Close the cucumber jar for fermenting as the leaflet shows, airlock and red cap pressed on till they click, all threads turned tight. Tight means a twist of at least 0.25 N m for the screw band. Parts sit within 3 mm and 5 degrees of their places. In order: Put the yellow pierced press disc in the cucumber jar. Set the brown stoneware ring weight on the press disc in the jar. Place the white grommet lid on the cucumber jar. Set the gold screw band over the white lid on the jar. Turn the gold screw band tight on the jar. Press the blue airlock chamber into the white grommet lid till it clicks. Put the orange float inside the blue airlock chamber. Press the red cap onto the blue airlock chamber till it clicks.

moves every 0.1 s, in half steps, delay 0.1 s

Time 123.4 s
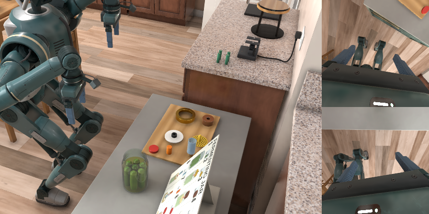C538 R437691481500600499488500401110e373667458 L459671581500600500489500401110e457629654

hold
B501499499
B503495495
B507489490
B511484484
B514479480
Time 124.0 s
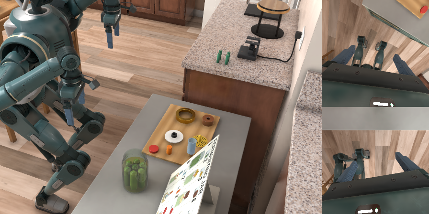C538 R437691478500600499486499401110e373667455 L460671578500600500487500401110e459629651

B516475476
B518470472
B521467468
B523464466
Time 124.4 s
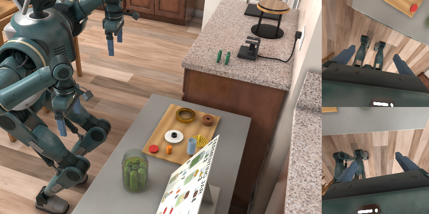C538 R434691463500600499480499402110e368667445 L463671561500600500481500402110e468629634

B524463464
B524461463
B524461463
B524461463
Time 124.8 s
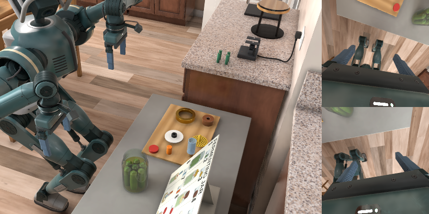C538 R428691441500600499469499405110e361667429 L467671534500600500470500404110e479629607

B523463464
B522465466
B520467469
B519471472
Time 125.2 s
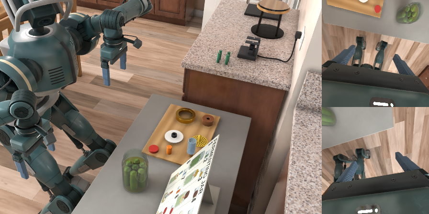C538 R419691419500600500460500408110e351667414 L468671508500600500461500408110e488629579

B516475475
B513480480
B510484485
B507489490
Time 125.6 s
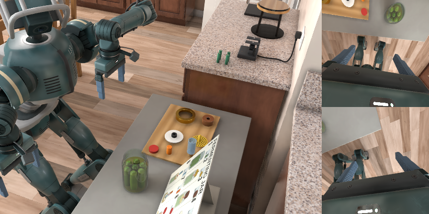C538 R412691404500600500453500412110e343667405 L467671489500600500454500411110e492629559

B504495495
hold
hold
hold
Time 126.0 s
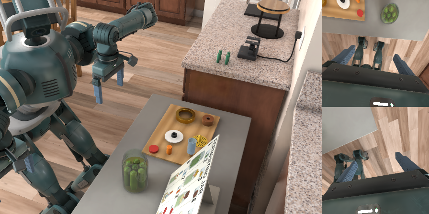C538 R410691400500600500451500413110e341667402 L466671484500600500452500412110e493629553

hold
hold
hold
L517514507500500500460
L536530513500498500460
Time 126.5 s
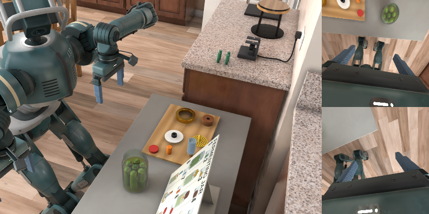C538 R410691400500600499451499413110e341667402 L467671484500600500452500412110e493629553

L559550521500498500460
L574562526500498500460
L582568528500496500460
L584568529500496500461
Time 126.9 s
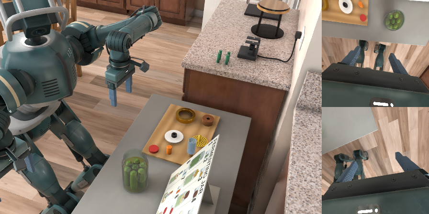C538 R410691400500600499451500413110e341667402 L477680488500600500453500412079e498636560

L586570530
L586570530500498500500e517540543
L586570530498496499500e513536539
L584570529499496497500
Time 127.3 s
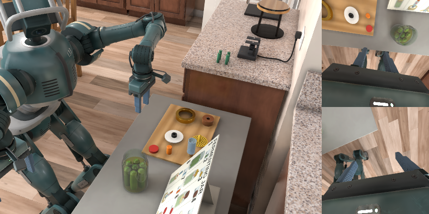C538 R410691400500600499451500413110e341667402 L495695495499600500455500411043e503645569

L584570529501496498500
L584570529500496500500
L586570530
L586570530498496499500
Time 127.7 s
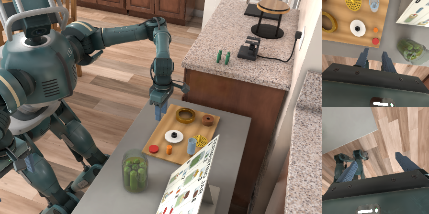C538 R410691400500600499451500413110e341667402 L513710501499600500458500409040e505654576

L584568529
L584568529501496498500
L586570530
L586568530501498498500
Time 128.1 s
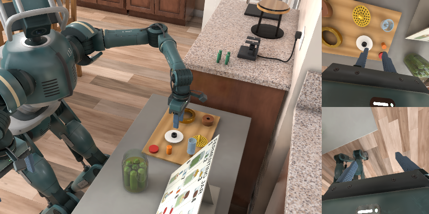C538 R410691400500600499451499413110e341667402 L530724507499600500460500408040e506662578

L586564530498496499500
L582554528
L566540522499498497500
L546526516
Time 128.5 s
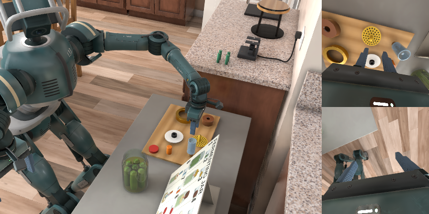C538 R410691400500600499451499413110e341667402 L548738514499600500462499407040e506669575

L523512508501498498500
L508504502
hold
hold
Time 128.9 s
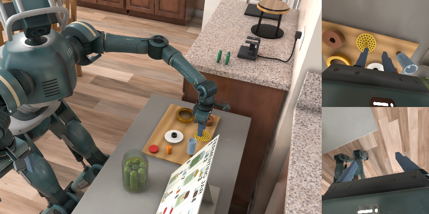C538 R410691400500600499451499413110e341667402 L554742516500600500463500407040e506672572

hold
L509502521
L520504543
L530506559
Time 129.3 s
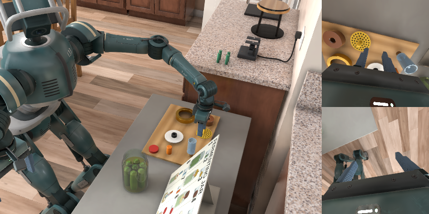C538 R410691400500600499451500413110e341667402 L555742517500600500463500407040e506672573

L528508558
L518526539
L508542515
L500548500
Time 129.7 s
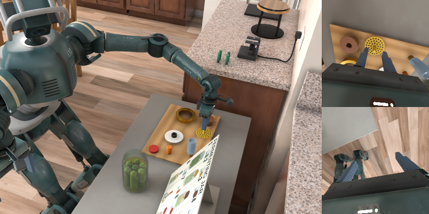C538 R410691400500600499451500413110e341667402 L560744528500600500463500407040e506673578

L501538498500500500468
L500524500
hold
hold
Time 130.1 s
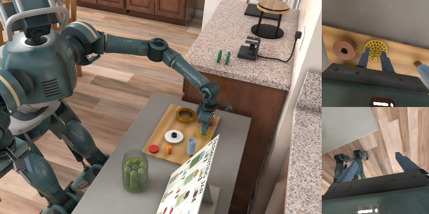C538 R410691400500600499451499413110e341667402 L560752528500600500463500407028e506677576

hold
L500500500
hold
L500500500498500499497
L500500500498500499497
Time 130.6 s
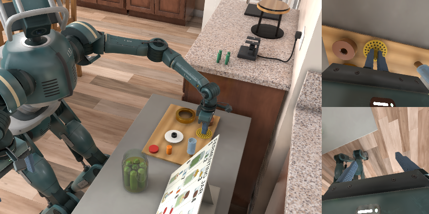C538 R410691400500600499451499413110e341667402 L560752528500600500463500407011e506677577

L500500500500500500497
hold
hold
L491482491500502500497e501480503
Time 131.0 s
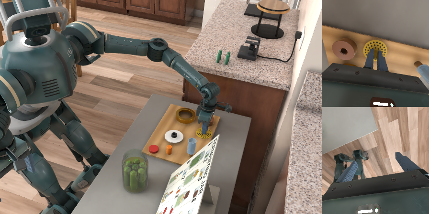C538 R410691400500600499451499413110e341667402 L560752528500600500463500407011e506677577

L480460478500502500497e501468507
L469434465500502500497
L461420459500502500497
L458410452499504502500
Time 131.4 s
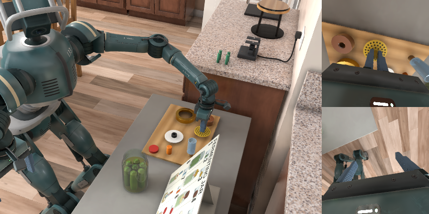C538 R410691400500600499451499413110e341666402 L557745524500600500462500408011e506672578

L453408448499504502497
L449414443500504500497
L444422440502504501497
L440432434502504501497
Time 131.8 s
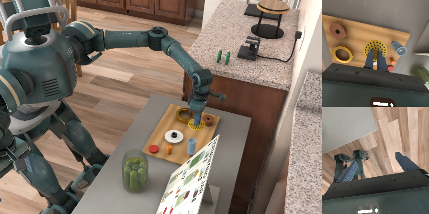C538 R410691400500600499451499413110e341667402 L547726513501600499460500409011e506663577

L435440426499504502497
L430452424499504502497
L429462421
L426476417500504500497
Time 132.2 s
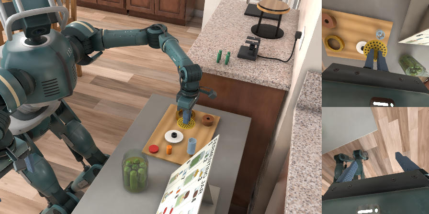C538 R410691400500600499451499413110e341667402 L534713499500600499457499410011e506657569

L425484416500504500497e487484436
L425492416500504500497e483486430
L426496415500502500497
L426500415500502500497
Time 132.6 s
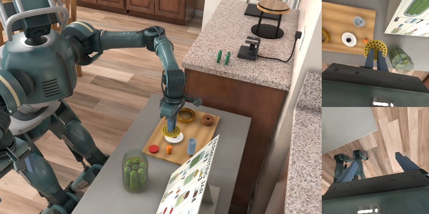C538 R410691400500600499451499413110e341667402 L518709481500600500455500411011e503654555

L425502416500504500497
L426510417
L432518425499504502497
L448520440497502501497
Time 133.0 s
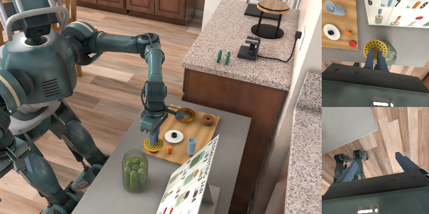C538 R410691400500600499451499413110e341667402 L503710464500600500453500412011e497654539

L465518460498502499497
L484512480
hold
hold
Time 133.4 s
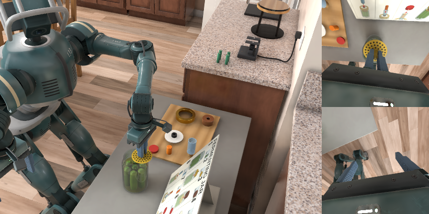C538 R410691400500600499451499413110e341667402 L494714454500600500452500412011e492657530

hold
hold
hold
L496500503
L491502504
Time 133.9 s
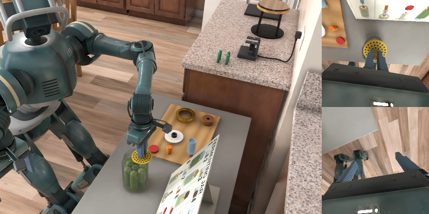C538 R410691400500600499451499413110e341667402 L494714454500600500452500413011e492657530

L490504506
L490504506
L490504506
L490502506
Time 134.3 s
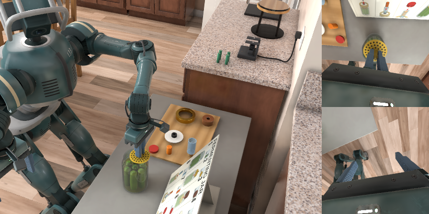C538 R410691400500600499451499413110e341667402 L492714456500600499452500412011e493657531

L491502504
L491502504
L490504506
L490504506
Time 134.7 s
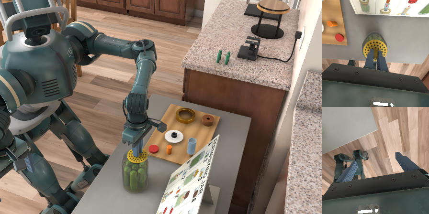C538 R410691400500600499451499413110e341667402 L490715457500600499452500412011e494657532

L490504506
L491504504
L494506503
L497508501
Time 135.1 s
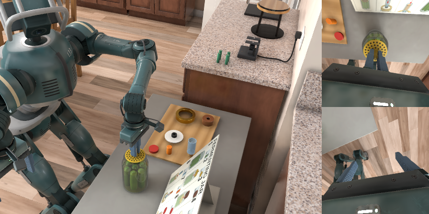C538 R410691400500600499451499413110e341667402 L488716458500600499452500413011e494657533

L500510500
L501512498
L500512500500500500497
L502512501500500500497
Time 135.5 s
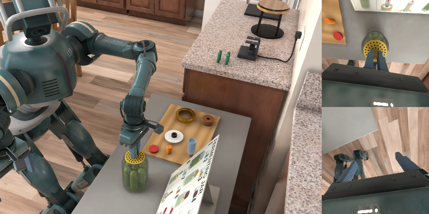C538 R410691400500600499451499413110e341667402 L488718458500600500452500413011e494658533

L502510501
L500510500
L500512500
L500512500
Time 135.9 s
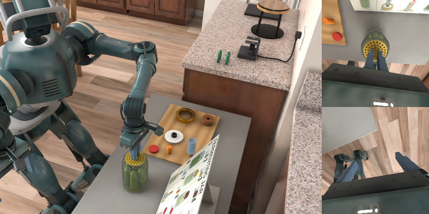C538 R410691400500600499451499413110e341667402 L488720458500600499452500412011e495659533

L500512500500500500497
L500510500
L500510500
L500510500
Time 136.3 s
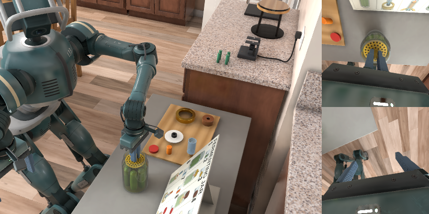C538 R410691400500600499451499413110e341667402 L488723458500600500452500413011e495660533

L500512500
L500512500
L500510500
L500510500
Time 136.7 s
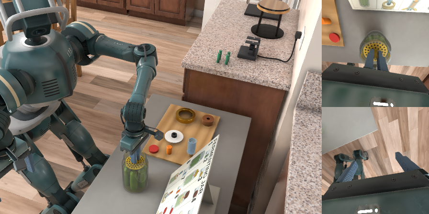C538 R410691400500600499451499413110e341667402 L488725458500600499452500413011e495661533

L500512500
L500512500
L500510500
L500510500
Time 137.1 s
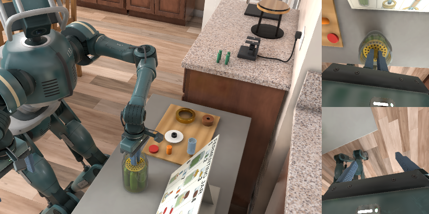C538 R410691400500600499451499413110e341667402 L488727458500600500452500413011e495663533

L500512500
L500510500
L500508500
hold
L500500500
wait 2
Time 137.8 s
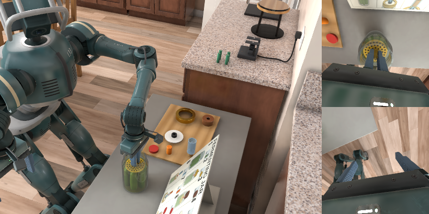C538 R410691400500600499451499413110e341667402 L488729458500600500452500413011e495663532

hold
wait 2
L500500500500500500511
hold
hold
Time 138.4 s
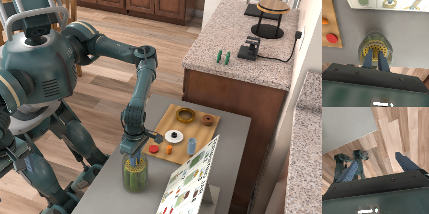C538 R410691400500600499451499413110e341667402 L488729458500600500452500413021e495663532

hold
L500492500
L500476500
L500458500
L500446500
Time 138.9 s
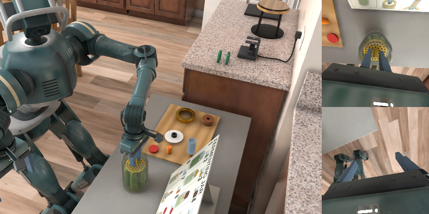C538 R410691400500600499451499413110e341667402 L488727458500600499452500413022e495662533

L511446513500498500500
L532456538500496500500
L552466560500494500500
L563468573500492500500
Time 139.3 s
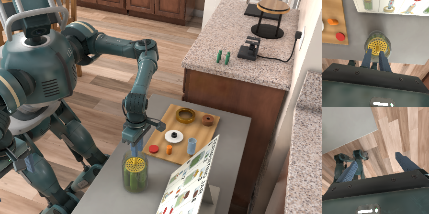C538 R410691400500600499451500413110e341667402 L491716461500600499453500412022e496657536

L566468576502490501500
L568474580502490501500
L572484582500490500540
L572496582500490500540
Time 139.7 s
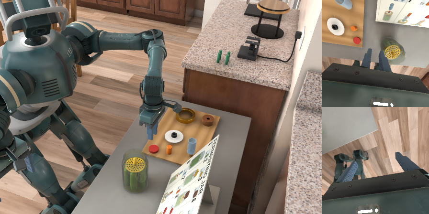C538 R410691400500600499451500413110e341667402 L505710477500600500459500409022e502654552

L572510582500490500540
L570524581502490501540e509508568
L569534578502490501535
L567540574500490500500
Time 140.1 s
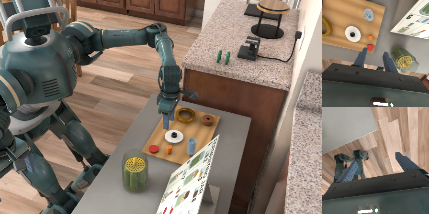C538 R410691400500600499451500413110e341667402 L519711494500600500465500406051e505656568

L567544574500490500500
L567544574500490500500
L567546574501490498500
L566546576501490498500
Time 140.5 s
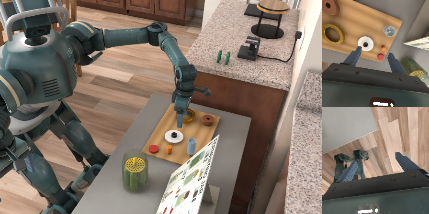C538 R410691400500600499451500413110e341667402 L534720510500600499472499404077e506660580

L566544576500490500500
L567544574500492500500
L567544574500492500500
L567544574500490500500
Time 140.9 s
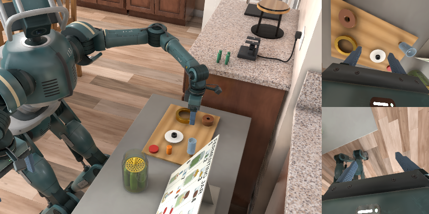C538 R410691400500600499451500413110e341667402 L547730525500600500479500402077e505665587

L563544573501490498500
L562544570501490498500
L554538561501492498500
L540528544500494500500
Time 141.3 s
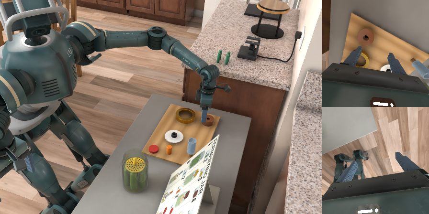C538 R410691400500600499451500413110e341667402 L561739541500600500486500401077e505671589

L522516526
L510506510
hold
hold
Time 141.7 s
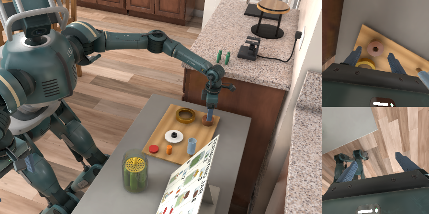C538 R410691400500600499451499413110e341667402 L566743548499600500488500401077e505673588

hold
L501514498
L501530498499500497500
L499536497
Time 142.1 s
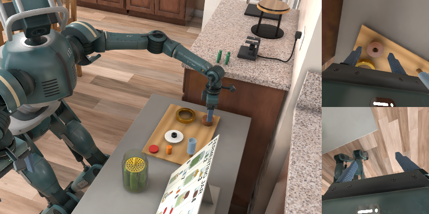C538 R410691400500600499451499413110e341667402 L566745547500600500488500401077e505674587

L499530502501500498470
L500518500
L500508500500500500500
hold
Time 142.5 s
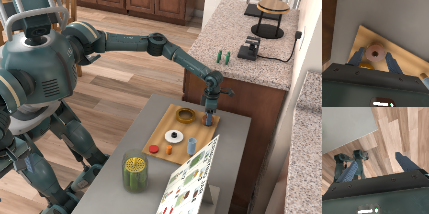C538 R410691400500600499451499413110e341667402 L566750547501600500488500401059e505676587

hold
L488490484500502500500e501488503
L472478467500504500500e501478507
L456462447500506500491
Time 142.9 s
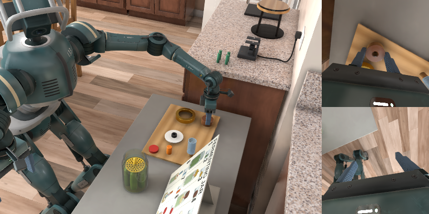C538 R410691400500600499451499413110e341667402 L565749545501600500487500401053e505676587

L445452434500508500500
L438448426500510500500
L437448423499510502500
L435450422499510502500
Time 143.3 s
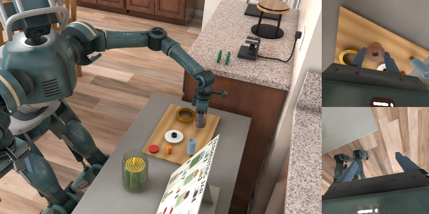C538 R410691400500600499451499413110e341667402 L553740532501600500481501402053e505670588

L434452419499510502500
L433456421500510500500
L433458418500510500500
L434458419500510500500e503476452
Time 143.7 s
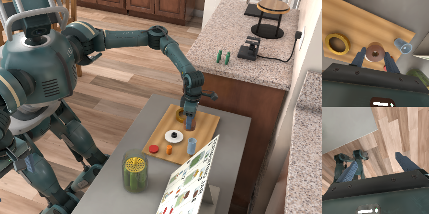C538 R410691400500600499451499413110e341667402 L540730515501600500474500403053e506666583

L434458419499510502500e501472448
L433460418500510500500
L431464417500510500500
L433466418500510500500
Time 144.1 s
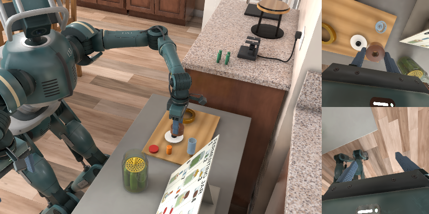C538 R410691400500600499451499413110e341667402 L526722498501600500467500405053e506661572

L433466418500510500500
L431466417500510500500
L432466416499508502500
L432468416499508502500
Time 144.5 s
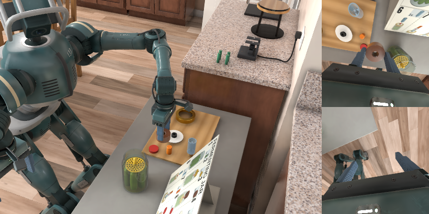C538 R410691400500600499451499413110e341667402 L511715480501600500461500408053e504657557

L433470418500510500500
L433482421500510500500
L437496423500510500500
L451510439498508499500
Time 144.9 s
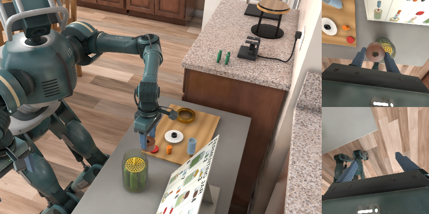C538 R410691400500600499451499413110e341667402 L497710463500600500455500411053e498655541

L467514460498506499500
L484510480
hold
hold
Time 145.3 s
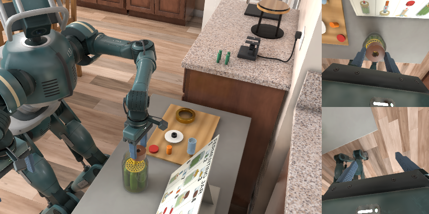C538 R410691400500600499451499413110e341667402 L491712456501600500452500413053e493656531

hold
hold
L488508509
L478516515e509498514
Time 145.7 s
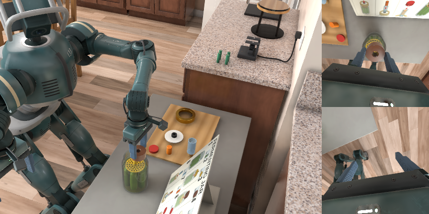C538 R410691400500600499451500413110e341667402 L491712456501600500452500412053e493656531

L482522513e506498510
L493522505e504508502
L500524500e502516496
L500522500e501512498
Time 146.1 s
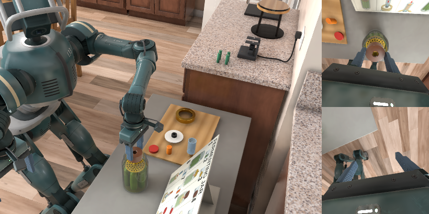C538 R410691400500600499451499413110e341667402 L488717458501600500452500413053e494657533

L500514500
L500506500500500500510
L502500501500500500509
hold
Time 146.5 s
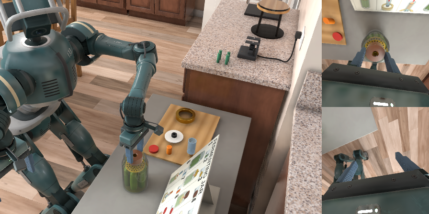C538 R410691400500600499451499413110e341667402 L488719458501600500452500412059e495659533

L500500500
hold
hold
L500500500500500500462
hold
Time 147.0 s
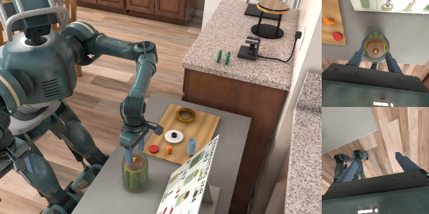C538 R410691400500600499451499413110e341667402 L488719458501600500452500413058e495659533

hold
hold
hold
hold
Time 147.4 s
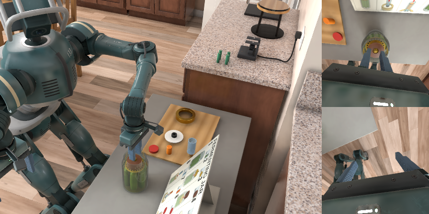C538 R410691400500600499451499413110e341667402 L488719458501600500452500413024e495659533

L500504500
L498512499
L498518499
L497520501
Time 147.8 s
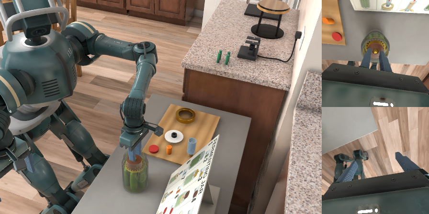C538 R410691400500600499451499413110e341667402 L488721458500600500452500413024e495659533

L499514502
L500506500
hold
L500500500500500500483
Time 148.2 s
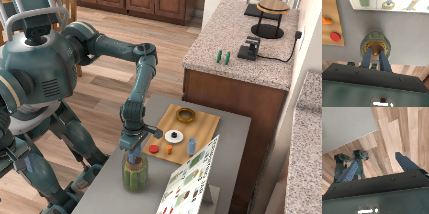C538 R410691400500600499451499413110e341667402 L488723458501600500452500412024e495661533

L500500500
hold
hold
hold
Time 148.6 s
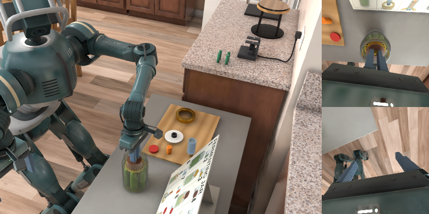C538 R410691400500600499451499413110e341667402 L488723458501600500452500412011e495661533

hold
L503500499500500500496
L503498499
L503498499
hold
L500498500500500500510
L500498500500500500506
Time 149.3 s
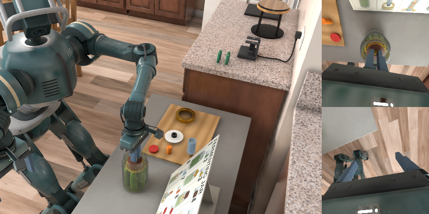C538 R410691400500600499451499413110e341667402 L488723458500600500452500412011e495661533

hold
hold
hold
hold
L500480500
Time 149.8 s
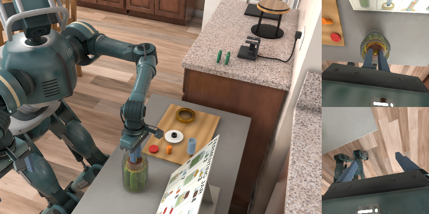C538 R410691400500600499451499413110e341667402 L488723458500600500452500413017e495661533

L502460505
L518450530
L535452557
L549456578
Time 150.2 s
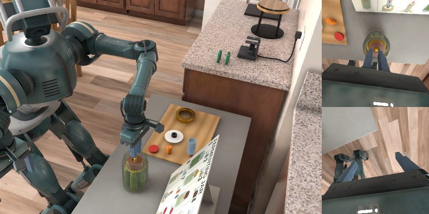C538 R410691400500600499451500413110e341667402 L490716460501600500452500413017e496657535

L553464587500500500532
L554492590
L553522587502500501500
L551552582
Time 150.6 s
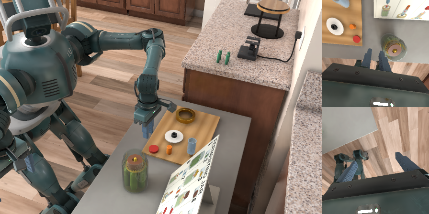C538 R410691400500600499451500413110e341667402 L500710477501600499452500412026e503654553

L550566579e515526574
L547572577
L547572577
L548574576
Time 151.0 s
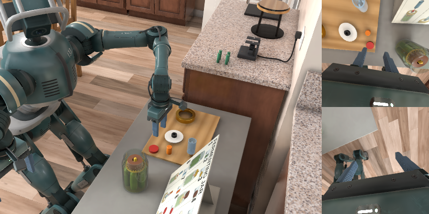C538 R410691400500600499451500413110e341667402 L511722494500600500452500412049e506660569

L548572576
L547566577
L546558575
L538544561
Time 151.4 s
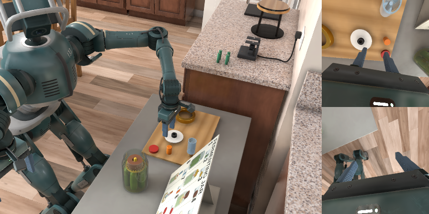C538 R410691400500600499451500413110e341667402 L520737510500600500452500413049e506667583

L526528544
L515514522
L505504507
hold
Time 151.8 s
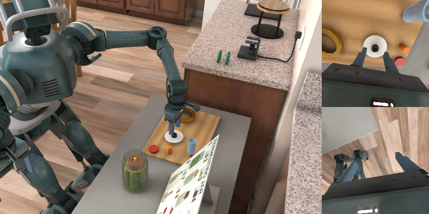C538 R410691400500600499451500413110e341667402 L526744520500600500452500412049e505670590

hold
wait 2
L501516498
L501532498499500502500
L500538500
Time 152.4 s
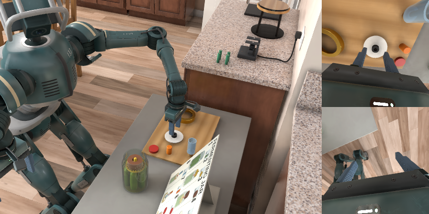C538 R410691400500600499451500413110e341667402 L526745520501600500452500412049e505670590

L500532500500500500470
L500520500
L500510500
hold
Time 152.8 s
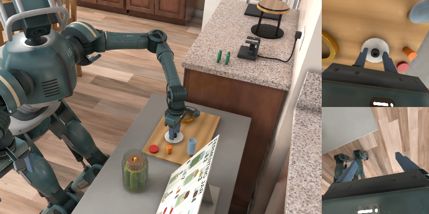C538 R410691400500600499451499413110e341667402 L526751520500600500452500413039e505674589

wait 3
L500500500500500500494
hold
hold
L497478496500490500500e502482496
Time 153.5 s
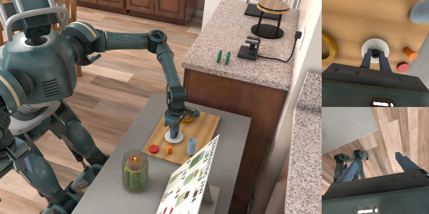C538 R410691400500600499451499413110e341667402 L526752520500600500452500413023e505674589

L494456490500482500500
L484438471500474500500
L472436451499468502500
L460432431500462500500
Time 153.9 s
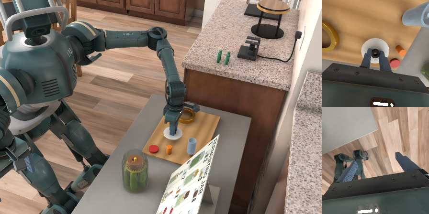C538 R410691400500600499451499413110e341667402 L524742516500600500465500406023e505669588

L454432421500460500500
L453434418500460500500
L453434418499460502500
L453436418499460502500
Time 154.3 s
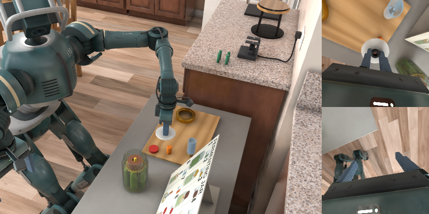C538 R410691400500600499451499413110e341667402 L515728500500600500492500400023e506664576

L453434418500460500500
L453434418500460500500
L453436418500460500500e479460421
L455446419500460500500
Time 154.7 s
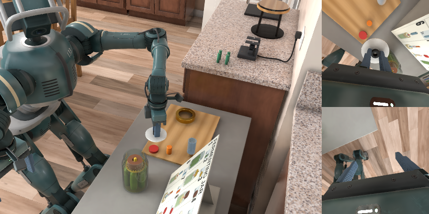C538 R410691400500600499451499413110e341667402 L505715483500600500521500402023e505657560

L456462422498462499500
L459488428497464501500
L465512438497466501500
L474528452500472500500
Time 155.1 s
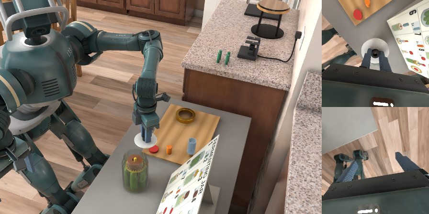C538 R410691400500600499451499413110e341667402 L496709467500600500547500412023e499652544

L482530465500480500500
L492518482500488500500
hold
L500500500
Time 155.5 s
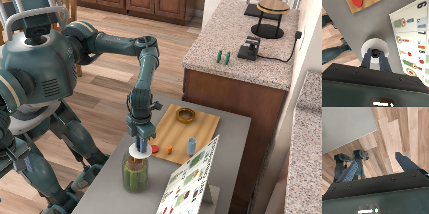C538 R410691400500600499451499413110e341667402 L493713461500600500558500419023e496655536

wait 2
L496502498
L493504496
L489504494
L491504495
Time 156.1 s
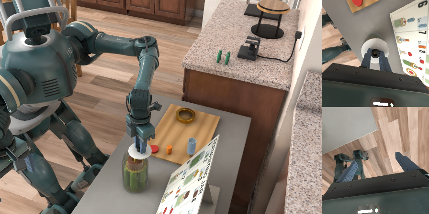C538 R410691400500600499451499413110e341667402 L492714460500600500558500419023e496655536

L491504495
L491504495
L491504495
L491504495
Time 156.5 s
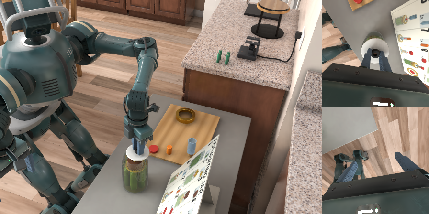C538 R410691400500600499451499413110e341667402 L490715459500600500558500419023e495655534

L491504495
L491504495
L495506497
L498510499
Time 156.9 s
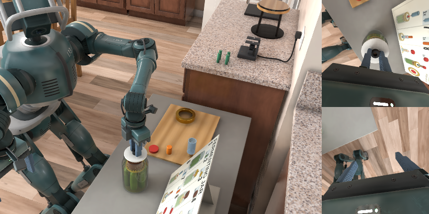C538 R410691400500600499451499413110e341667402 L489715458500600500558500419023e494656533

L500510500
L500510500
L500510500
L500510500
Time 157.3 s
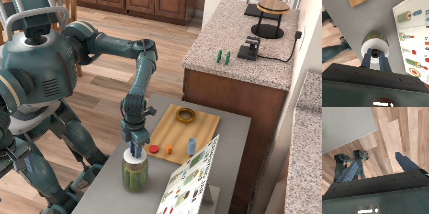C538 R410691400500600499451499413110e341667402 L488717458500600500558500419023e494657533

L500508500
L500510500
L500512500
L500500500
hold
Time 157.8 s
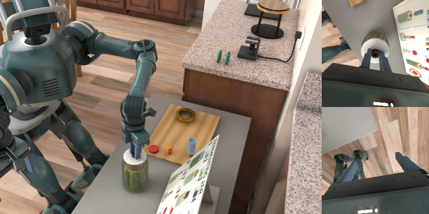C538 R410691400500600499451499413110e341666402 L488718458500600500558500419023e494657533

hold
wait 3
L500500500500500500518
hold
hold
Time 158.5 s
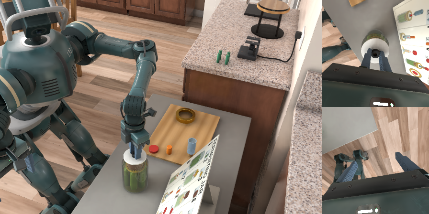C538 R410691400500600499451499413110e341667402 L488718458500600500558500419024e495657533

hold
L500494500
L500478500
L505464507500498500500
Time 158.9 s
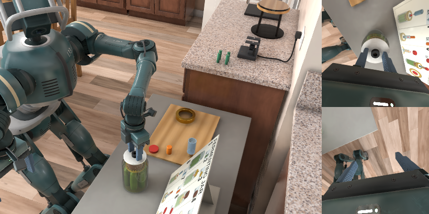C538 R410691400500600499451499413110e341667402 L488718458500600500558500419041e495657533

L518464535500486500500
L533468561500476500500
L544466578500468500500
L545466585500464500500
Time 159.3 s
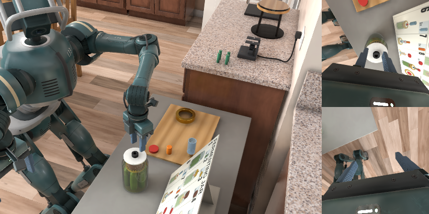C538 R410691400500600499451500413110e341667402 L492711465500600500565500424041e497653540

L546472588500462500500
L546484588500464500540
L548498587502464501540
L547510586502464501540
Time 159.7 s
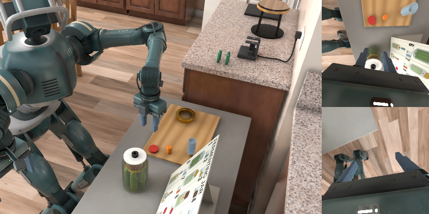C538 R410691400500600499451500413110e341667402 L501705483500600499583499444041e503650558

L548524585500462500540
L546538584500462500540e504512582
L546548584502464501540
L545550581500464500533
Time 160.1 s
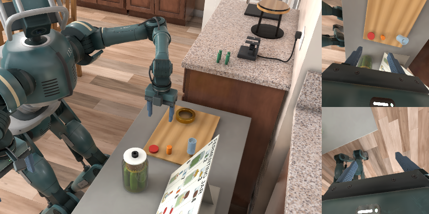C538 R410691400500600499451500413110e341666402 L511710501500600499595499468077e505652576

L544552583500464500500
L545552581500464500500
L545552581502464501500
L545552581500464500500
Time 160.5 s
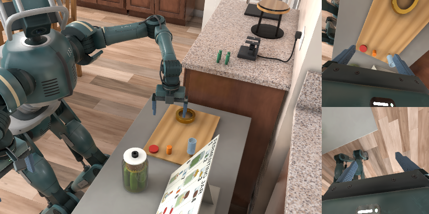C538 R410691400500600499451500413110e341666402 L521720518500600500600500493110e504657591

L546552584500464500500
L546552584500462500500e482516550
L545552581500462500500
L543550580500464500500
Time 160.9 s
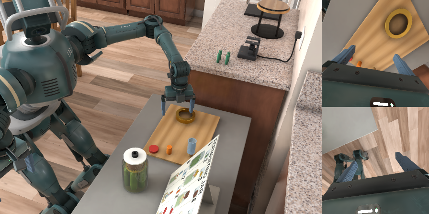C538 R410691400500600499451499413110e341667402 L530732535500600500598500520110e500662603

L541548579500466500500
L539542571501470498500
L531532556501476498500
L520520535500484500500
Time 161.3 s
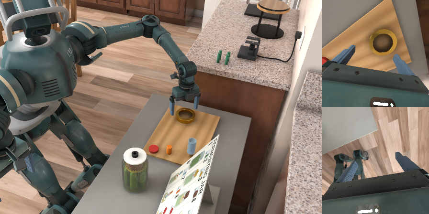C538 R410691400500600499451500413110e341667402 L539741551500600500590500544110e497666611

L509510516
hold
L500500500
hold
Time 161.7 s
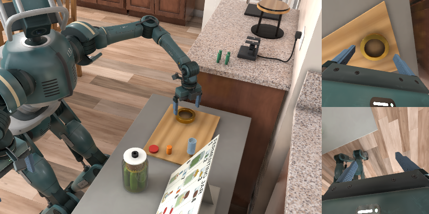C538 R410691400500600499451499413110e341667402 L541744556500600500587500550110e496668612

L500504500
L496524498
L494540499
L496546500
L500538500500500500471
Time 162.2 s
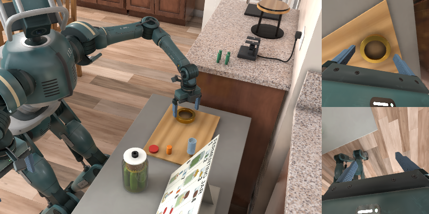C538 R410691400500600499451499413110e341667402 L541749556500600500587500550110e496669612

L501524498
hold
hold
hold
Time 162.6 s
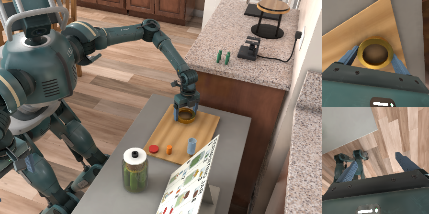C538 R410691400500600499451499413110e341667402 L541754556500600500587500550092e497671610

hold
hold
L489492483500492500500
L478482461500484500500
L467470435500474500500e514484474
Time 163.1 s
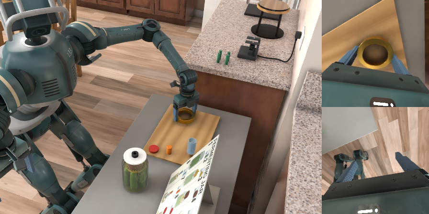C538 R410691400500600499451499413110e341667402 L539753554500600500585500553091e497671610

L458462418500466500500e519482465
L451458410500464500500e519480456
L451456410500462500500
L451454410500462500500
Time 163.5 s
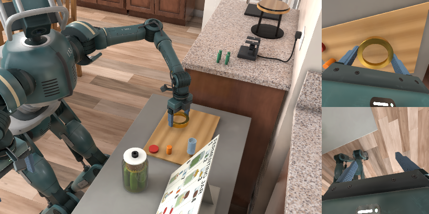C538 R410691400500600499451499413110e341667402 L530745537501600500570499571091e500668604

L449454409499462502500
L451452410499462502500
L453450411500460500500
L453448411500460500500e511470424
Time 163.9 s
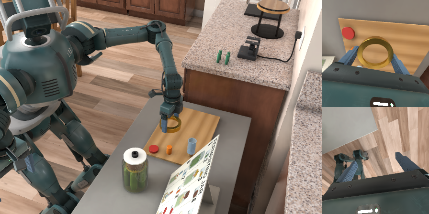C538 R410691400500600499451499413110e341667402 L520735518500600500548500588091e504664591

L452448413500462500500
L453446414499462502500
L453446414499462502500
L453444414500460500500
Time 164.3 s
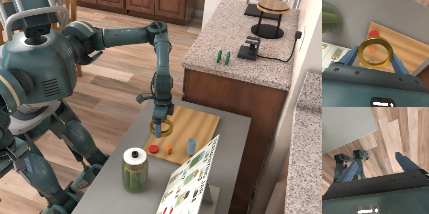C538 R410691400500600499451499413110e341666402 L510724500500600501521499598091e506658576

L453444414500462500500
L453446414500462500500
L453448414498462499500
L453454414498462499500
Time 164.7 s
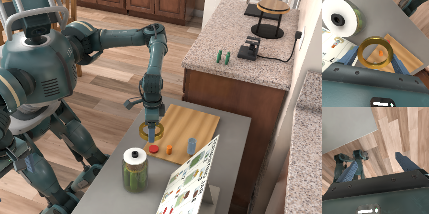C538 R410691400500600499451499413110e341666402 L501713481500600501494499600091e503652558

L456468417499462502500
L459494424499464502500
L464516433498466499500
L473528449498472499500
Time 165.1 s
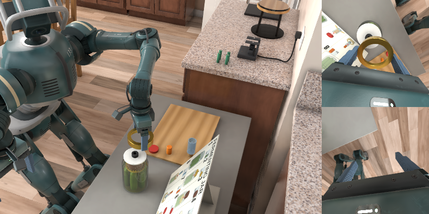C538 R410691400500600499451499413110e341666402 L491708465499600501467499595091e497649541

L482530465500480500500
L493520483
hold
L500500500498500499500
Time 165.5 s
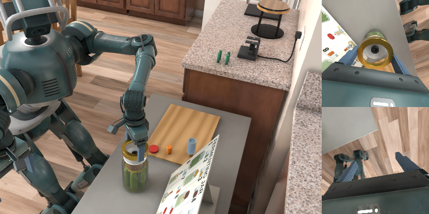C538 R410691400500600499451499413110e341666402 L488713458500600501456499590091e493652533

hold
hold
L500506500504500493500
L499510497508500486500
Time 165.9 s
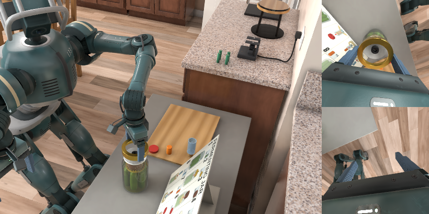C538 R410691400500600499451499413110e341666402 L488713458500600500456500590091e493652533

L496514495509500482500
L496514495507500483500
L496512498
L500510500502500496500
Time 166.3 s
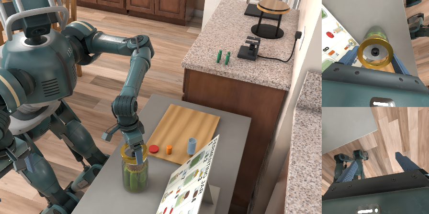C538 R410691400500600499451499413110e341666402 L487716458512599506456500590091e490651529

L500510500
L500510500
L502506501
L504502502
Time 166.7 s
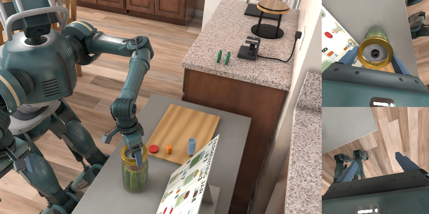C538 R410691400500600499451499413110e341666402 L487718458512599506456500590091e490652528

L504502502
L504502502499500502500
L505506503495500509500
L505512503493500517500
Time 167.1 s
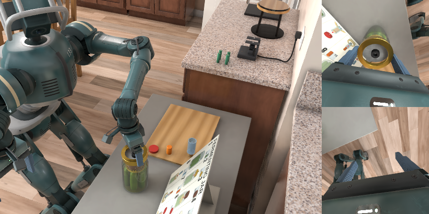C538 R410691400500600499451500413110e341666402 L488718458511599505456500590091e490652529

L504514502493500517500
L502514501493500512500
hold
hold
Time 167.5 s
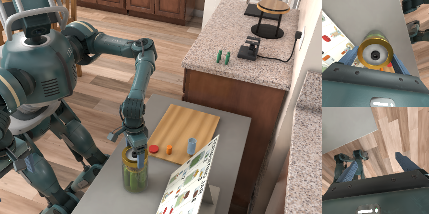C538 R410691400500600499451500413110e341666402 L488721458500600500456500590091e494656532

hold
L502504501500508500500
L502506501500522500500
L502508501500548500500
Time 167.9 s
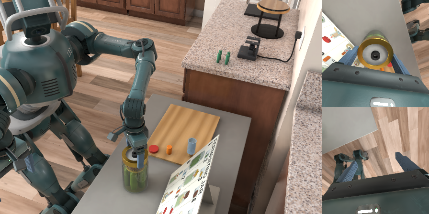C538 R410691400500600499451499413110e341666402 L488721458500600501460499592091e494656532

L502508501500574500500
L502508501500592500500
L502510501500600500500
L502510501500600500500
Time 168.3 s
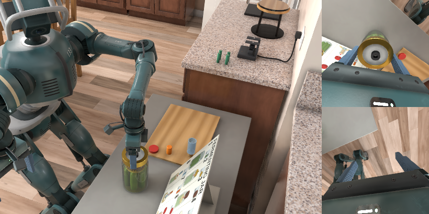C538 R410691400500600499451499413110e341666402 L488721458500600500512500599091e494657532

L502510501500600500500
L502510501500600500500
L502508501500602500500
L502508501501602498500
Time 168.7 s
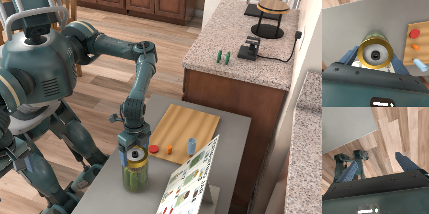C538 R409691400500600499451499413110e341666402 L488721458500600500574500567091e494659533

L502508501501600498500
L502510501501600498500
L502508501501600498500
L502508501501600498500
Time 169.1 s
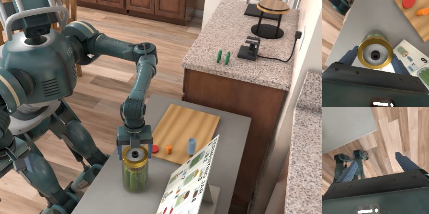C538 R409691400500600499451499413110e341666402 L488721458500600500600500502091e495660533

L502508501501600498500
L502510501501600498500
L500508500501600498500
L500508500499600497500
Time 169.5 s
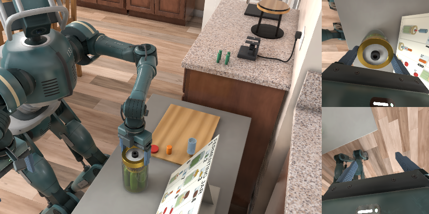C538 R410691400500600499451499413110e341666402 L488721458499600500577500436091e495662533

L500508500499602497500
L500508500499602497500
L500510500499600497500
L500510500499600497500
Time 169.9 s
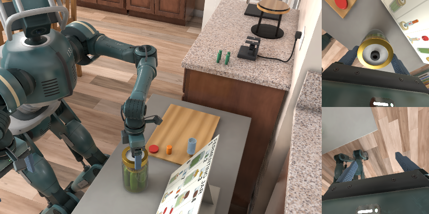C538 R410691400500600499451499413110e341666402 L488721458499600500517500401091e495663533

L500508500499602497500
L500508500499600497500
L500510500498600499500
L500510500500600500500
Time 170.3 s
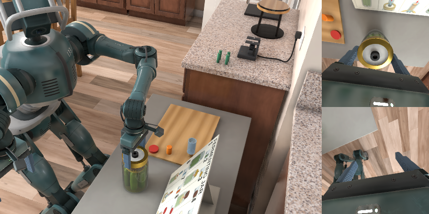C538 R410691400500600499451499413110e341666402 L488722458500600500448500415091e495664533

L499510502500600500500
L499510502500600500500
L501508503500596500511
L501508503500566500500
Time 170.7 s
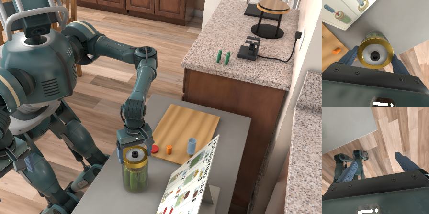C538 R410691400500600499451499413110e341666402 L488722458500600500405499469091e495664533

L500506500500528500500
hold
L500494500500496500500
L502490501500464500500
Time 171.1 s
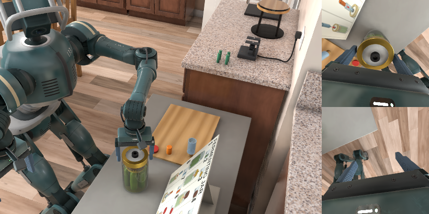C538 R410691400500600499451499413110e341666402 L488723458499600500401499489102e495665533

L500490500500428500500
L500496500500408500500
L500498500500402500500
L500500500500402500500
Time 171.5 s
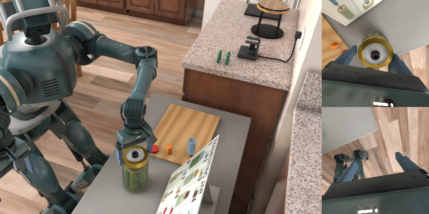C538 R410691400500600499451499413110e341666402 L488721458500600500419500442102e495664533

L500500500500402500500
L500500500500402500500
L500500500498402499500
L500500500498402499500
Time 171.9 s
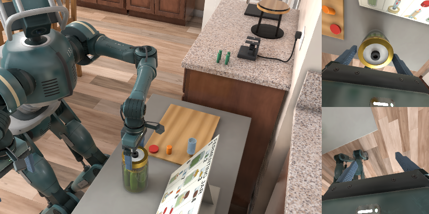C538 R410691400500600499451499413110e341666402 L488721458500600500476500403102e495663533

L500500500499402502500
L500500500499402502500
L500500500500402500500
L500500500500402500500
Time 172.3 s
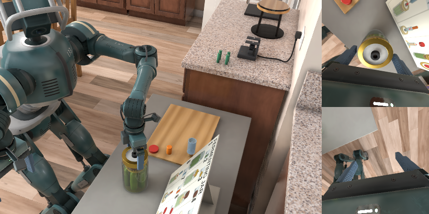C538 R410691400500600499451499413110e341666402 L488721458500600500545500411102e495663533

L500500500500402500500
L500500500500402500500
L500500500498402499500
L500500500498402499500
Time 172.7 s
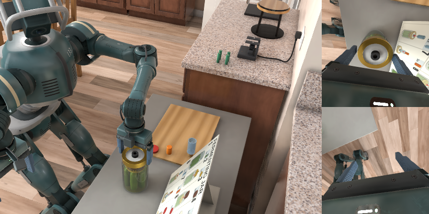C538 R410691400500600499451499413110e341666402 L488721458500600500592500462102e495662533

L500500500499402502500
L500500500499402502500
L500500500500400500500
L500500500500400500500
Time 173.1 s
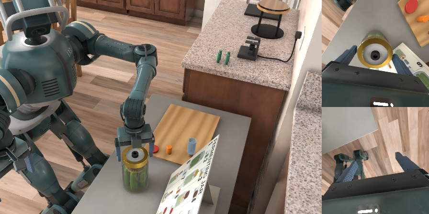C538 R410691400500600499451499413110e341666402 L488721458500600500595500531102e495662533

L500500500500402500500
L500500500500402500500
L500500500500402500500
L500500500500402500500
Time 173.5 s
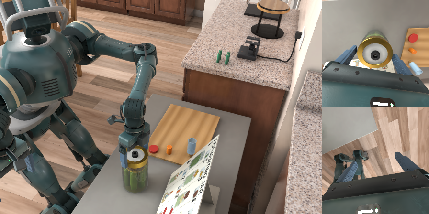C538 R410691400500600499451499413110e341666402 L488721458500600501552499586102e495661533

L500500500500402500500
L500500500499402502500
L500500500497402501500
L500500500500416500479
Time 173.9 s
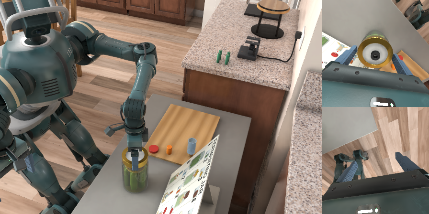C538 R410691400500600499451499413110e341666402 L488721458499600500484500599102e495660532

L500500500500452500500
hold
hold
hold
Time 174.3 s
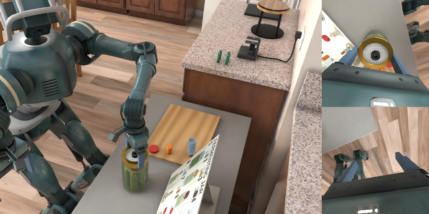C538 R410691400500600499451499413110e341666402 L488721458500600500455500590091e495659533

L500504500
L500510500
L500512500
L500514500
L500512500
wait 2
L500512500500514500500
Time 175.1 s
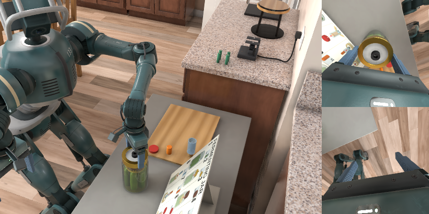C538 R409691400500600499451499413110e341666402 L488721458500600500455500590091e494659532

L500514500500550500500
L500516500500582500500
L500516500501598498500
L502516501501600498500
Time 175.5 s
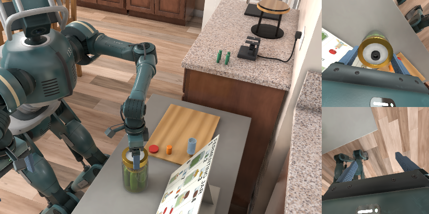C538 R409691400500600499451499413110e341666402 L488721458500600500493500600091e495660532

L500516500500598500500
L502516501500598500500
L501516503501598498500
L501516503501600498500
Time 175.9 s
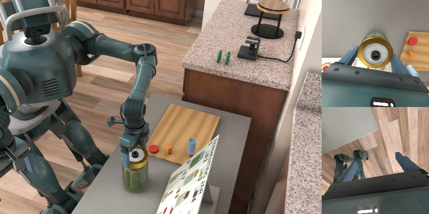C538 R409691400500600499451499413110e341666402 L488721458500600500559500581091e495661533

L501516503503600499500
L501516503503600499500
L501516503503598499500
L501516503503598499500
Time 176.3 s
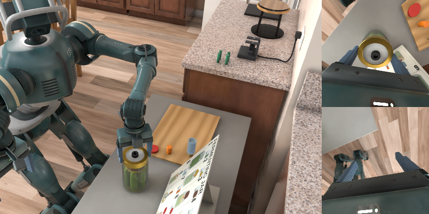C538 R409691400500600499451499413110e341666402 L488721458500600499597500523091e495662533

L501516503502598496500
L502516501502598496500
L502516501502598496500
L502516501500598496500
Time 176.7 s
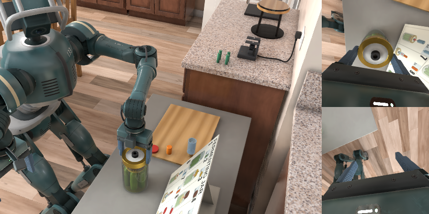C538 R409691400500600499451499413110e341666402 L488722458499600500590501456091e495663533

L502516501500600496500
L502516501499600497500
L502516501499598497500
L502516501499598497500
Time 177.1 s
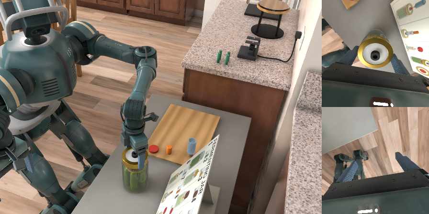C538 R409691400500600499451499413110e341666402 L488722458499600500540501408091e495664533

L502516501498598499500
L502516501498592499500
L502516501498574499500
L502516501498558499500
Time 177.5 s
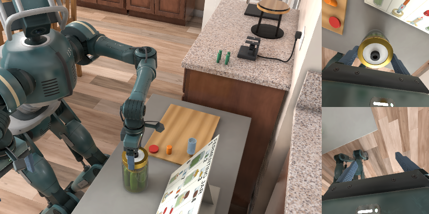C538 R409691400500600499451499413110e341666402 L488722458500600500476500403091e495664533

L502516501500550500500
L502516501499550502500
L502516501499550502500
L502516501500550500500
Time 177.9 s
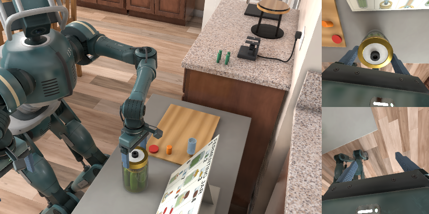C538 R409691400500600499451499413110e341666402 L488722458500600500443500418091e495665533

L502516501500550500500
L502518501500550500500
L502516501502548501500
L502516501502550501500
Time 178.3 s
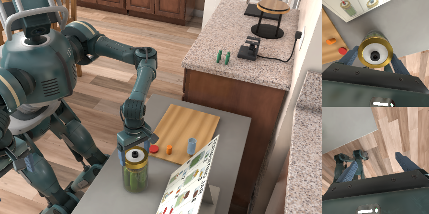C538 R409691400500600499451499413110e341666402 L488722458500600499418500443091e495665533

L502518501502550501500
L500518500500546500500
L500500500500482500500
hold
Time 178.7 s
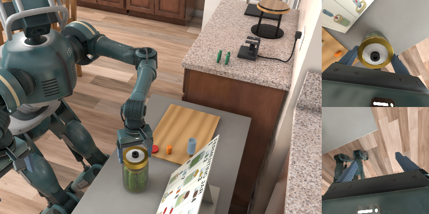C538 R409691400500600499451499413110e341666402 L488722458500600499405499468091e495665533

hold
hold
hold
L500508500
L500514500500502500500
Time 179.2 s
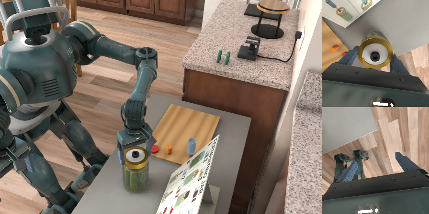C538 R410691400500600499451499413110e341667402 L488722458500600500412500453091e495665533

L500516500500508500500
L500516500500514500500
L500516500500518500500
L500516500502518501500
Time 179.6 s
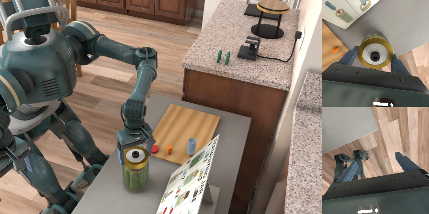C538 R409691400500600499451499413110e341666402 L488722458500600499410499457091e495665533

L500516500502512501500
hold
hold
L500508500502504501510
L500500500502504501516
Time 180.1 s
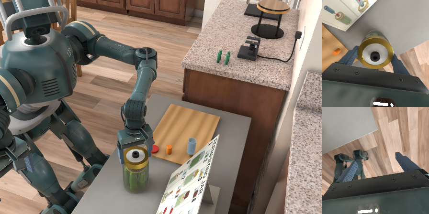C538 R409691400500600499451499413110e341666402 L488722458500600499408500461091e495666533

L500498500500504500500
hold
hold
L500498500
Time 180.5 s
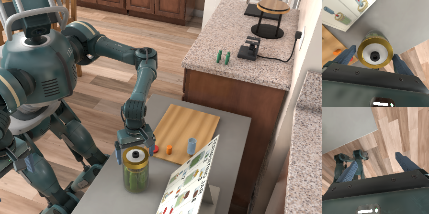C538 R410691400500600499451499413110e341667402 L488722458500600500407500463107e495665533

L500488500
L500476500
L500462500
L503452504500498500500
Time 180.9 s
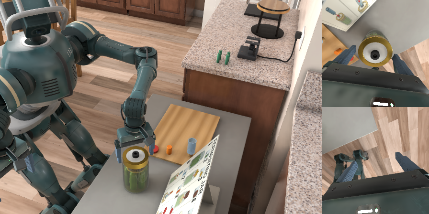C538 R410691400500600499451499413110e341666402 L488720458500600499407500463107e495664533

L525446520500490500500
L554448538500480500500
L577452551500472500500
L583464556502470501460
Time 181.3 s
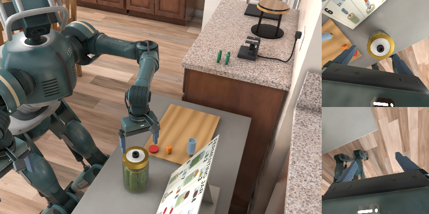C538 R410691400500600499451500413110e341666402 L494709462500600499410500457107e497659537

L585492557502468501460
L587522558500468500460
L585546557500470500462
L583556556500470500500
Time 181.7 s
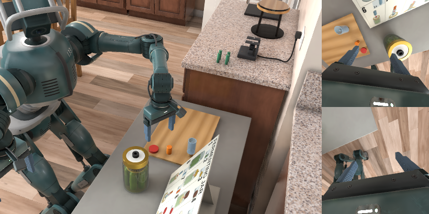C538 R410691400500600499451500413110e341666402 L512707473500600500422500437087e502658548

L583560553500470500500
L583560553501470498500
L581556553501472498500
L577550551500474500500
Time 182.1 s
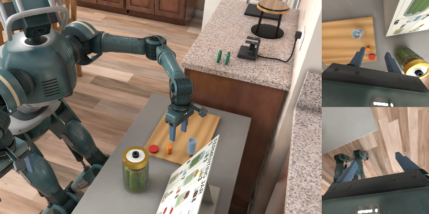C538 R410691400500600499451499413110e341666402 L529719485500600500437500422058e505664556

L560538541500480500500
L542526527501486498500
L520514513501492498500
hold
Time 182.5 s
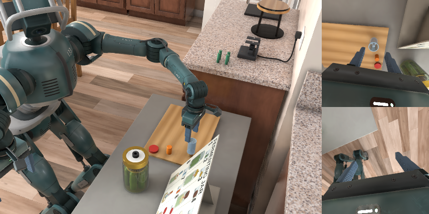C538 R410691400500600499451499413110e341666402 L542727494500600500450500413058e505669559

L502500501
hold
L500502500
L501520498
L501542498497500501500
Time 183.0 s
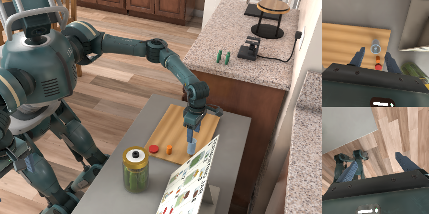C538 R410691400500600499451499413110e341666402 L543728494500600500451500413058e505669559

L501558498
L500562500
L500558500
L500546500501500498466
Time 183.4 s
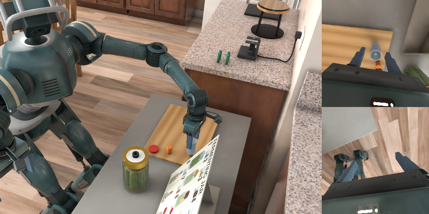C538 R410691400500600499451499413110e341666402 L543739494500600499451499413058e505674559

L500528500
L500512500500500500500
L500502500
hold
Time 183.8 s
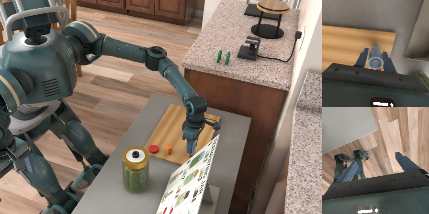C538 R410691400500600499451499413110e341666402 L543745494500600500451500413036e504677558

hold
L500490500
L500478500
L500468500
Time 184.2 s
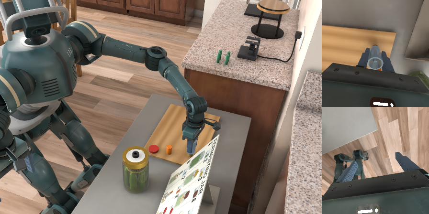C538 R410691400500600499451499413110e341666402 L543745494500600500451500413033e505677558

L496462498
L481452485
L461442472
L448432461
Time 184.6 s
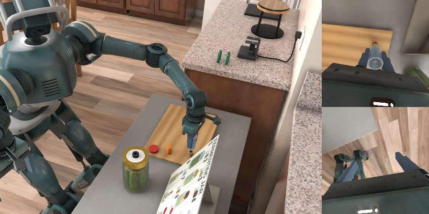C538 R410691400500600499451499413110e341666402 L541737493500600500451500413033e505673559

L441430457
L438432455
L435436452
L432440450
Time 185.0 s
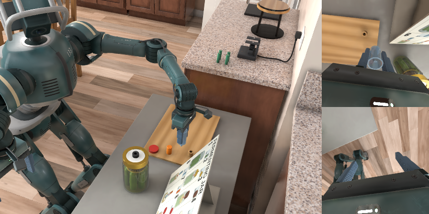C538 R410691400500600499451499413110e341666402 L530722484500600500451500413033e505666556

L428444448
L428450448
L427452445
L426454444e475466453
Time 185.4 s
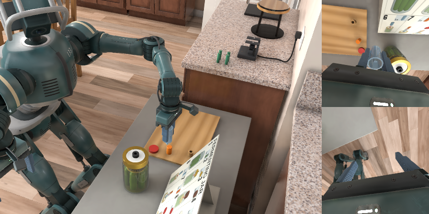C538 R410691400500600499451499413110e341666402 L515711474500600500451500413033e502661548

L426460444e473472449
L427476445e471482448
L432492450
L447506460
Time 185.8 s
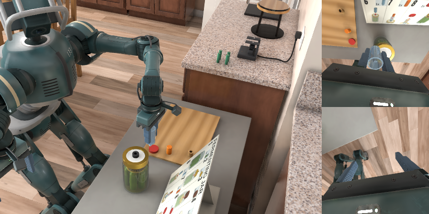C538 R410691400500600499451499413110e341666402 L500703462500600500451500413033e496655537

L465512472
L483512486
hold
hold
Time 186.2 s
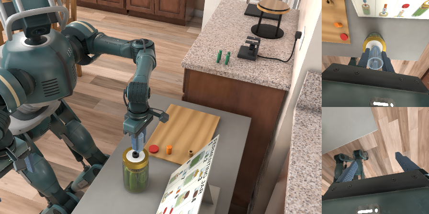C538 R410691400500600499451499413110e341666402 L491704456500600500451500413033e493656531

hold
L499500502
L495502504
L493504505
L492504507
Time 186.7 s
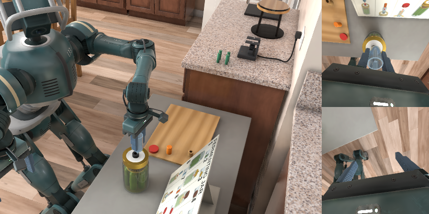C538 R410691400500600499451499413110e341666402 L491704456500600499451500413033e493656531

L493504508
L493504508
L494506506
L496510503
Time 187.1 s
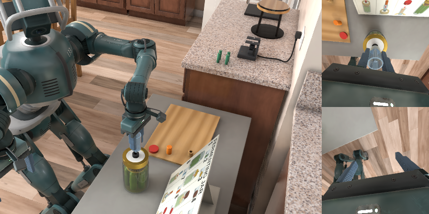C538 R410691400500600499451499413110e341666402 L489705458500600499451500413033e494656533

L500512500
L500512500
L500510500
L500510500
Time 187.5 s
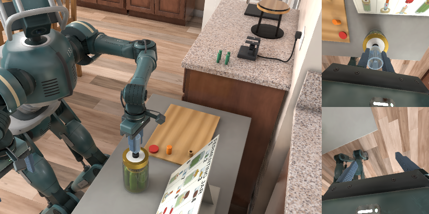C538 R410691400500600499451499413110e341666402 L489708458500600500451500413033e494657533

L500512500
L500512500
L500512500
L500512500
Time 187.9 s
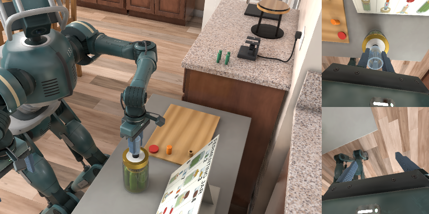C538 R410691400500600499451499413110e341666402 L489710458500600499451500413033e495658533

L500512500
L500510500
L500508500
hold
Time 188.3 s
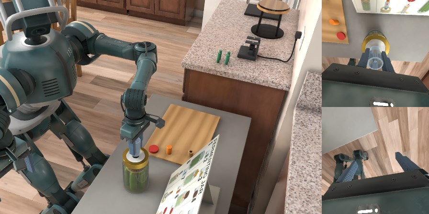C538 R410691400500600499451499413110e341666402 L489712458500600499451499413033e495659533

L500500500
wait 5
L500502500
L500512500
L500522500
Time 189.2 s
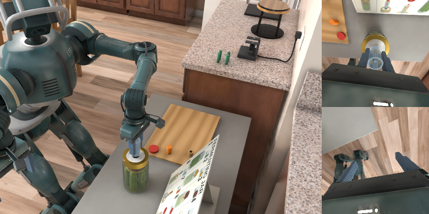C538 R410691400500600499451499413110e341666402 L489712458500600499451500413033e495659533

L500530500
L502538501
L502542501
L502544501
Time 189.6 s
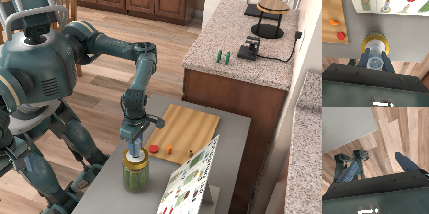C538 R409691400500600499451499413110e341666402 L489712458500600499451500413033e495660533

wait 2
L500528500
L500514500
L500504500
L499498502
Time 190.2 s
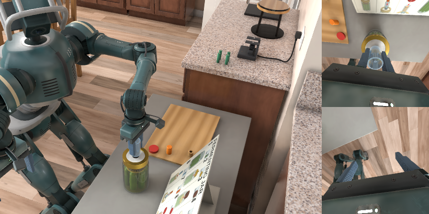C538 R409691400500600499451499413110e341666402 L489712458500600500451500413033e495660533

L500496500
hold
hold
hold
L500500500
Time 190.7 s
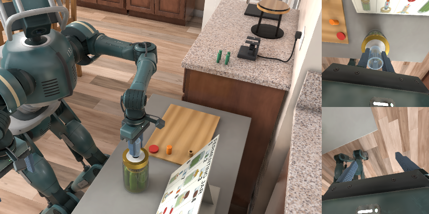C538 R410691400500600499451500413110e341667402 L489712458500600500451500413033e495659533

hold
hold
hold
L500500500500500500517
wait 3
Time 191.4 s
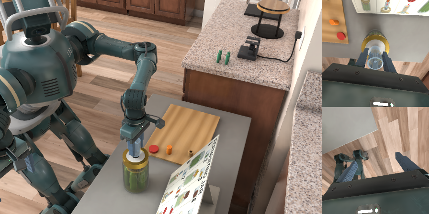C538 R410691400500600499451499413110e341666402 L489712458500600500451500413045e495659533

L500500500
L499484502
L499462502
L500440500
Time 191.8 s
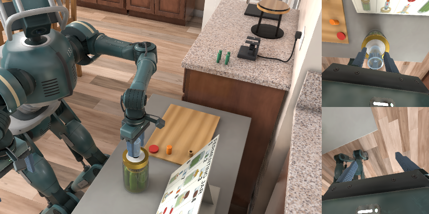C538 R410691400500600499451499413110e341666402 L489711458500600500451500413050e495659533

L502428501
L516426520
L534432546
L547450560
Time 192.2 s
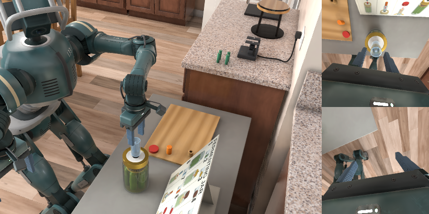C538 R410691400500600499451500413110e341666402 L490697459500600499451500413050e494652534

L547472560500500500494
L545510556
L544544553
L542574552
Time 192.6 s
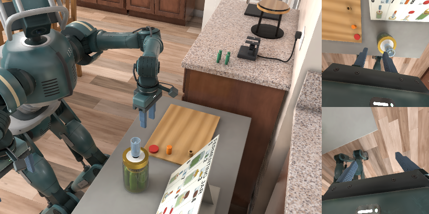C538 R410691400500600499451500413110e341666402 L500691471501600499451500413044e499650546

L542588552
L542594552
L542596552502498501500
L542594552
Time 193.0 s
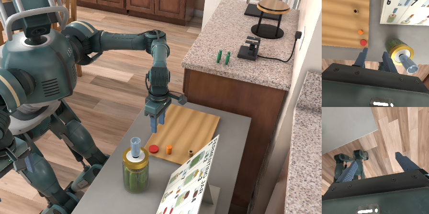C538 R410691400500600499451500413110e341666402 L509708482501600499451500413044e504659557

L542594552
L541592550
L537590545
L526576532
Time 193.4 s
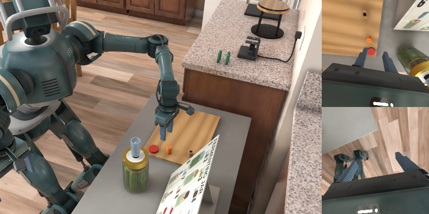C538 R410691400500600499451500413110e341666402 L517728493500600500452500412044e506669567

L514558517
L504532505
L500512500
hold
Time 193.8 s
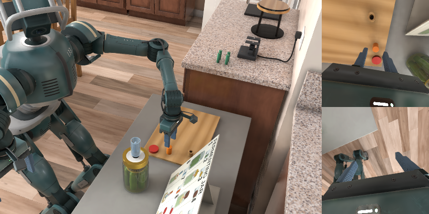C538 R410691400500600499451499413110e341666402 L521740498500600500452500412044e506675571

L500500500
hold
L500512500
L498526499
L498534499
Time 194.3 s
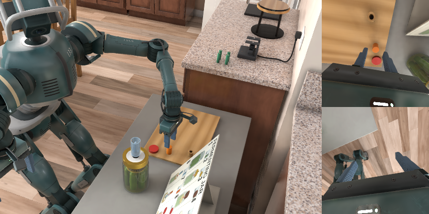C538 R410691400500600499451499413110e341666402 L521741498500600500452500412044e506675571

L498530499498500499474
L500520500
L500510500500500500500
hold
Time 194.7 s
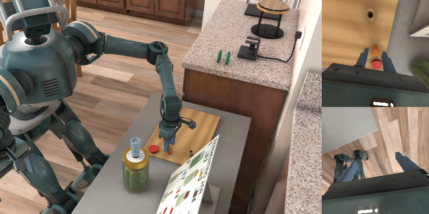C538 R410691400500600499451499413110e341666402 L520747498500600500452500412034e506678570

hold
hold
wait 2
L494484490
L486464479
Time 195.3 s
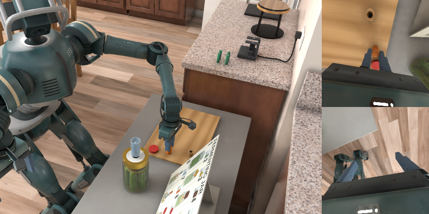C538 R410691400500600499451499413110e341666402 L520748497500600500452500412021e506678570

L476442464
L468428458
L465418452e499456461
L463416451
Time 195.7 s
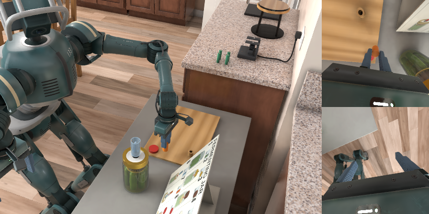C538 R410691400500600499451499413110e341666402 L515735490500600500452500412021e506674565

L465414452
L467414452
L467414452
L467412452
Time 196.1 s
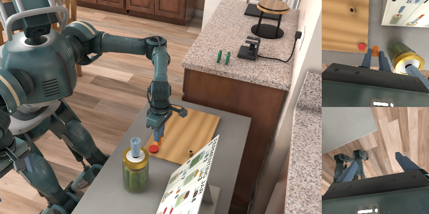C538 R410691400500600499451499413110e341667402 L508717480500600500452500412021e505665556

L466412454
L466414454
L467416452
L468424453
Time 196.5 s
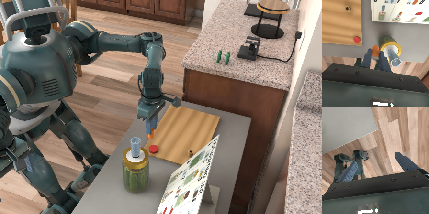C538 R410691400500600499451499413110e341667402 L501698470500600500452500412021e500655546

L465448452
L464474449
L469498456
L478508465
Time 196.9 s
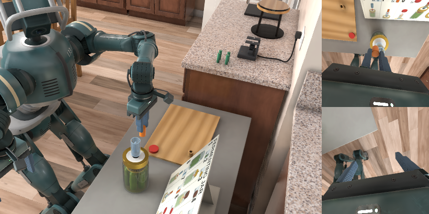C538 R410691400500600499451499413110e341667402 L494689460500600500452500412021e493649534

L487510482
hold
L500500500
hold
L499500502
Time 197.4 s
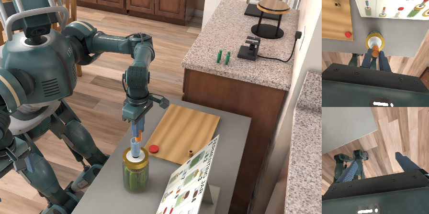C538 R410691400500600499451499413110e341667402 L491690456500600500452500412021e491650530

L492504507
L485510510
L486518509
L494524503
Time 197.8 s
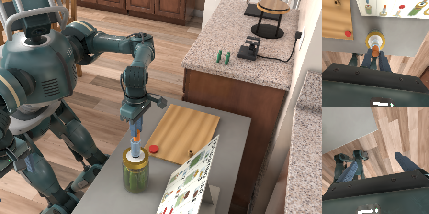C538 R410691400500600499451499413110e341667402 L489692458500600500452500412021e492650531

L500526500
L500526500
L500526500
L500524500
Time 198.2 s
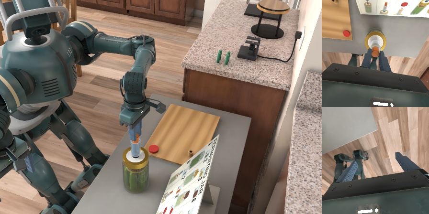C538 R410691400500600499451499413110e341667402 L489697458500600500452500412021e493653532

L500514500
L500504500500502500510
L500500500500502500509
hold
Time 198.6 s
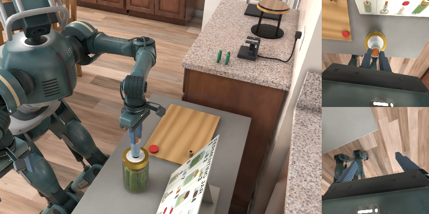C538 R410691400500600499451499413110e341667402 L489700458500600500451500413027e493654532

hold
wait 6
L503486504
L505470512
L511456531
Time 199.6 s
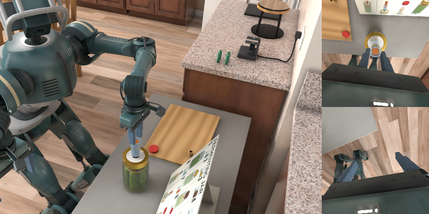C538 R410691400500600499451499413110e341667402 L489699458500600500451500413030e493654532

L517452548
L522460557
L520478556499500502536
L520512552
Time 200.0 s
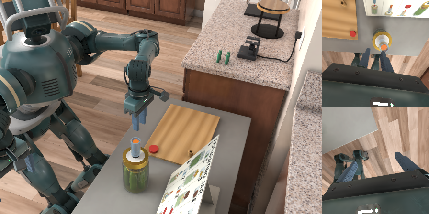C538 R410691400500600499451500413110e341667402 L492690467500600500451500413030e497650540

L519542549
L517570548
L519586549
L519594549e520542556
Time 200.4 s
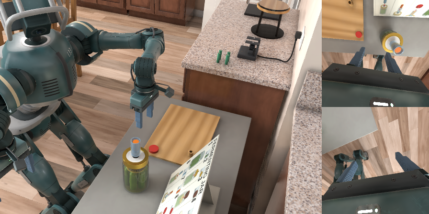C538 R410691400500600499451500413110e341666402 L496697477500600499451499413063e502654551

L519594549
L519592549
L519592549
L519592549
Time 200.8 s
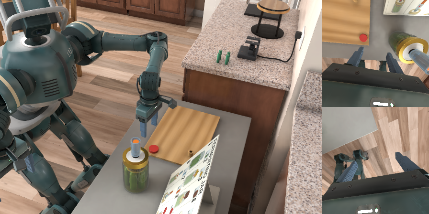C538 R410691400500600499451500413110e341667402 L500716487500600499451499413066e506663563

L517592548
L517590545
L515586540
L509568525
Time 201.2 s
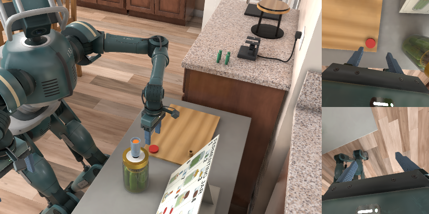C538 R410691400500600499451500413110e341667402 L504735497500600499451499413066e506673573

L503548511
L502524501
hold
hold
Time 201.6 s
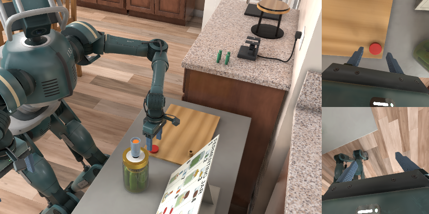C538 R410691400500600499451499413110e341667402 L505746501499600499451499413066e506678575

hold
L500500500
L500502500
L500516500503500499500
L500530500
L499536502
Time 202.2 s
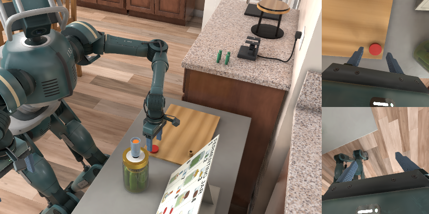C538 R410691400500600499451499413110e341667402 L505748501500600500451500413066e506678575

L499532502500500500465
L500520500
L501510498
L500502500
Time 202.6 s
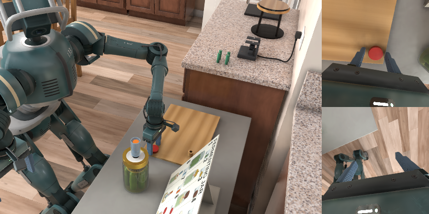C538 R410691400500600499451499413110e341667402 L505754501500600501451501413052e505681574

hold
hold
hold
L498480492
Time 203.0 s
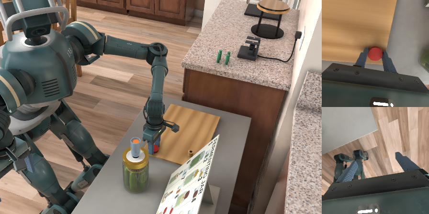C538 R410691400500600499451499413110e341667402 L505754501500600501451501413041e505681574

L496456486
L493428476
L493410471
L492398468
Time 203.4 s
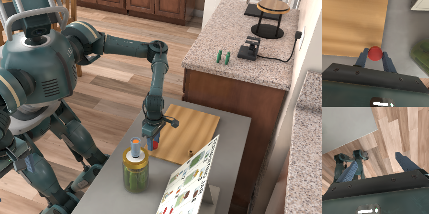C538 R410691400500600499451499413110e341667402 L504743497500600500451500413041e506678572

L490396467e502446471
L491396466e498444465
L491396461
L489402458
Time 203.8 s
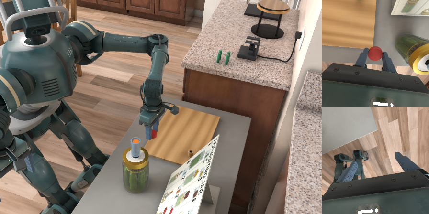C538 R410691400500600499451499413110e341666402 L502722490500600501451501413041e506667566

L488410455
L488428459
L491446466
L495462472
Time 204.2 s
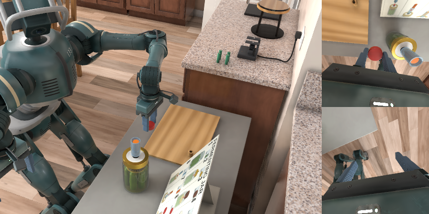C538 R410691400500600499451499413110e341666402 L500704482500600501451501413041e504658557

L495470472
L488468455
L483466434
L479478416
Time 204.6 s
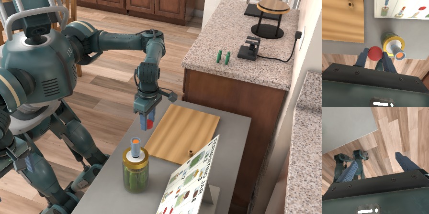C538 R410691400500600499451499413110e341666402 L498697474500600501451500413041e501654549

L479496412
L483508427
L489510449498498499500
L495508475
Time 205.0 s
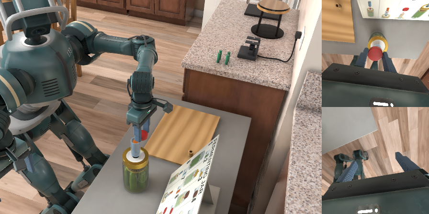C538 R410691400500600499451499413110e341666402 L494696457500600501451501413041e493653532

L498504492
hold
L500500500
L500500500501500503500
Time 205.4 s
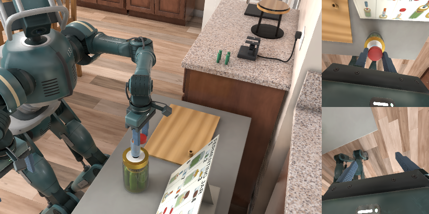C538 R410691400500600499451499413110e341666402 L493697455500600500452500412041e491653529

L494502503507500513500
L487502507513500523500
L482504508516500529500
L482504508516500529500
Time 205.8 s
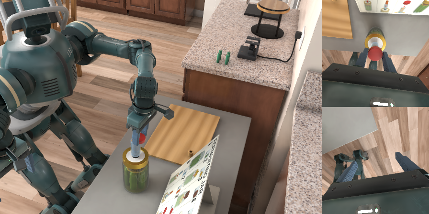C538 R410691400500600499451499413110e341666402 L492697456489599506452500412041e490654527

L490510506510500519500
L496512503
L499508502502500501500
L499504502
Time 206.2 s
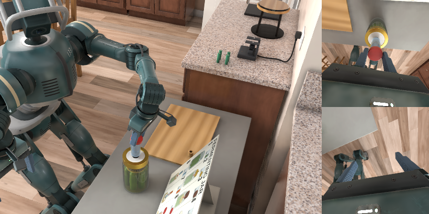C538 R410691400500600499451499413110e341666402 L490699457478597513452500412041e487657523

L497502501
L497502501498500499500
L497502501491500486500
L499506502486500475500
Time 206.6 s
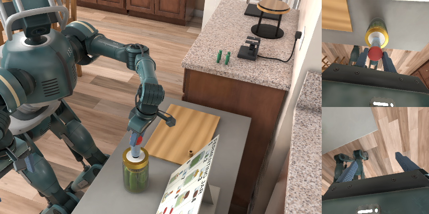C538 R410691400500600499451499413110e341666402 L489700457479597512452500412041e488657524

L499506502486500472500
L500508500487500477500
L500508500491500484500
L500508500494500490500
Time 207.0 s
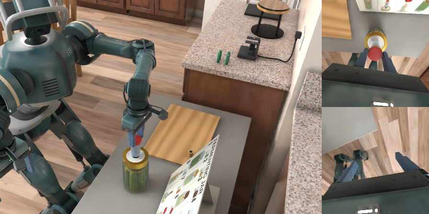C538 R410691400500600499451500413110e341666402 L489701458497600502452501412041e493656530

hold
hold
L501512498
L500520500
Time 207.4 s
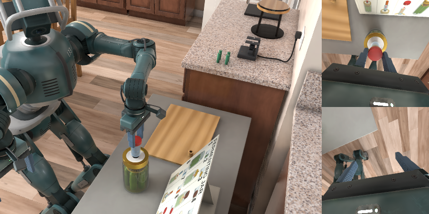C538 R410691400500600499451499413110e341666402 L489702458500600501452500412041e494655532

L500528500
L500534500
L503536499
L503538499
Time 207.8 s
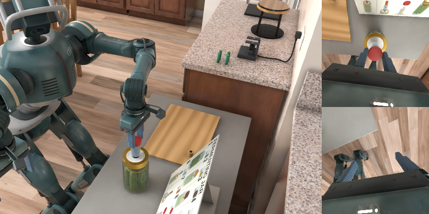C538 R409691400500600499451499413110e341666402 L489702458500600500452500412041e494656532

hold
hold
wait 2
L502520501
L500508500
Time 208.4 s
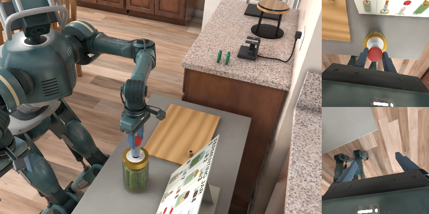C538 R409691400500600499451499413110e341666402 L489703458500600500452500412041e494656532

L500502500
L500496500
hold
hold
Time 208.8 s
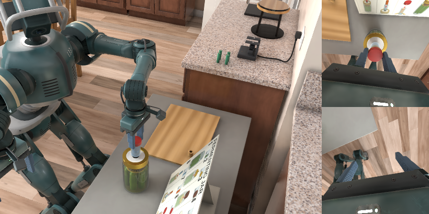C538 R410691400500600499451499413110e341666402 L489703458500600500452500412041e494656532

L500500500
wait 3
L500500500500500500517
hold
hold
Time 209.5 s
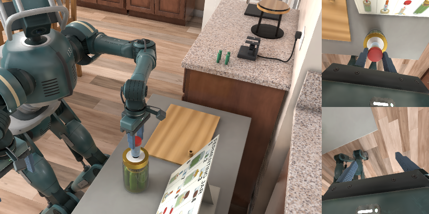C538 R410691400500600499451499413110e341666402 L489703458500600500452500412046e494656532

hold
hold
hold
L500492500
L500472500
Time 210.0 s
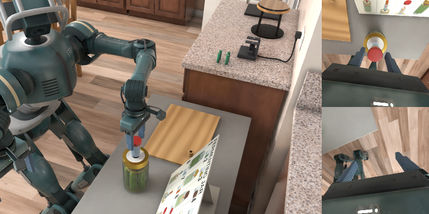C538 R410691400500600499451499413110e341666402 L489703458500600500452500412058e494656532

L495448504500500500522
L481428510
L472422514
L474436515
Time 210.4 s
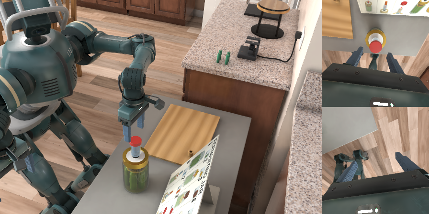C538 R410691400500600499451499413110e341666402 L487691459500600500452500412074e493651532

L483458511e493468505
L491480504
L497494501
hold
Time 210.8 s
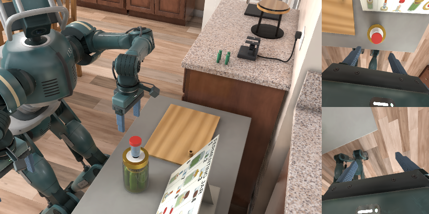C538 R410691400500600499451499413110e341667402 L484683461500600500452500412080e491645533

hold
hold
hold
hold
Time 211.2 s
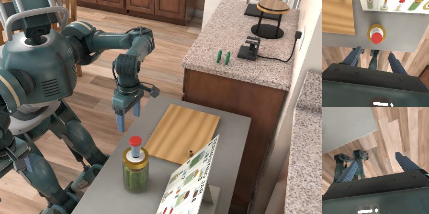C538 R410691400500600499451499413110e341667402 L484683461500600500452500412080e491645533

hold
hold
hold
hold
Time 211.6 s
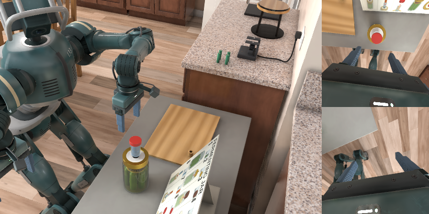C538 R410691400500600499451499413110e341667402 L484683461500600500452500412080e491645533

done
